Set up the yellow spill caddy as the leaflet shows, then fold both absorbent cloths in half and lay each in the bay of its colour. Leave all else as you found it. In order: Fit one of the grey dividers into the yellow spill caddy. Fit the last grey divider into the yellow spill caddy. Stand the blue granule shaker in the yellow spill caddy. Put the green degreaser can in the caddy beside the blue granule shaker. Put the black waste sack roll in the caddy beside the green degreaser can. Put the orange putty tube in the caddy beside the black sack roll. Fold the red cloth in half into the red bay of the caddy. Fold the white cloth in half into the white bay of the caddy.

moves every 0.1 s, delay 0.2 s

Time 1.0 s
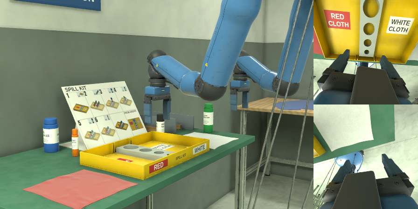C507 R596556683500600500566500575094e625521612 L502556606500600500566500575094e543516540

hold
B502499503
B506496511
B512492521
B518488530
B524484538
B528482546
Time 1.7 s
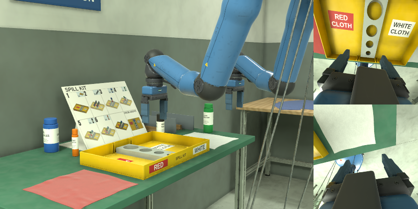C507 R586555687500600500561500579094e619521618 L497556604500600500561500579094e542516541

L499501502 B531480551
B533479554
B534479556
B533480555
B531480552
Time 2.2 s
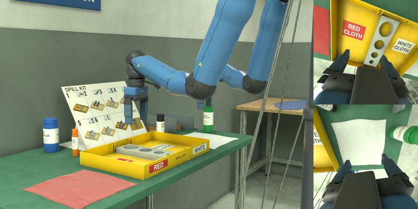C507 R549556698500600500544500590094e595521637 L478556600500600500544500590094e535516546

B528482548
B525484542
B520487533
B514491523
B508495513
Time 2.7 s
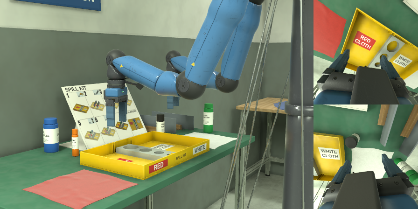C507 R516556702500600500528500596094e572521649 L463556592500600500528500596094e528516549

hold
hold
hold
hold
hold
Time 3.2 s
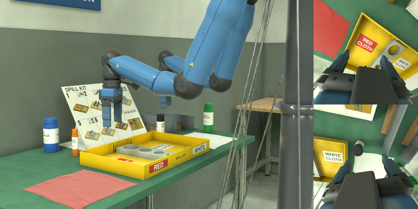C507 R512556701500600500526500597094e569521650 L461556590500600500526500597094e527516549

hold
hold
hold
hold
R497501510501503502493 L497497490501500502500
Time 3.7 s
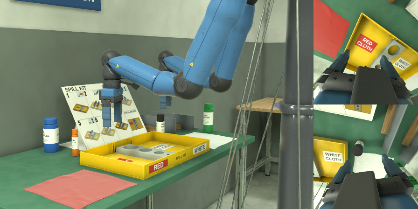C507 R512556701500600500526500597094e569521650 L461556591500600500526500597094e527516549

R492504523501506503478 L492495481501500505500
R487506535501509504500 L488494472502500508500
R484508544502511506467 L486493465503500509500
R484512545503510505500 L487492465502500508500
R484515542503509504483 L489493469502500508500
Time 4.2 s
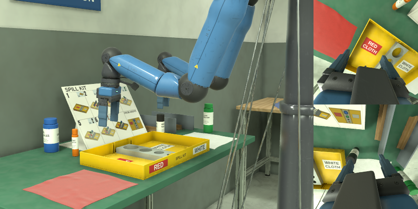C507 R506559716494600502538501592064e564518658 L457553578489599503526500597094e531519543

R484515542503510505500 L488493467502500509500
R483512542503511505493 L486492465502500509500
R486509535503510504500 L487492471502500508500
R490506525503507503500 L491495479501500506500
R495503513 L495498489
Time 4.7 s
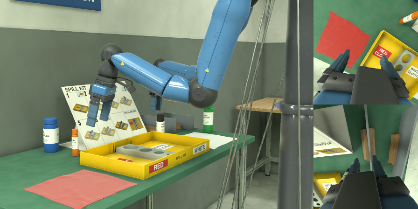C507 R497567738487599508555501584040e556510672 L450549560474596507526500597094e537522536

R499500504501501501500 L499499497
hold
hold
R500508500
R499516500 L500500500
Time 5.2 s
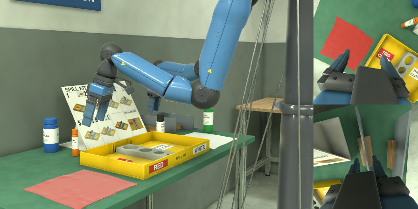C507 R496567741485598510557500582040e555508674 L449549558471596507526500597094e538522535

R498521501
R497523502
R498521501
R499517500
R499514500
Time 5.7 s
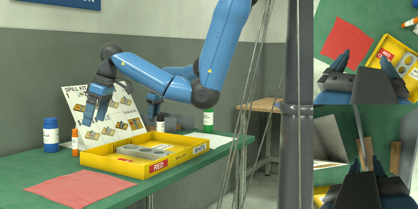C507 R494580742486598510557500582040e553507675 L449549558471596507526500597094e538522535

R499511501501500500460
R500506501
hold
hold
hold
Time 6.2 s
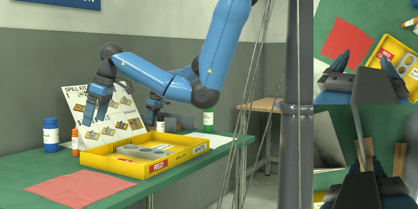C507 R494584742486598511557499582031e552505676 L449549558471596507526500597094e538522535

hold
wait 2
R500498499
R500490500
R501479500
R505470496
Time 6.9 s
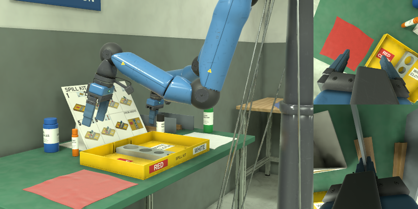C507 R494583742486598511557500582010e552506676 L449549558471596507526500597094e538522535

R510463492500500499500
R517456485
R522452478
R521455470500500499500
R516462464
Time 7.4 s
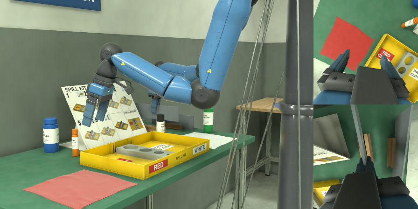C507 R500563737486598511557499582010e560513668 L449549558472596507526500597094e538522535

R510473457500500499500
R504483451
R498491447
R495496444
R493500441
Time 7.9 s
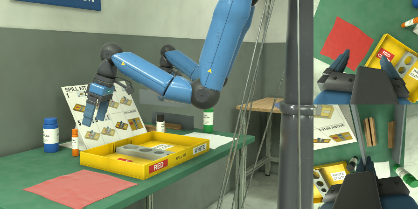C507 R507547715487598512557497582010e567520653 L449549558471596507526500597094e538522535

R491504441
R491506443
R490507445499500501500
R488508443
R488509441
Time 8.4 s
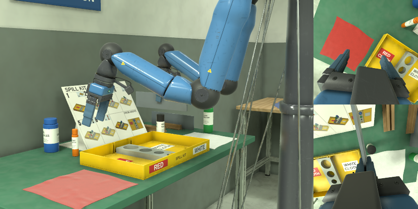C507 R503548683487598512558497582010e575524640 L449549558471596507526500597094e538522535

R488510442
R488509445 L500500500501500500500
R488509446
R487511446
R486512445
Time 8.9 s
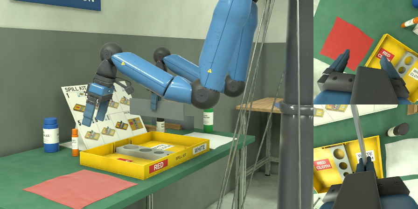C507 R497553652487598512558498582010e579524634 L449549558471596508526500597094e538522535

R485513445
R484514445498500501500
R483516446
R483517448
R484518453
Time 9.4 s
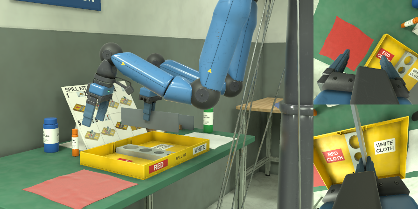C507 R489561619486598511558499581010e573523630 L449549558471596508526500597094e538522535

R489519467
R494518483
R498511493 L501499500
hold
hold
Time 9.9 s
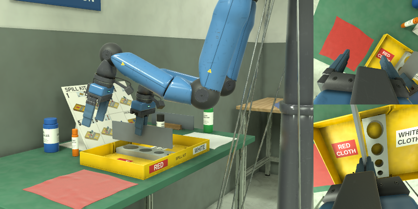C507 R485570604486598511558499582010e567522625 L449549558472596508526500597094e538522535

hold
R500504500
R500508500500499500500
R500509500
R500509500
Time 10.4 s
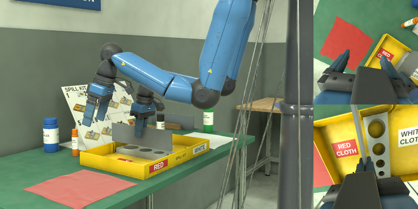C507 R485572604486598511558499582010e568522626 L449549558471596508526500597094e538522535

R500511500
R500514500
R500516500
R500515500
R501512500
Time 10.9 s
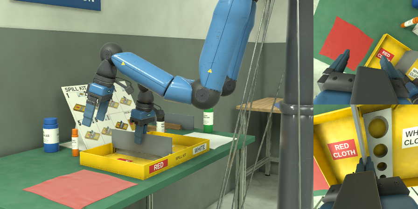C507 R484579604486598511557499582010e568522626 L449549558471596508526500597094e538522535

R501509500
hold
R500501500
hold
hold
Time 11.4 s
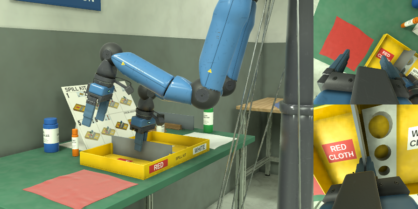C507 R485584604485598511557500582010e568522626 L449549558471596508526500597094e538522535

R500501500500500500513
hold
hold
hold
R501498499
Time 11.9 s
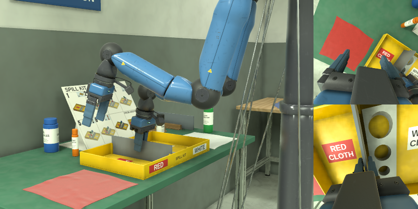C507 R484584604486598511557499582023e568522626 L449549558471596508526500597094e538522535

R502490499
R502479499
R503468502
R505462509500500500503
R509465528
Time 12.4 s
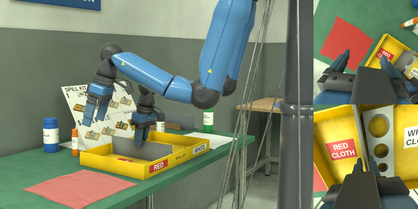C507 R485575604485598511557500582023e569522626 L449549558471596508526500597094e538522535

R512471545500501499504
R513474553
R513476555500501500505
R514481553
R513485550
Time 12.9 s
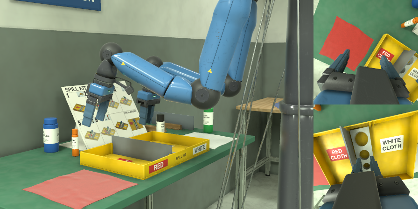C507 R492558630485598510558501581028e575524631 L449549558471595508526500597094e538522535

R512489550501501499500
R512492551
R513496553501501500500
R514499555501501500504
R514501555
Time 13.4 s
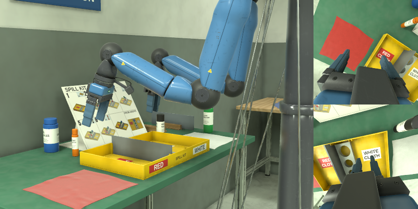C507 R497553655486598510559501581028e579524635 L449549558471596508526500597094e538522535

R514503554501501500505
R513505553
R512507551501501499506
R513507553
R514508555
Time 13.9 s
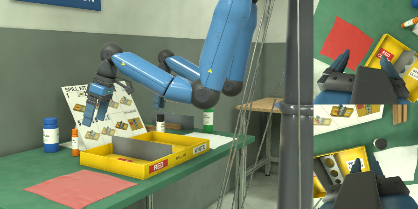C507 R504555685486599510560500580034e577524640 L449549558471595508526500597094e538522535

R514508555500501500500
R513508554
R513508552501501500500
R513507551501501500504
R513507551
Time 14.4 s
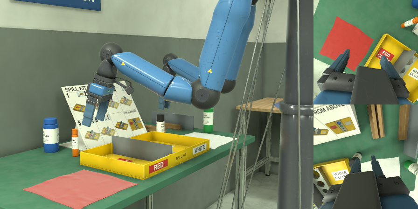C507 R510560714486599510561501579034e571521651 L449549558471595508526500597094e538522535

R513508551
R513509554501501500500
R514509557501501500506
R514509556
R513508551500501500500
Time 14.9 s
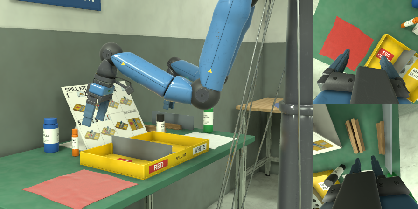C507 R517565744486599510562500579034e566514670 L449549558471595508526500597094e538522535

R510505539
R507503526
R504501513
hold
hold
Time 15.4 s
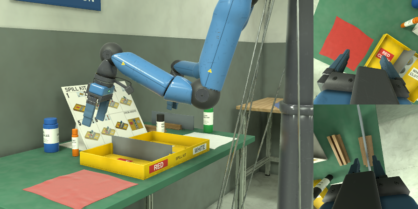C507 R521568762486599510562501578040e563505685 L449549558471596508526500597094e538522535

hold
R499513501501501500500
R499525502
R499527502
R498525502501500500500
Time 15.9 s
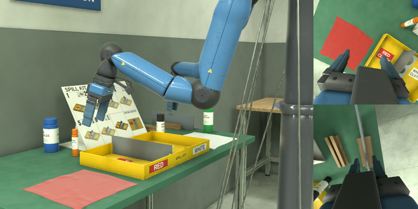C507 R521573763487599511563500578040e563504685 L449549558471596508526500597094e538522535

R498522501
R499517501500500500460
R500509501
hold
hold
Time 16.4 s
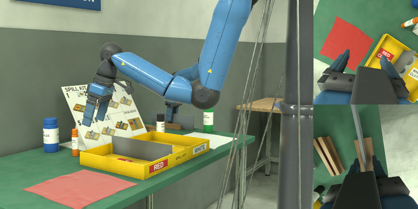C507 R520584764487598511563500578040e561501689 L449549558471596508526500597094e538522535

hold
hold
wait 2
R500498500
R500489500
R499479498
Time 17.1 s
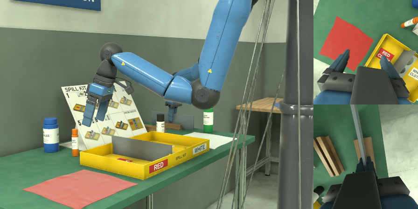C507 R520584764487598511563500578010e561501689 L449549558471596508526500597094e538522535

R497475489
R494473478
R490472463500499500500
R487472450500498500500
R485472444
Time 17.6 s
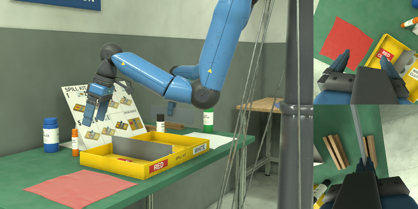C507 R518572757487598512563499578010e564510677 L449549558471596508526500597094e538522535

R485472444499499500500
R486475448499498500500
R488477451
R488479452499499500500
R488481452
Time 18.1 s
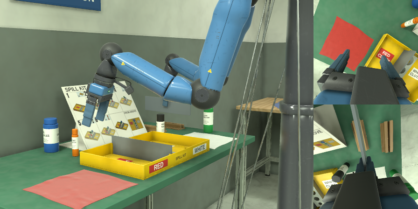C507 R511557727486598512561499580010e568519658 L449549558471596508526500597094e538522535

R489484451
R491489451
R493497451
R495505451
R495510450
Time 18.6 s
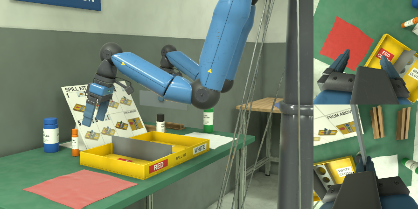C507 R506548700486598512560499580010e572522646 L449549558471596508526500597094e538522535

R495513449
R495514448499499500500
R495514447
R494514445500499500500
R493516441
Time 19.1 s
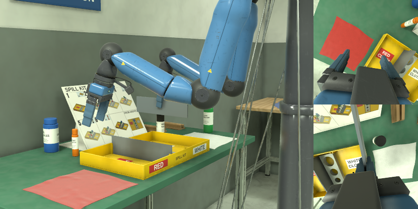C507 R504554672486598511560499580010e582525635 L449549558471596508526500597094e538522535

R493517439499499501500
R494517439
R494516443499499500500
R494516450499498500500
R496517466
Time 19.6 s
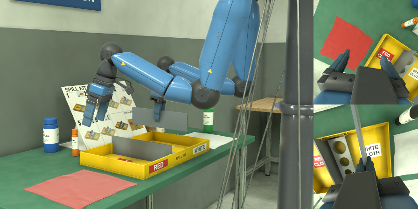C507 R502563639486598512559499581010e587525633 L449549558471596508526500597094e538522535

R498517483
R499511494
R500504498
hold
hold
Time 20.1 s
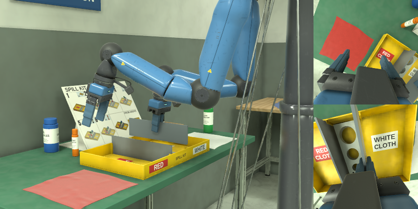C507 R500571627486598511558499582010e587525633 L449549558471596508526500597094e538522535

R500503500
R500508499
R500509499
R501509500
R501511500
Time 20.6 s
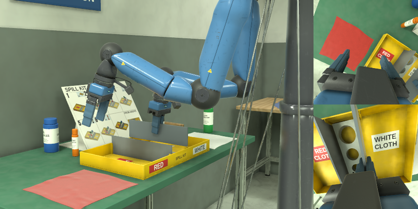C507 R500573626486598511558500582010e587525633 L449549558471596508526500597094e538522535

R500515500
R500516500
R500515500
R500512500
R500509500
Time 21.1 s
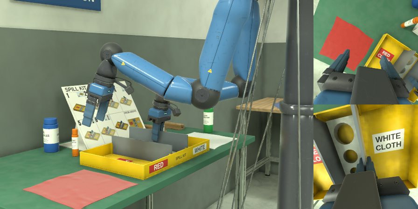C507 R500581626486598511558500582010e588525633 L449549558471596508526500597094e538522535

R501505500
hold
hold
R500501500500500500513
hold
hold
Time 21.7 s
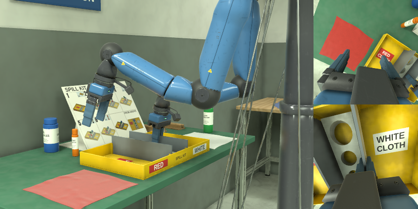C507 R500584626486598510558500582010e588525633 L449549558471595508526500597094e538522535

hold
hold
hold
R501494500
R502485499
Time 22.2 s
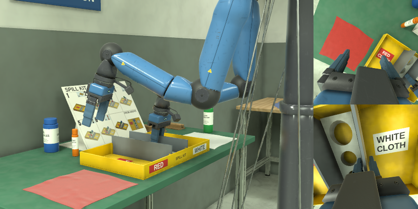C507 R500584626486598510558500582023e588525633 L449549558471596508526500597094e538522535

R500474500500500501504
R496464504502500502500
R486464515505500506518
R472471529509500512500
R464478536512500516511
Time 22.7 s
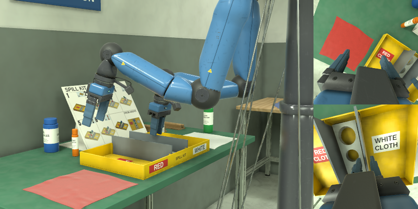C507 R498570629481597514557500582040e587525633 L449549558471595508526500597094e538522535

R463480536512500516500
R465481535511500515511
R466482534511501514500
R467482533511501515512
R466480533511500515500
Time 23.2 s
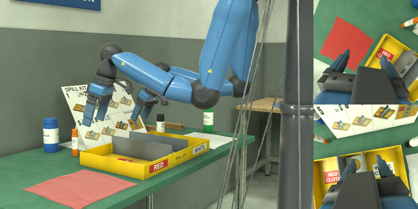C507 R476557650452581534558500581069e583525633 L449549558471595508526500597094e538522535

R466480534512500515512
R465479535512500516500
R469481531510500514505
R478487523508500510500
R487492513505500507500
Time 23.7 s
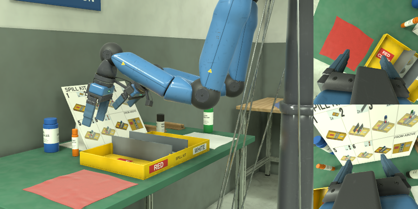C507 R459547666435559547558500581092e576524634 L449549558471596508526500597094e538522535

R495496504
hold
hold
R500500500
B501503500
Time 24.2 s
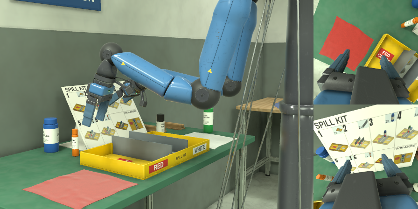C507 R455545670431553549558500581092e575524634 L449549558471595508526500597094e538522535

B504511500
R499500499 B509523500
B513535500
B516544501
B518551501
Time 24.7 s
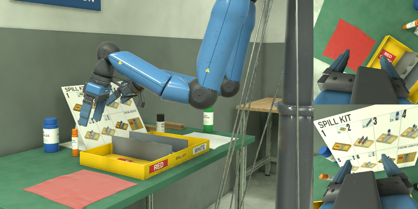C507 R450546663431553549558501581092e569524626 L444548551471595507526500597094e532522526

B520556501
B521557500
B520555500
B519552500
B517547501
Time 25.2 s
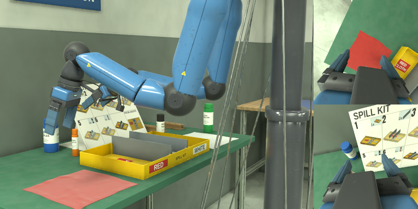C507 R431545634431553549558500581092e550524599 L424549522472596508526499597094e514522500

B514538501
B510527500
B506516500
hold
hold
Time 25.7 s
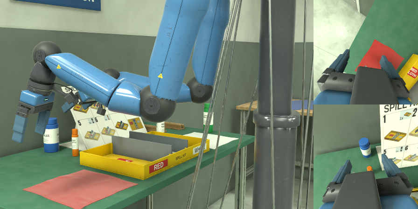C507 R418545617431553549558500581092e539524583 L412549505472596508526499597094e502522483

hold
hold
hold
hold
hold
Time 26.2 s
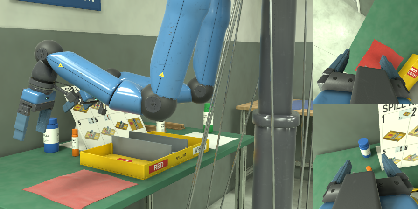C507 R420545619431553549558501582092e539524583 L414548506471595508526500597094e502522483

hold
hold
hold
R493503505498500497500
R484506510496500494500
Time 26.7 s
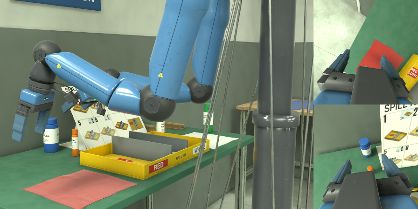C507 R419545618431553549558500581092e539524583 L413548506471595508526500597094e502522483

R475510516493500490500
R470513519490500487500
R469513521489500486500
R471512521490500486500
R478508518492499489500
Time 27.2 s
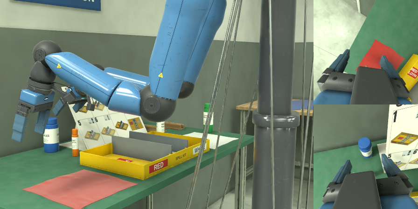C507 R405551627444572540558500581092e517517589 L413549506471596508526500597094e502522483

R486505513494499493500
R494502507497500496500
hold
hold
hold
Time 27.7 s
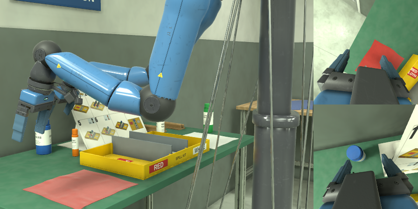C507 R398554633453582533557500582092e503509594 L413549506471596508526500597094e502522483

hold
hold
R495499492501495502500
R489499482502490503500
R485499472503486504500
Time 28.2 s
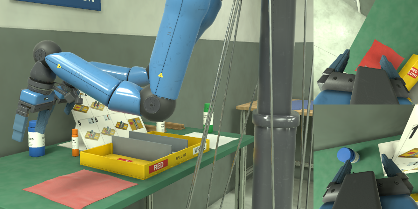C507 R397554631451581532555500584092e504510594 L413549506471596508526500597094e502522483

R482501468503483505500
R479511480502487504500
R477521496501494502500
R479523504500498501500
R484520506
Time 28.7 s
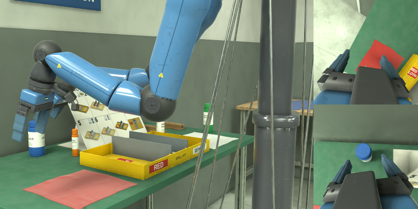C507 R387559620440577523535499594092e500508592 L413548506471595508526500597094e502522483

R488516506
R490513505
R491511504
R492510503500500500460
R496506502500500500460
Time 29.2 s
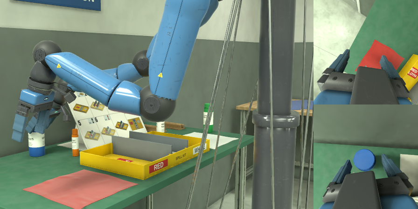C507 R379568623439576522534500594092e489498595 L413549506471595508526500597094e502522483

R499501501500500500460
hold
R501500500500500500460
R501500500500500500460
R501500500500500500490
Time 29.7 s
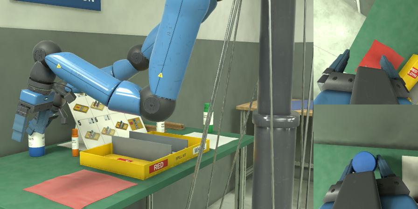C507 R378570623439576522534500594061e486495595 L413549506471596508526500597094e502522483

R501500500500500499490
R500498500499500499490
R500490500
R502478500
R508469500501501501500
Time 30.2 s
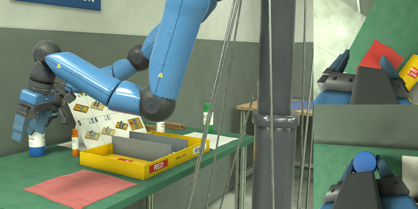C507 R378568623440577522534500594061e487496595 L413549506472596508526500597094e502522483

R516464499
R526462499500502501500
R533461499500503500500
R536464500500503500500
R537466501500503501500
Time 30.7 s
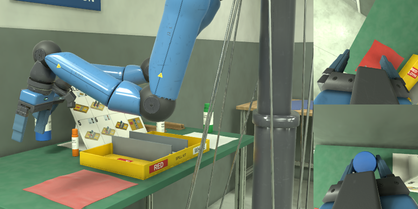C507 R389550623441577524537500593061e502509593 L413549506472596508526500597094e502522483

R540472501500504500500
R543478501500504500500
R547486502500504500500
R550495503500504500500
R551502503501504500500
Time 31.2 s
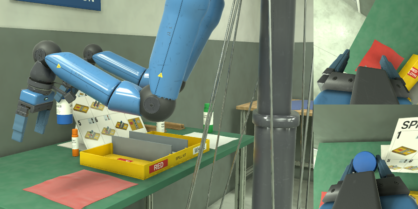C507 R412536624442577527543500590061e520518590 L413549506472596508526500597094e502522483

R553506504501504500500
R554508504500505500500
R556510504500505500500
R558512504500505500500
R561512504500505501500
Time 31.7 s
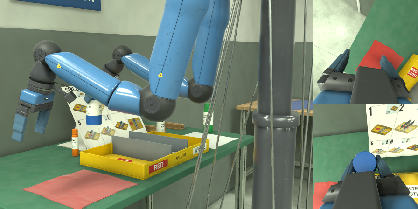C507 R442540627445577532550500587061e545524584 L413549506472596508526500597094e502522483

R559514503500505500500
R552517503501505500500
R536522502
R519529501500502500500
R507531501
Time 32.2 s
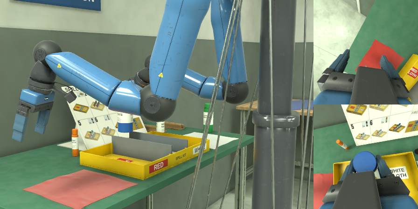C507 R472551629447576537557500582061e572522572 L414548506471595508526500597094e502522483

R501527500
R500517500
R501506499
hold
hold
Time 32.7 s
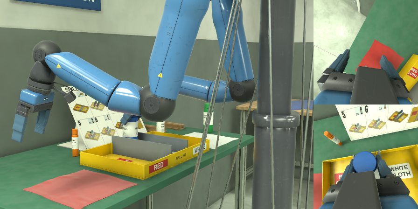C507 R472561629447576537558500582061e574521570 L413549506471596508526500597094e502522483

hold
hold
hold
R499499500
hold
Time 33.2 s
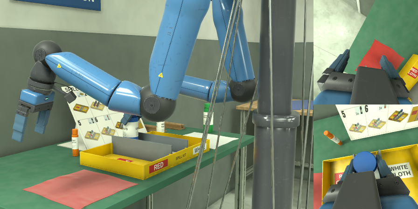C507 R473561629447576537558500582061e574521570 L413549506471596508526500597094e502522483

hold
hold
R501504500501500499500
R502509500
R502511500
R501511501
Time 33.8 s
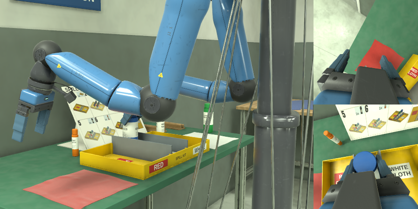C507 R472562629448577538558499582061e574521571 L413549506471596508526500597094e502522483

R501511500
R500510500
R500506499
hold
hold
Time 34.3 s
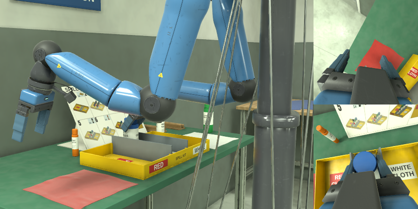C507 R473569629448576538558499582061e574521571 L413549506471596508526500597094e502522483

R501500500
R501501500500500500516
hold
hold
hold
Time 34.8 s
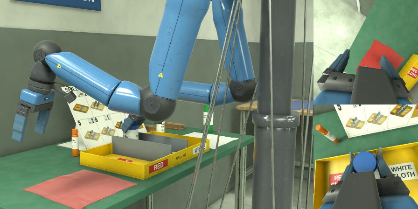C507 R473569629448576538558499582063e575521570 L413549506471595508526500597094e502522483

hold
hold
R500498499
R503489497
R508479495
R511467496500500499500
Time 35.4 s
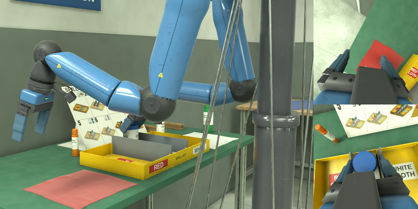C507 R473568629448576538558499582077e575521570 L413549506471596508526500597094e502522483

R513458500499501498500
R515454515497503496500
R517455530495505494500
R523466538495505494500
R529478541496504495500
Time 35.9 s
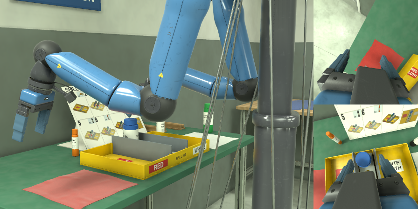C507 R480547632452580537560499580077e571522569 L414548506471595508526500597094e502522483

R534488542498503496500
R538495542498503497500
R539499541498502497500
R540501542499502497500
R542504544499502497500
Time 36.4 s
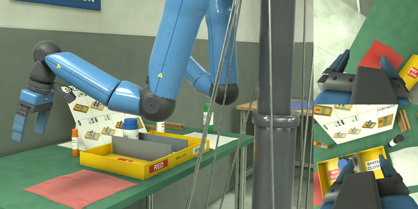C507 R497538655461585534565499576077e556524574 L413549506471596508526500597094e502522483

R543506545499502497500
R543506544499502498500
R542507542499502498500
R543508542499503498500
R545508544499503497500
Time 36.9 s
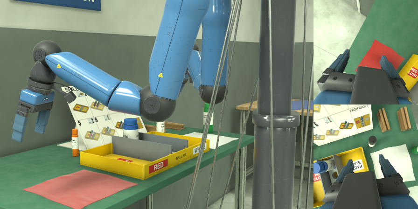C507 R519541679465587533566499575077e551524590 L413549506471596508526500597094e502522483

R544507543498502497500
R541507541498502498503
R541508542499502497500
R542508542498503497500
R542508541497503497500
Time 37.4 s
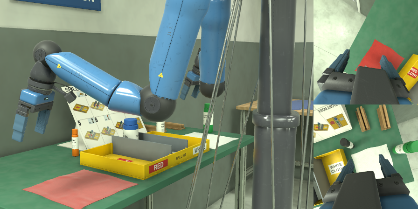C507 R542546702469590531569499572077e555520611 L413549506471596508526500597094e502522483

R541508541497503496500
R538508540495505495500
R534509537493506494500
R527508530493505494500
R519505521495504495500
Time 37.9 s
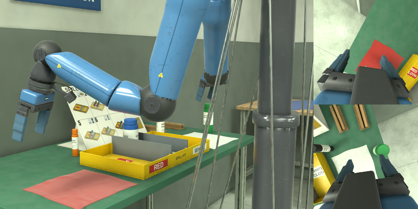C507 R563550725477594525573500568080e562507635 L413548506471595508526500597094e502522483

R510502511
R503500503499501499500
hold
hold
R498512502
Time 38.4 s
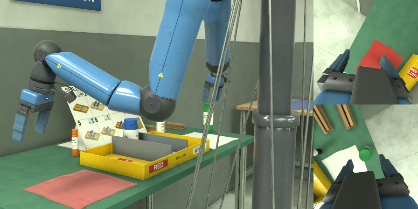C507 R570553733483597520577500564080e564500643 L413549506471596508526500597094e502522483

R496523505
R495526505
R496524505501500500500
R497521504
R497516503501501500460
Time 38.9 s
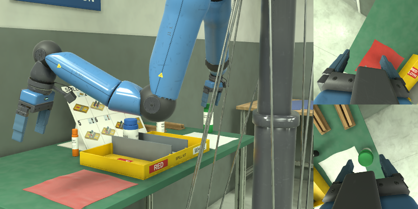C507 R568562735484597519576500564080e563499645 L413549506471596508526500597094e502522483

R498508502500501500460
R500502500500500500460
hold
R500500500
R500500500500500500460
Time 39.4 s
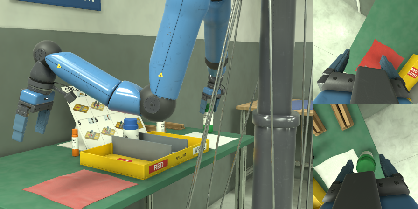C507 R567568736484597520577500564072e563497646 L413549506471596508526500597094e502522483

R500500500500500500460
R500500500500500500490
R500498500500500500490
R500489500500500500490
R499479499
R493476491501499500500
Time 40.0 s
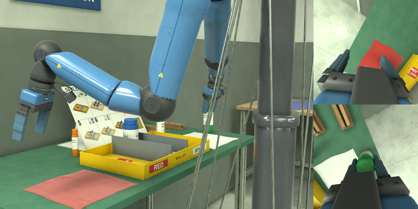C507 R567567736483597520577500564049e563498646 L413549506471596508526500597094e502522483

R486476481501498501500
R479478471502498502500
R474479463502498502500
R472481459502497503500
R471481459503497503500
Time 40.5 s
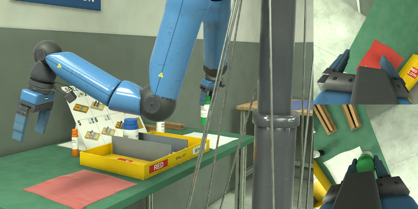C507 R560555726482596522575499566049e559510632 L413548506471596508526500597094e502522483

R470480459503497503500
R470480458503497503500
R468480456502497503500
R467481454502497503500
R468484454502497503500
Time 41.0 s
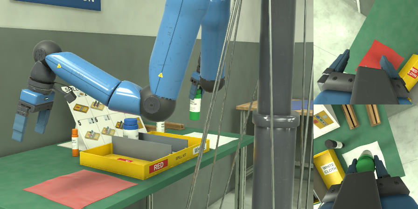C507 R544544702476593527572499570049e553520611 L413549506471596508526500597094e502522483

R469487455501497502500
R469490456500497501500
R469493456500496501500
R468496454500496501500
R466498451499497500500
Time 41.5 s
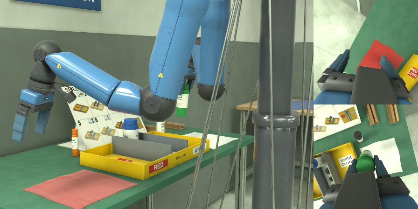C507 R527537677472592527568499573049e551524591 L413549506471596508526500597094e502522483

R467501451498497499500
R468504452497496498500
R467507451497496498500
R466509449497497497500
R465510447496497497500
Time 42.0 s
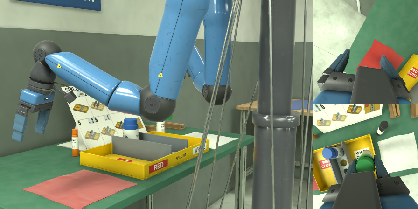C507 R510537650473593523563499577049e557524574 L413549506471596508526500597094e502522483

R465512448496496497500
R469515454497496497500
R474518462497497498500
R483525475
R492530488499499500500
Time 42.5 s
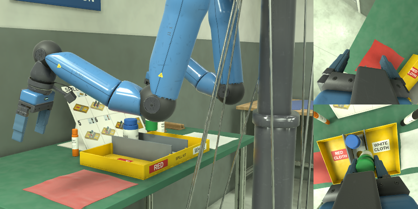C507 R493545622479596517559498581049e566523574 L413549506471596508526500597094e502522483

R498529496
R500523499
R500513500
hold
hold
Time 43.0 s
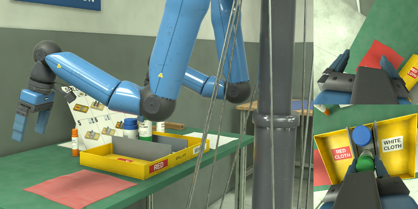C507 R489559617479596516558499582049e570522572 L413549506471596508526500597094e502522483

hold
R500504500
R501509500499500500500
R501511500
R501511500
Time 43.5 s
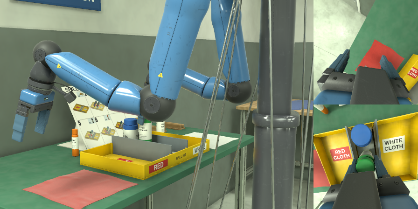C507 R489561617479597515558500582049e571522572 L413549506471596508526500597094e502522483

R500511500
R500510499
R500506499
hold
hold
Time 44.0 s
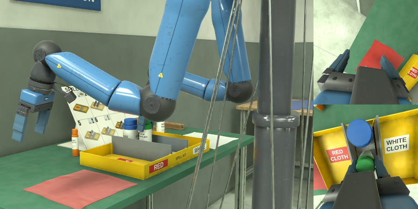C507 R489567617479597515558500582049e572522572 L413549506471596508526500597094e502522483

R501501500500500500516
hold
hold
hold
hold
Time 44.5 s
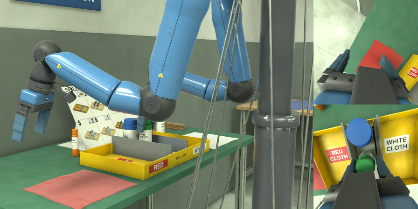C507 R489567617479597515558500582065e572522571 L413549506471596508526500597094e502522483

hold
R500494500
R502485499
R504474499
R505463500
R506461509
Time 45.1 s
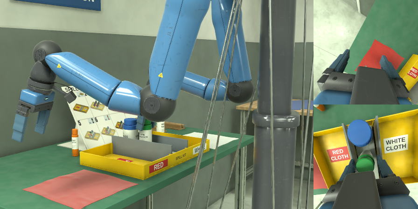C507 R490563617479597515558500582065e572522571 L413549506471596508526500597094e502522483

R507469525
R508480538
R509491545
R510500548
R511506549
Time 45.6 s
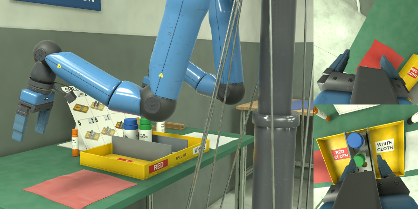C507 R494546629478596515557500582065e560524575 L413549506471595508526500597094e502522483

R511509549
R511511550
R511512551501500499503
R511512551
R511512550
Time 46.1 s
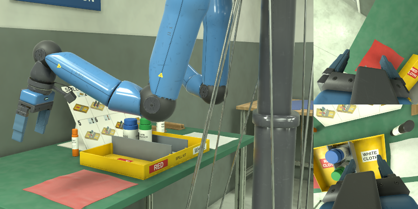C507 R499551657478597514557501582065e549525587 L413549506471595508526500597094e502522483

R511512549
R511512548
R510512547
R509510540
R507507530
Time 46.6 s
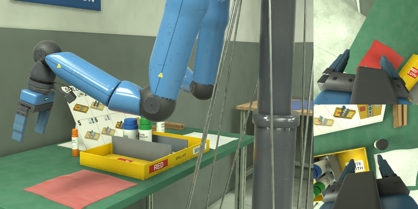C507 R504557684479597514557500582068e544521605 L413549506471596508526500597094e502522483

R504504518
R502501507
R500500501500500500500
hold
hold
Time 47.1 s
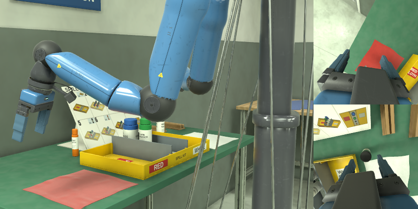C507 R507560695479597515557500582068e542519612 L413549506471596508526500597094e502522483

R499507501
R497514503
R496517503
R496517503
R497515503
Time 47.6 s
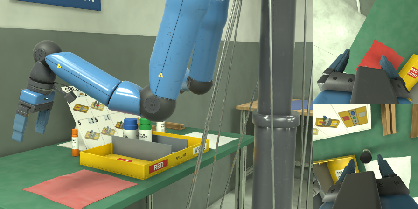C507 R505564696479597515557500582068e542519612 L413549506471596508526500597094e502522483

R498512502501500501460
R499506501501500501460
R500502500500500500460
hold
R500499500500500500460
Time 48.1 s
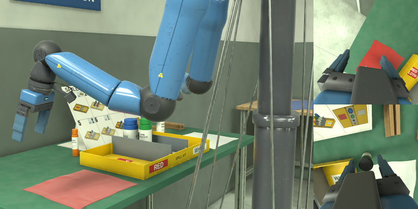C507 R504571697478596515557500582068e542519613 L413549506471596508526500597094e502522483

R500499500500500500460
R500500500500500500463
hold
R500498500
R500490500
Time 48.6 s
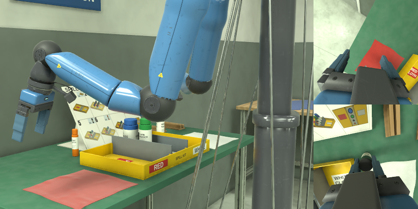C507 R504571697479597515557500582036e542519613 L413549506471596508526500597094e502522483

R501480499
R505474494500500498500
R508473487500500497500
R509477474501500496500
R508481462502500494500
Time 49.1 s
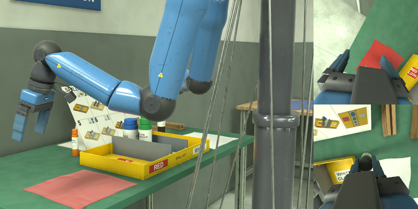C507 R506560695481597515557498582036e542519611 L413549506471596508526500597094e502522483

R506483455503500493500
R505485453503501494500
R504486452504501494500
R504486452504500494500
R504487452503500495500
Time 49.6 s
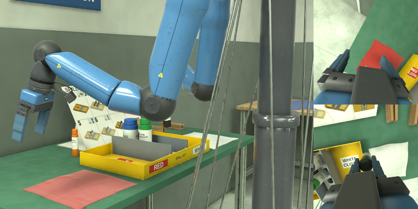C507 R510551671492597522557486581036e547524591 L413549506471596508526500597094e502522483

R502488451502500496500
R500490450502500497500
R498492450
R495495450499500502500
R492498449497499505500
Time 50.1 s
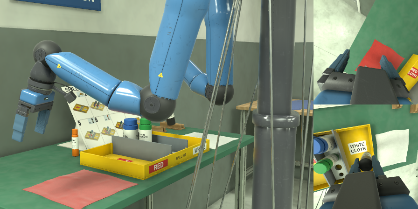C507 R511544644498596528556478580036e559524574 L413549506471596508526500597094e502522483

R487503446495499508500
R484507445493499510500
R485512451493499510500
R487517460494500509500
R491525475496500507500
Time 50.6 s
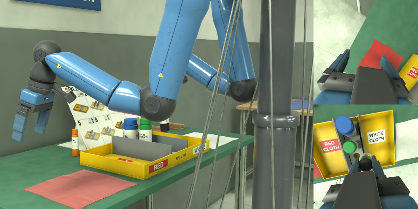C507 R505547615485597519557493582036e578520567 L413549506471596508526500597094e502522483

R496530489
R499528496
R499522499
R500512499
R501504499
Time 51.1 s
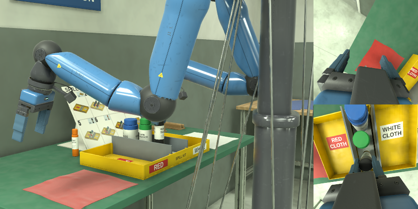C507 R503560608479596516558499582036e587516566 L413549506471596508526500597094e502522483

hold
hold
R500504500499500500500
R499509501
R499512501
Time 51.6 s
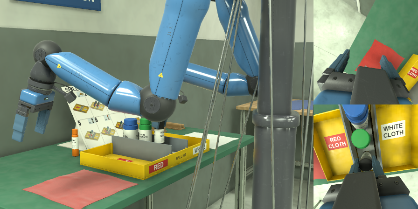C507 R503562608479597515558500582036e587516566 L413549506471595508526500597094e502522483

R500512500
R501511500
R501511500
hold
R500501499
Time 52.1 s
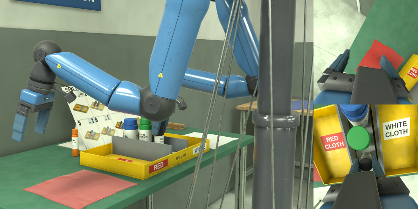C507 R503569608479597515558500582036e587516565 L413549506471596508526500597094e502522483

hold
R500501500
R500501500499500500517
hold
R500501500
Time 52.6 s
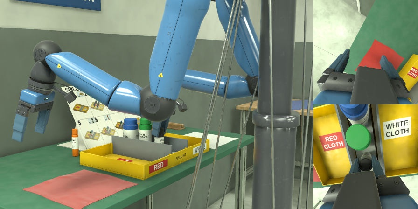C507 R503569608479597515558500582036e587516565 L413549506471595508526500597094e502522483

hold
hold
hold
R500498500
R501489499
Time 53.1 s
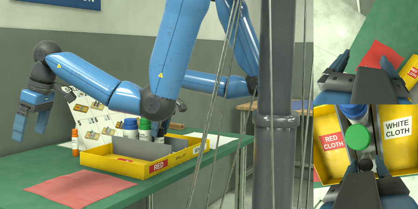C507 R503570608479597514558501582053e587516565 L413549506471596508526500597094e502522483

R502479498
R501468498
R496461500
R479465506
R461475511500500500500
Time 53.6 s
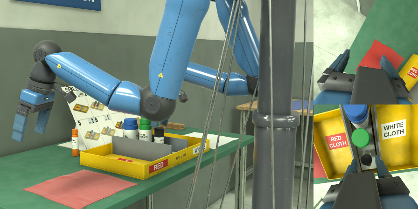C507 R502556608478597514558501582053e586517566 L413548506471595508526500597094e502522483

R452486512
R451495510
R451502507
R451506505
R452508504
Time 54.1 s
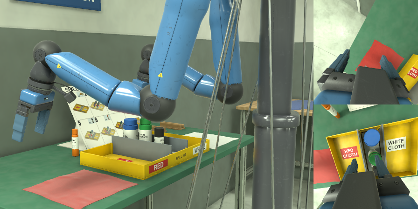C507 R477550612479597514558500582053e559524579 L413549506471596508526500597094e502522483

R452510503
R452511504
R453512505
R453512505
R453511505500499501503
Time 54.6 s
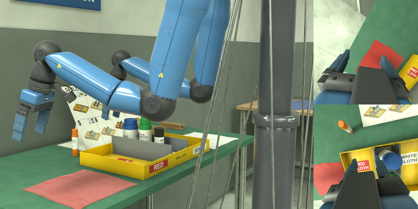C507 R450556614479597514558500582053e536523586 L413549506471595508526500597094e502522483

R452511506
R453512506
R463510505
R475506504
R488503502
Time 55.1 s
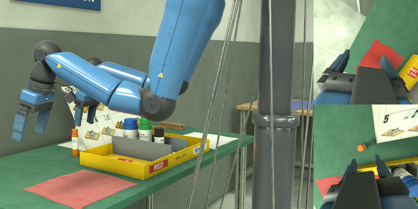C507 R425562616479597514557500582056e515516590 L413549506471596508526500597094e502522483

hold
R501500500500500500500
hold
hold
R500500500
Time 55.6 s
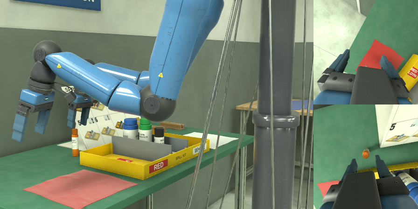C507 R422563617479597514557500582056e512515591 L413548506471595508526500597094e502522483

hold
R499506501
R497517503
R495523505
R495524505501501500500
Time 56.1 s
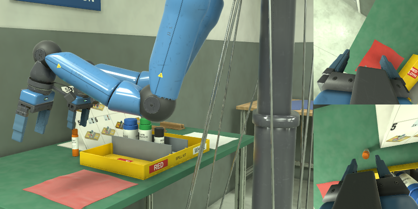C507 R421566618479597514557500582056e511515591 L413549506471595508526500597094e502522483

R495523504
R495520502
R497513502500500501460
R500505501500500501460
R501500500500500500460
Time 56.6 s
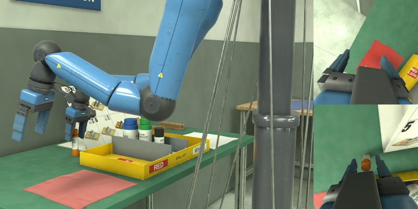C507 R418578620479597515558500582056e508513592 L413549506471596508526500597094e502522483

hold
hold
R500500500500500500460
R500500500500500500468
hold
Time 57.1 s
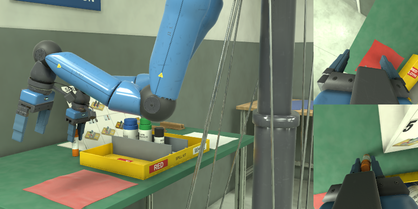C507 R419578620479597515558500582025e509513592 L413549506471596508526500597094e502522483

R500495500
R500485500
R503476498499500501500
R509472496497500501500
R519474490496500501500
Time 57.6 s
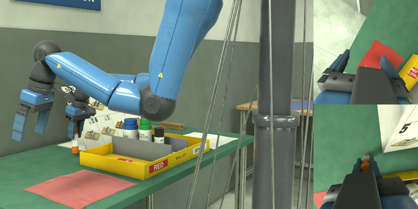C507 R419572619478597515558501582025e510514592 L413549506471596508526500597094e502522483

R531480482496500501500
R539486476496500500500
R542488473497499499500
R543488471497499499500
R545489470496500499500
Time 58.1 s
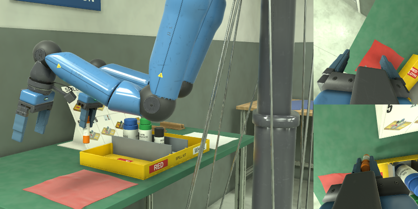C507 R436561609477597508557507582025e526521588 L413549506471596508526500597094e502522483

R547489470496500498500
R546489471497500498500
R545490473497500499500
R546490475497500499500
R547491479
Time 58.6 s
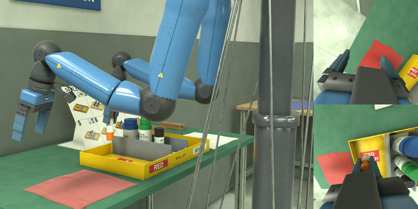C507 R462555594479598502557511581025e549525582 L413549506471596508526500597094e502522483

R548493482499500499500
R550495488500500499500
R551497497502500499500
R551500509504500499500
R551504520507500500500
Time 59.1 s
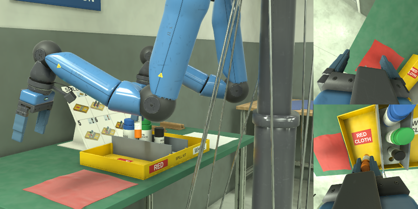C507 R489551587480598502557510581025e576521580 L413549506471596508526500597094e502522483

R548509526508500501500
R540514525508500501500
R528520519506501500500
R514527511
R505529505502500500500
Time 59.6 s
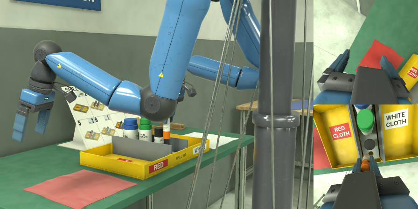C507 R512558599479597514558501582025e600509566 L414548506471595508526500597094e502522483

R501526502
R500517500
R500507500
hold
hold
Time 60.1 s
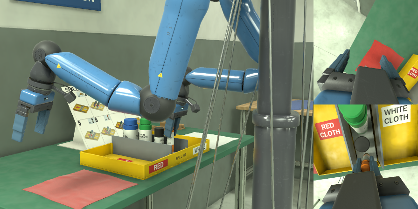C507 R513569601479596515557500582025e601508564 L413549506471596508526500597094e502522483

hold
R500504499
R500509500
R501512500
R500512500
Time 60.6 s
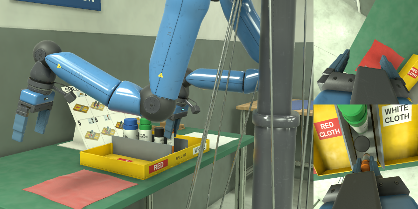C507 R514572600479597515558500582025e601508564 L413549506471596508526500597094e502522483

R500511500
R500510500
R500506500
hold
hold
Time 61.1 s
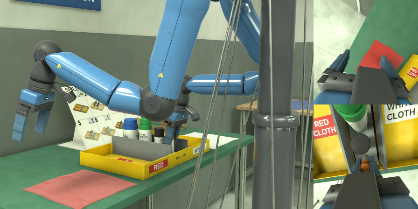C507 R514577600479597515558500582025e600509564 L413549506471596508526500597094e502522483

R500501500500500500516
hold
hold
hold
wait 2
R501497499
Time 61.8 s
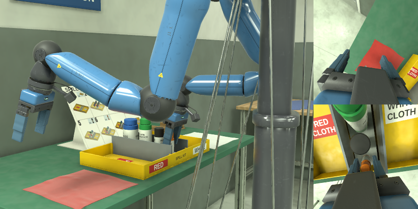C507 R513577600479597515558500582041e600509564 L413549506471596508526500597094e502522483

R502489499
R503480498
R502468496499499500500 L501500500500499500500
R500460493499496500500 L502501500500497499492
R490463487499487498500 L504504501499490497500
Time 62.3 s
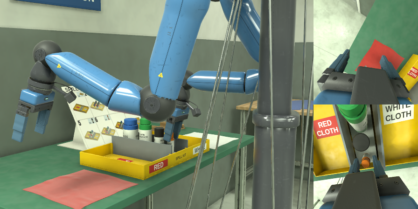C507 R514566599478597514556500583041e602507564 L414549506472596508524500597094e502522483

R479470481499478497500 L507507502499484496485
R471485477498474496500 L508512502499481495500
R466499473498473496500 L508516502500479495488
R463509470499473495500 L508518502500479495500
R463514469499473495500 L509520502500480495492
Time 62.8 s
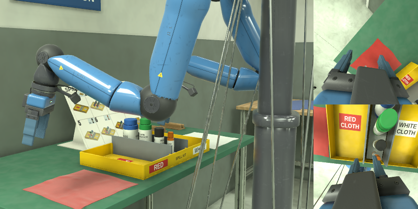C507 R501557587481598503516500599041e593515578 L418555507479598498491500600072e503522485

R462517469499473495500 L509521502501480495500
R462520469500473495500 L510521502502480495493
R462521468501473495500 L510521503502480495500
R462521469501473496500 L509521503502480495493
R463521471501474496500 L509521503503480496500
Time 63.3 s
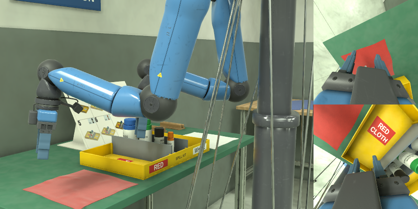C507 R482566570490599498470499595041e566524584 L422566508489599495457500590057e503522485

R464520472501475496500 L509521504503481496494
R466519474502475497500 L509520504503482496500
R468518476502477497500 L508518504503482496496
R475514481502481498500 L507515502503485497500
R483510487502486499500 L505511502503489499500
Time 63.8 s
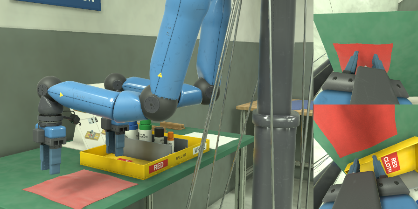C507 R463578555499600499429500570041e540524578 L427577511499600497427501568040e503522485

R492505493 L503506501501494499500
hold
R500499501499500500500
R500500501
R500500500
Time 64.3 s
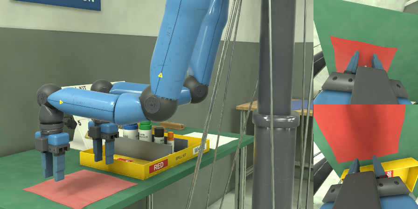C507 R458580551501600500420500560041e534523576 L428580511501600500420501560040e503522485

hold
hold
hold
R501500500
L500499500
hold
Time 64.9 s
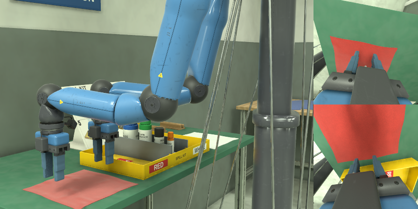C507 R458580551501600500420501560041e534523576 L428580511500600500420501560040e503522485

hold
hold
R500507499 L501508499
R500516499501500501500 L501516499501500501500
R500521500 L502521498
R501522500 L501522498
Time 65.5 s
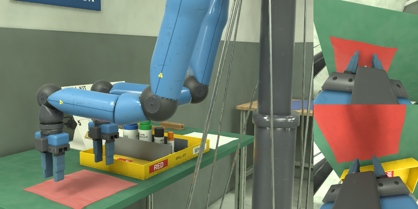C507 R458583551500600500420500560041e534523576 L428583511500600500420500560040e504522485

R500518500500499500500 L501518499500499500500
R500512499 L501512500
R500509500 L500510500
R501508500 L500508500
R500505500 L500504500
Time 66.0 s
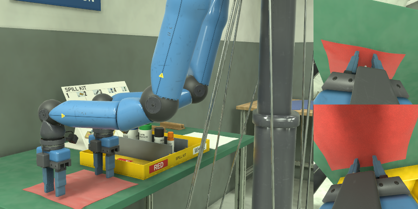C507 R458593550500600501420500560041e533523576 L429593510500600500420500560040e504522485

hold
hold
R500501500 L500502500
L500501500
hold
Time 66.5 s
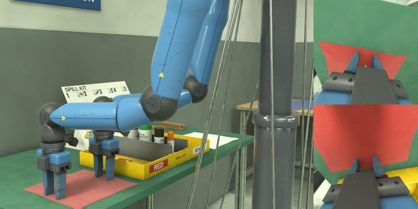C507 R459594551500600501420500560041e533522576 L429594510499600500420500560040e503522485

hold
R500500500500500501496 L500501500501500500496
hold
L500501500500500500500
hold
R500501500500500500496 L500501500500500500496
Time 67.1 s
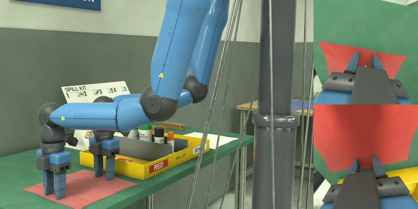C507 R459594551499600501420499560037e534523576 L429594510500600501420499560038e504522485

hold
R500501500500500500496 L500501500500500500496
hold
R499501500500500500496 L500501500500500500496
hold
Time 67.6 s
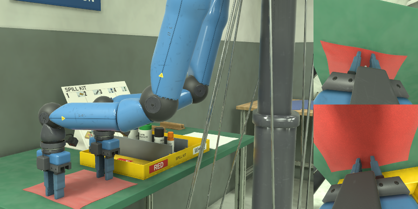C507 R459594550499600500420499560029e534523576 L429594510500600500420500559029e504522485

R499500501500500500496 L500501500501501500496
hold
R499501500500500500496 L500501500500500500496
hold
R500500500500500500496 L500501500500500500496
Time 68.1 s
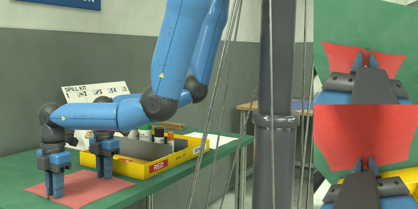C507 R459594551500600500420500560017e533523576 L429594510500600501420499560018e504522485

hold
R500501500500500500496 L500501500500500500496
hold
R500501500500500500497 L500501500500500500497
hold
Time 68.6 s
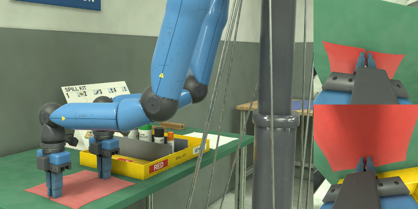C507 R459594550500600500420500560010e533523576 L429594510499600501420499560011e504522485

R500501501500500500497 L500501500500500500497
hold
R501501501
hold
R501497501501500501500 L500497500
R501490501501500502500 L500489500501500502506
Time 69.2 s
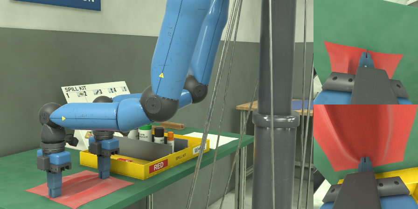C507 R458593550499600500420499559002e533523576 L429594510499600501420499560002e504522485

R501484500501500503500 L500483499502500503500
R501481500502500504500 L500480498503500503500
R502479501502500504500 L500478499503500504500
R501476500502500505500 L500476499502500504500
R500473501503500505500 L500472500503500504500
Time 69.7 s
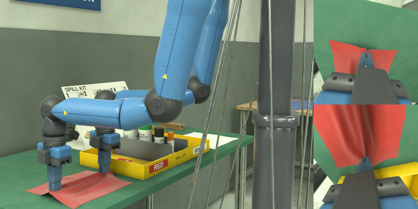C507 R458586550494600502420494559002e538523577 L429586510495600505420493560002e508523483

R500469501503500506500 L499468500504500505500
R500466500503500506500 L500466499504500506500
R501466500503500506500 L500464499504500506500
R501466500503500507500 L500464499504500506500
R500465500503499507500 L500465499504500506500
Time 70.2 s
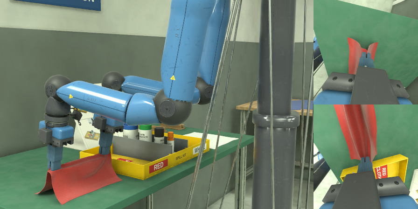C507 R458569550482598506421482559002e542524578 L429569510486598512421482559002e513524481

R500468501502499506500 L500468500504500505500
R500475501502500505500 L500474500503500504500
R500484501502500503500 L499482499
R500493500 L499492499500500501500
hold
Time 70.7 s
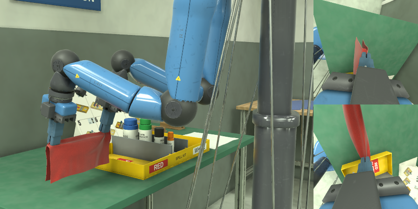C507 R459552551470595510424470557002e543524578 L429553510477596518423470557002e515524480

hold
hold
hold
hold
hold
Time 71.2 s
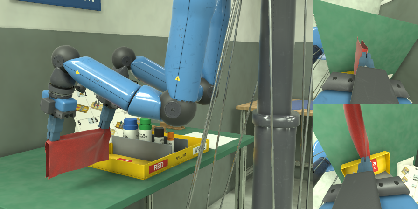C507 R458551550470595510424470557002e543524578 L429552510476595518424470557002e515524480

hold
hold
hold
hold
hold
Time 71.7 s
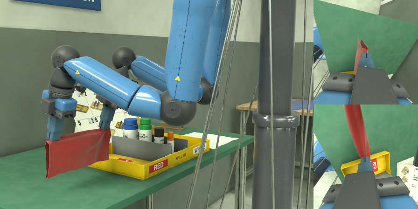C507 R458551550470595510424470557002e543524578 L429552510476595518424470557002e515524480

hold
hold
hold
hold
hold
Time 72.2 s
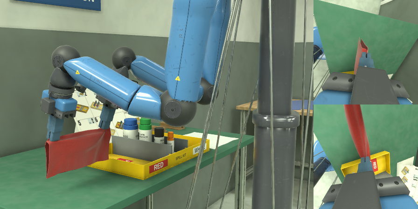C507 R459551550470595510424470557002e543524578 L429552510476595518424470557002e515524480

hold
hold
hold
R505499501497505499500 L499498506500505500490
R511497502493511498500 L497495515500511500500
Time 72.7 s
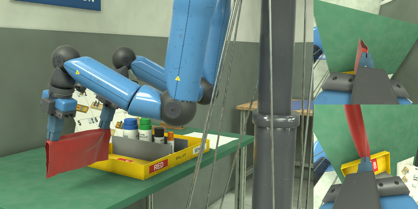C507 R459551550470595510424470557002e543524578 L429552510476595518424470557002e515524480

R517495503489516497500 L496494524500517501500
R521494504487520497500 L496493530499521501500
R522494504486522497500 L497492534499523500500
R521495504486523497500 L499493538499524499500
R521496504487523496500 L502495541497524499500
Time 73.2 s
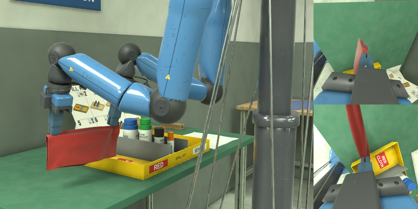C507 R468549552476597498445488583002e549525581 L427549524483596524446471579002e506523484

R521496505488524495500 L505496544496524499500
R520497506489524494500 L508496547495525499500
R518499507489523494500 L511497548494524499500
R517500508489522493500 L513498548494523499500
R516500509489521493500 L515499548494523500500
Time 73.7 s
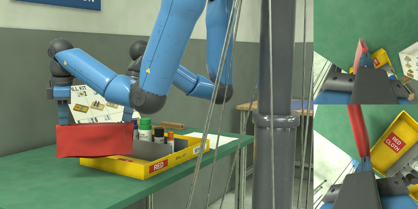C507 R479547555481597485488513598002e559524584 L429547549497598520487479597002e495518497

R515500510489520494500 L517500549494523501500
R514501511490519495500 L519500548494522501500
R513502513493518496500 L521501547494521501500
R513503515495517496500 L523503546495519501500
R514505517498516496500 L524504544497516501500
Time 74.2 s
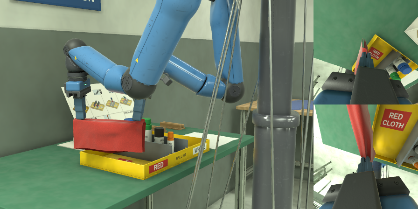C507 R486548562484595473527530591002e569523583 L439548576503600508529492595002e490509515

R515506519502514497500 L525505542498514500500
R516507521506511496500 L525507539499512499500
R517508522509508495500 L523508535500509498500
R517510523513505494500 L521508531501506497500
R517511523515504493500 L519509528501504496500
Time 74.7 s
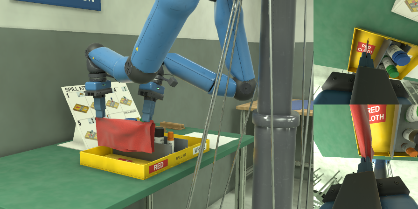C507 R495551573485597483551523583002e579521581 L452551598506600502552496586002e491500530

R516511521515503494500 L517510525502503497500
R514510519514502495500 L516510522502502498500
R512511516513501495500 L514511519503502498500
R510512513512501496500 L511511516504502499500
R506515507510500500500 L506514509505501501500
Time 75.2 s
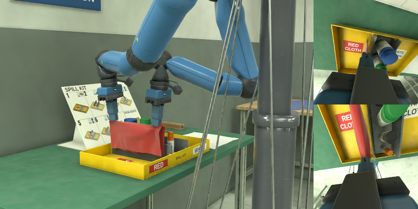C507 R503558585495599512557493582002e583519584 L462558613512599504556489582002e492492540

R501517501509499503500 L501517501506500502500
R495516493508499504500 L495516493506499502500
R490513485507498504500 L489512486
R485512479505498505500 L485512480
R482514476503499504500 L482514477499501499500
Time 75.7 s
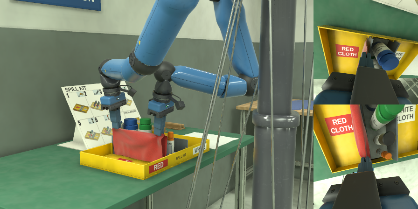C507 R502566583489596526557485581002e584519592 L461565611510599512556485581002e493497535

R482517476502499503500 L481517476498501497500
R483520477 L483520477497501496500
R484522478 L484522479
R485523479 L485523480500500501500
R487524480498500498500 L487524481502499504500
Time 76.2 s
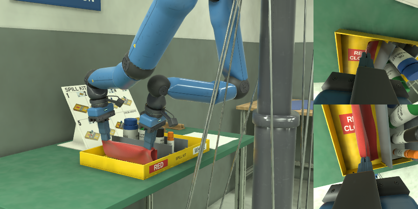C507 R492576570484594529557484581002e571522593 L451576599514599509556484581002e488499530

R489524482497501497500 L488525483504499505500
R491521487496501495500 L490522487
R494516491495501494500 L493516491
R497509495 L496508496500500501500
hold
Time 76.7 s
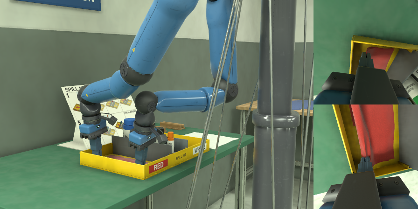C507 R487588562492597524557485581002e561524587 L446588590510599512556484581002e487502524

hold
R501499500
hold
R500499500500500499518 L500500500501500500518
hold
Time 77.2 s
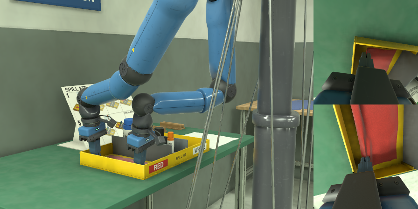C507 R487589562492597524557485581002e560524587 L446589590509599512556485581002e487503524

hold
hold
hold
R500500499
R500498499499500501500 L500498500
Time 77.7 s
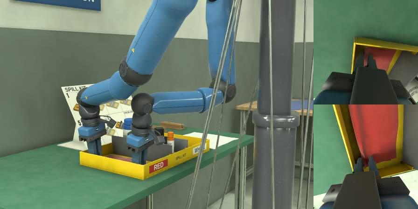C507 R486589562493597524557484581020e560524587 L445589590509599513556484581020e487503524

R500491500494500504500 L500491500498500500500
R500483501490500507500 L500483500497501500500
R501476501487500509500 L501476500497501500500
R501469502485500511500 L501469500496500501500
R502460504486500511500 L501460500495500504500
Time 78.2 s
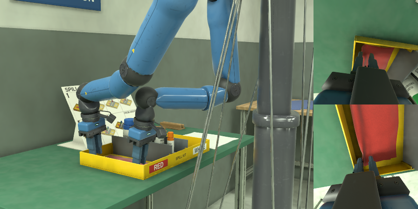C507 R486582562484598510557501582020e568523590 L445582590509599510557487581020e488504523

R502454509488500511503 L501455501494500506503
R500457520493499509500 L501461501495500506500
R498464531499498506506 L500471500497501504506
R496472540505497504500 L500481500498500502500
R495479545508496503509 L499488500499500500508
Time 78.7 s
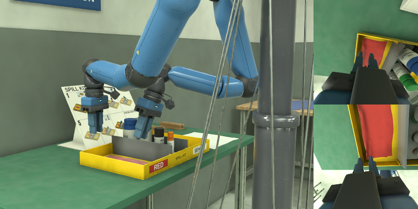C507 R487559571467594492554526580020e583519587 L446561590500600502558499582021e492505524

R495482546509497502500 L499491500
R495482546510497502503 L500491500500500500503
R495482546510496503500 L500491500
R495482546510496503503 L501491500500500500504
R495482546510497503500 L500491500
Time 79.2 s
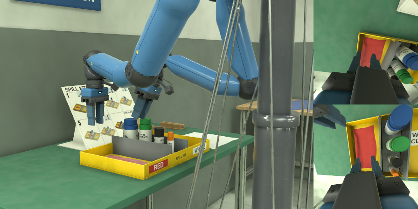C507 R483548595461592504546516587032e580520575 L446555590500600501558499582032e492504525

R495482545510496503503 L500491500
R495481545510496503500 L500491500
R495482543509496503500 L500491500500500500504
R496486534507497503500 L500493500
R498491524505498502500 L500495500
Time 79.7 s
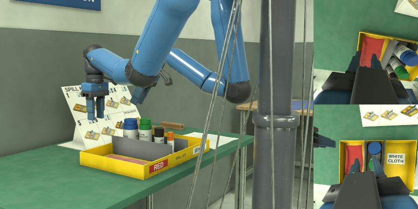C507 R480538620454587516538504592038e567523572 L446550590500600501558499582040e491504525

R499495512503499501500
R500498503502500500503
hold
L500500500
R500500500
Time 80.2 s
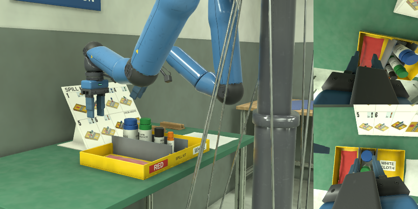C507 R479535626452586519536500593038e564524573 L446549590500600501558499582040e491504525

R500500500500500500503
R500500500500500500503
hold
hold
hold
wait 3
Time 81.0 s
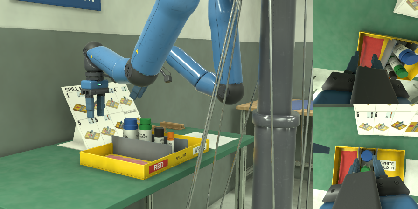C507 R479535626452586519536499593041e564523573 L446549590500600501558499582040e491504525

B499497498
B497492495
B495487492
B493482489
B491477486
B489472484
B488468481
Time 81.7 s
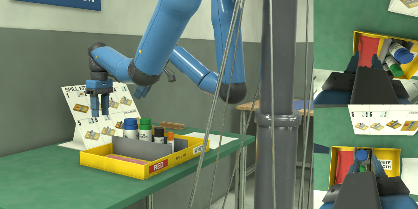C507 R486535634453586521539499592041e571523580 L451549599500600501560499580040e496504535

B487465479
B485462477
B484460475
B483458474
B483457474
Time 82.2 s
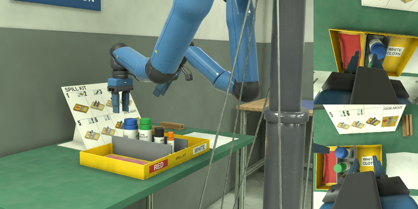C507 R508535656454586524546499589041e589523596 L470549624500600501566499575040e510504557

B483456473
B483456473
B483456474
B483458474
B484460475
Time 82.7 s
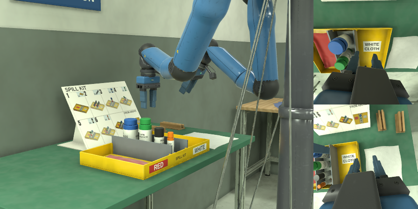C507 R538536681457586529555500583041e612523613 L497549653500600501574499568040e530504583

B485462477
B486465479
B488469481
B490472483
B491476486
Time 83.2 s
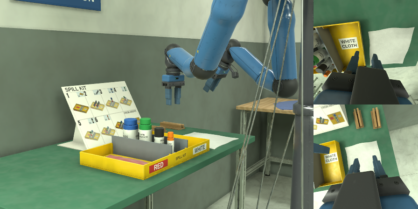C507 R567536701460586533563500578041e633523625 L524549676500600501580500561040e549504602

B493482489
B495487491
R498499498500500500500 B497492494
hold
hold
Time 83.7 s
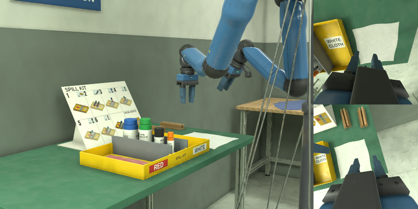C507 R581536710461586534566500575041e643524631 L538549687500600501582500557040e558504611

hold
hold
hold
R502500501
hold
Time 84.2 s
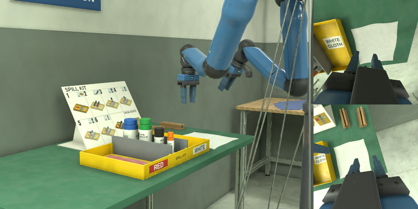C507 R581535709461586535566500575041e643524631 L537549687500600501582499557040e558504611

hold
hold
R501506508498506498500 L491504496500505500500
R503514519496513497500 L483510492500511500500
R503522528494520496500 L475515489500517500500
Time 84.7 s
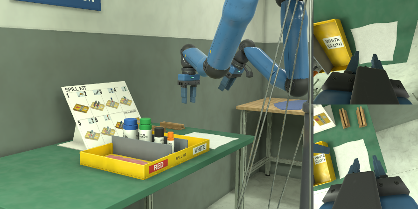C507 R582536710462586535567500574041e642524632 L537549687500600501583499556040e557504610

R504527532493526494500 L471518487500521500500
R502529528492528494500 L474520486500523500500
R500528521491528496500 L480520486500523500500
R498527513491527497500 L488519487500523501500
R497527506491527498500 L496519488500523501500
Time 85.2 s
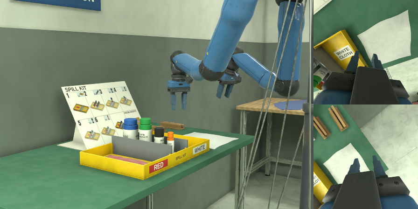C507 R583550725486593534593500538041e633525645 L524559680501600501598499522040e552507605

R495527500490527499500 L502519489499522500500
R492527495490527501500 L507519490500522500500
R489527489490527502500 L513519491500523500500
R487527482491527502500 L520519492500523501500
R483527475491527503500 L527520493500522501500
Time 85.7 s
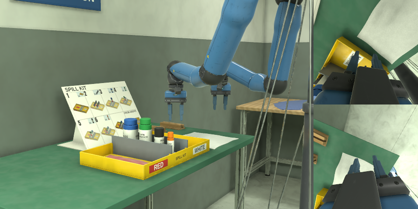C507 R579567725503599516598500481041e626524654 L525571674501600500596499473040e555511599

R482527470491526505500 L532519493500522500500
R485521473493521505500 L528514495500518500500
R490514480495515503500 L521510497500512500500
R495507490498508502500 L511505498500506500500
R498502498
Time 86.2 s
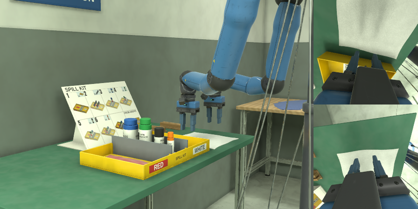C507 R571579712501600501582500443041e625524653 L538579671500600500582500442040e561515595

R499500500 L500500501
hold
hold
hold
R501499500 L501499500
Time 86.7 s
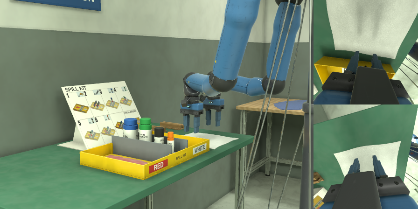C507 R570581711500600500580500440041e625524653 L540581671500600500580500440040e562515594

hold
hold
hold
R501507500 L500507500
R501516500 L501516499
R501521499 L502521498
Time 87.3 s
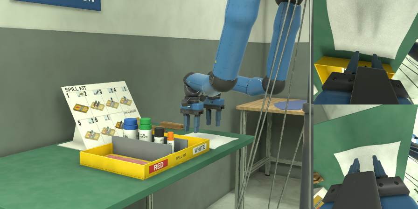C507 R571582711500600500580500440041e625524653 L540582671500600500580500440040e562515594

R500522499499499500500 L502522499
R500518499 L501518499
R500513500 L500513499
R500510499 L500510500
R500507499 L500508500
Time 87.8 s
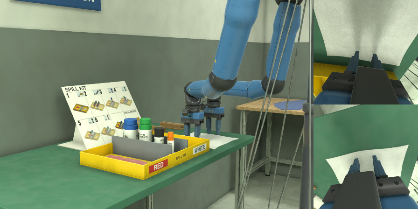C507 R571592710500600499580499440041e625524653 L541592670500600500580500440040e562514596

R501504500
R501503500500500500497
R500503500500500500500
hold
R501503500500500500509
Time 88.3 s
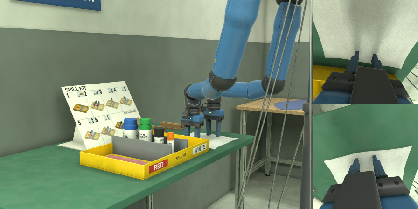C507 R571594710500600500580500440041e625524653 L541594671500600500580500440040e561514597

hold
hold
hold
hold
hold
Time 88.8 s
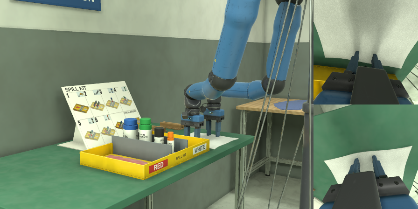C507 R571594710500600500580500440040e625524653 L541594671500600500580500440040e561514596

R501502499
R501501500499500500496 L500500500500500500496
R500501500
hold
L500500499500500500496
R501501500500500500496
L500501500500500500496
R501501499500500500496
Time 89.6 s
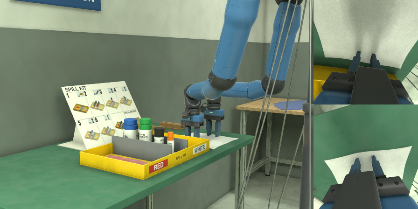C507 R571594710500600500580500440032e625524653 L541594670500600500580500440032e561514596

L500500500500500500496
R500501500500500500496
L500501500500500500496
R500501500500500500496
L500500500500500500496
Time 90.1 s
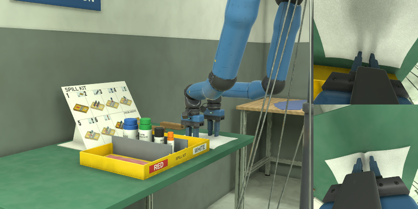C507 R571594710500600500580500440024e625524653 L541594670500600500580500440020e561514596

R500501500500500500496
L500501500500500499496
R500501500500500500496
L500501500500500500497
R500501500500500500496
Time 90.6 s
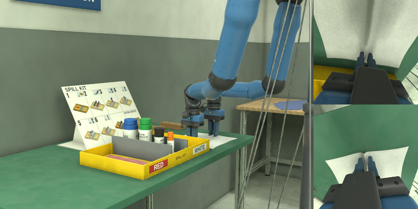C507 R571594710500600500580500440013e625524653 L541594670500600500580500440013e561514596

L500501500500500500497
R500501500499500500497
L500500500500500500497
R500501500500500500497
hold
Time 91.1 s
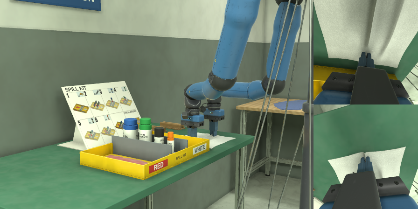C507 R571594710500600499580500440002e625524653 L541594671500600500580500440002e561514596

R500500500 L499499499
R500493500501500501506 L499493499500500501500
R500486500502500502500 L500486500501500501506
R501481500503500503500 L500482500501500502500
R501479500503500503500 L500479499501500502500
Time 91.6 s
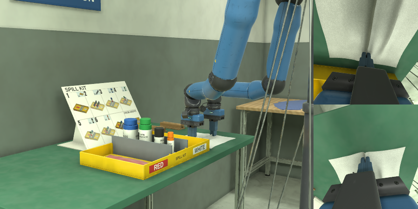C507 R570592710498600501580502440002e626524652 L541591671500600501580501440002e562515594

R501477500503500504500 L500477499501500502500
R501475500503500504500 L500475500501500502500
R500471500503500504500 L500471500502500502500
R499467501504500505500 L500467500502500503500
R500466500505500505500 L500466500501500503500
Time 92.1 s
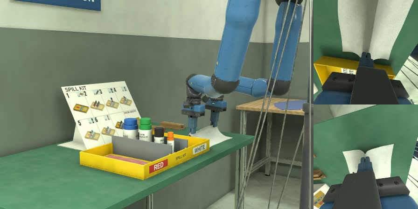C507 R571577710490599507580512441002e630525648 L541577670495600504580506440002e564517591

R500466500504500505500 L500466499501500503500
R500466500504500506500 L500465500502500503500
R501467500504500506500 L500467500502500503500
R501472500504500504500 L500472500501500502500
R500478501503500503500 L500478500501500502500
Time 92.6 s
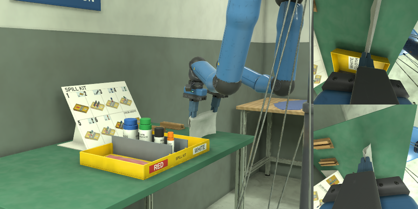C507 R571559710480597514578524442002e633525644 L541559670490599508579512440002e565517590

R499488500 L499488500
hold
hold
hold
hold
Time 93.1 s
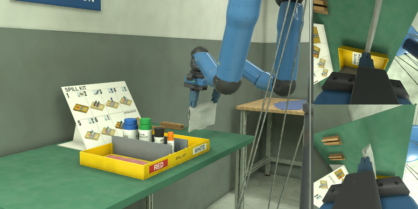C507 R571552710476596517577529443002e633525644 L541551670488599509579515441002e565517591

hold
hold
hold
hold
hold
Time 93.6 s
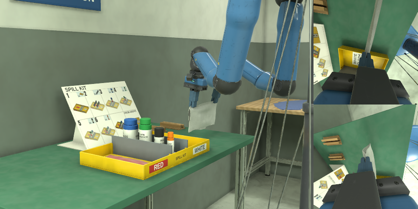C507 R571552710476596517577529443002e633525644 L541552670488599509579515441002e565517591

R493498500500494500490 L502498494502494499490
R483495499500487500500 L503496487504488497500
R474493497501481500500 L504494481505482496500
R467493495501477500500 L504493477506477496500
R463493492500475500500 L503494476507475497500
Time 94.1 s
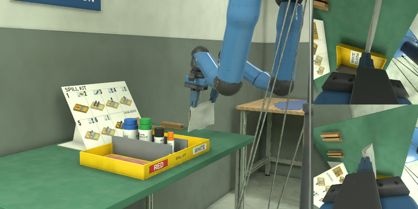C507 R566550710475596514584529454002e630524648 L542550667490599512586515452002e566519585

R461494488499474499500 L503495476506475496500
R459495484499474497500 L503496476504475495500
R458496481499474495500 L502497477503475495500
R457497478500475495500 L500498479502475494500
R457498475501476494500 L498499481502476494500
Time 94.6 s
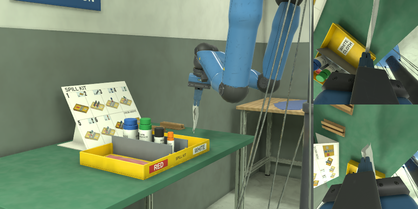C507 R542547702476597499597524504002e615521658 L544547652490598518599510504002e568523571

R459499473501476494500 L497500482502477494500
R460500472502477494500 L497500482502477494500
R461500470503478494500 L495500483502478494500
R461500468503479495500 L494501484503479495500
R462502466502481496500 L492503484502480496500
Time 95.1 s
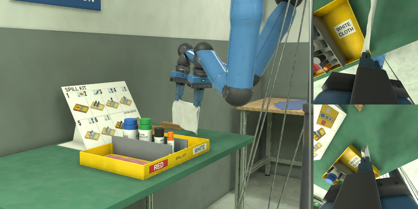C507 R521547688488599494589513543002e595514660 L543547643493598518590498544002e570524563

R464503465502482497500 L490504483501482497500
R466504464502483498500 L488505481501483499500
R467506464502486499500 L486506480500485501500
R471507466501489500500 L485507479498489502500
R475507469499492502500 L484508478496492503500
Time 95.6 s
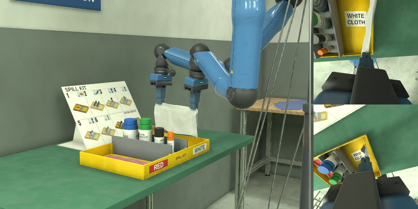C507 R501549668498600496569504572002e578504653 L537549633491598519569492572002e573525555

R478509471498495502500 L484509478495495504500
R480510474498497502500 L484511478494497504500
R482509477498497503500 L485511480494497504500
R484510479498497503500 L487510481494498503500
R486511482497498502500 L489511484494498502500
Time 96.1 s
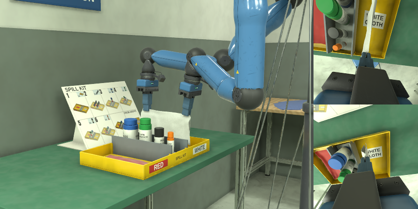C507 R488554651496600494560507580002e570497648 L529554621483598510559502580002e576525550

R489511486497499502500 L491512487493498502500
R495514492498499503500 L495515493493499500500
R500517500498499503500 L501517501494499499500
R506516509498500502500 L507515508497500501500
R510512515498500501500 L511512514500501503500
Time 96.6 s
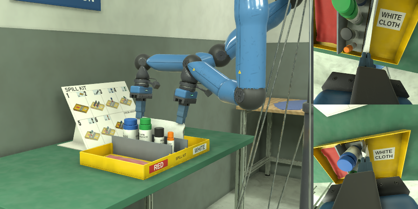C507 R483562643493599489557513581002e567495646 L524562614481598498557513581002e575525550

R515512520 L515512520502501504500
R517513523 L518514524504501506500
R518517524 L519517523505501506500
R517520523 L518519522505501505500
R515522521 L516521521504501504500
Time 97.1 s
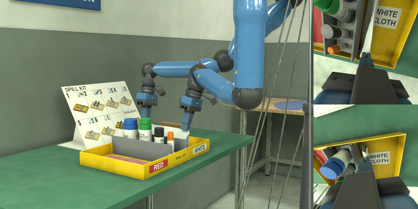C507 R491571654492599487557516581002e574501651 L532571626472596501556516581002e574525550

R514523520 L515523521503501502500
R514524519 L514525519501500500500
R513525517 L513525517498499497500
R509522513 L511521514497499494500
R506516509 L507516509496499494500
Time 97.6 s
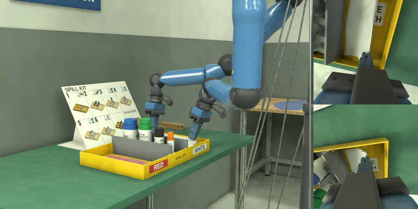C507 R498583665492599487557515581002e579504656 L539583636469595503556516581002e572525557

R503508504 L503509504497499496500
hold
L501499499
hold
hold
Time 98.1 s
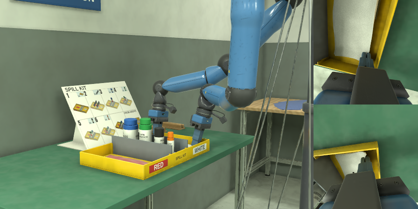C507 R500589668492599487557515581002e578504657 L541589639475597499556515581002e571524562

hold
R500500500500500500518 L500500500500500500518
hold
hold
hold
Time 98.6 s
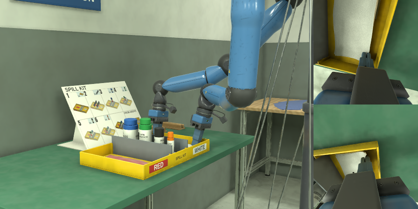C507 R500589668492599487557515581004e578504657 L541589639475597499556515581002e571524562

hold
hold
R500495500 L500495500503500498500
R500485500500500498500 L500485500508500494500
R500475500501500497500 L499476499512500492500
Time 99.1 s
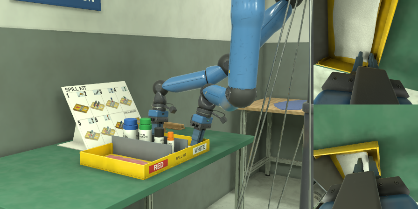C507 R500589668492599487557515581020e579504657 L541589639476597500556514581020e571525561

R500468499503500496500 L498468499514500491500
R502460498505500496500 L498459497513501491500
R504449497508500496500 L498448495510501492500
R514448490508500497500 L507448489507500494500
R527457480505500498500 L524457480504500497500
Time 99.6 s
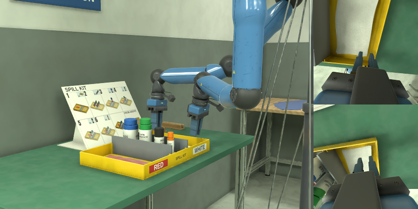C507 R501571668497600493557507582020e581506654 L541571638491597522557487581020e574525551

R533469477 L531469476
R527479481 L526480480
R517489488 L516489488
R506497495
hold
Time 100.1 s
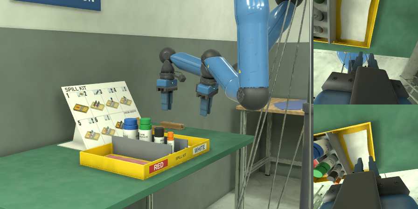C507 R515551658499600500558501582020e592514648 L553551628494596528556480580020e577524541

R499501501500500499500 L499501501
hold
hold
hold
hold
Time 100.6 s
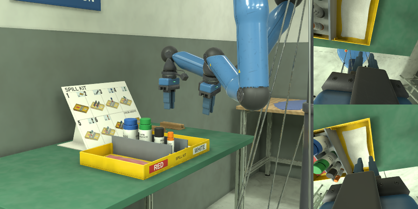C507 R514552658500600500557500582020e591514648 L553552628495596527556480580020e577524541

L501500500
R499500500
hold
hold
hold
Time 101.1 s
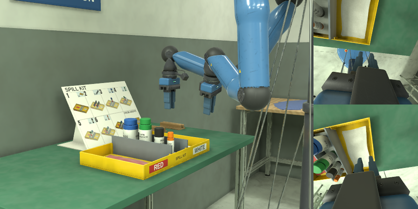C507 R515552658500600500557500582020e591514648 L553552628495596527556480580020e577524540

hold
hold
hold
hold
hold
hold
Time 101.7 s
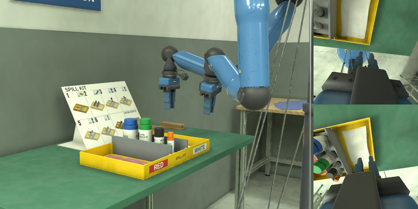C507 R515552658500600500557500582020e591514648 L553552628495596527556480580020e577524540

hold
hold
hold
hold
hold
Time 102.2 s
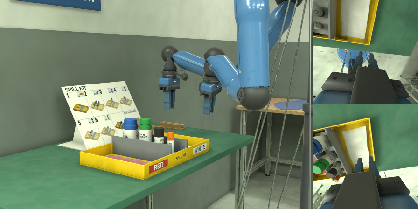C507 R515552658500600500557500582020e591514648 L553552628495596527556480580020e577524540

hold
hold
hold
hold
hold
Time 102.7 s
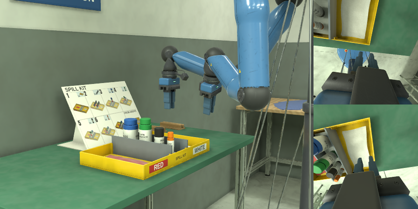C507 R515552658500600500557500582020e591514648 L553552628495596527556480580020e577524540

done
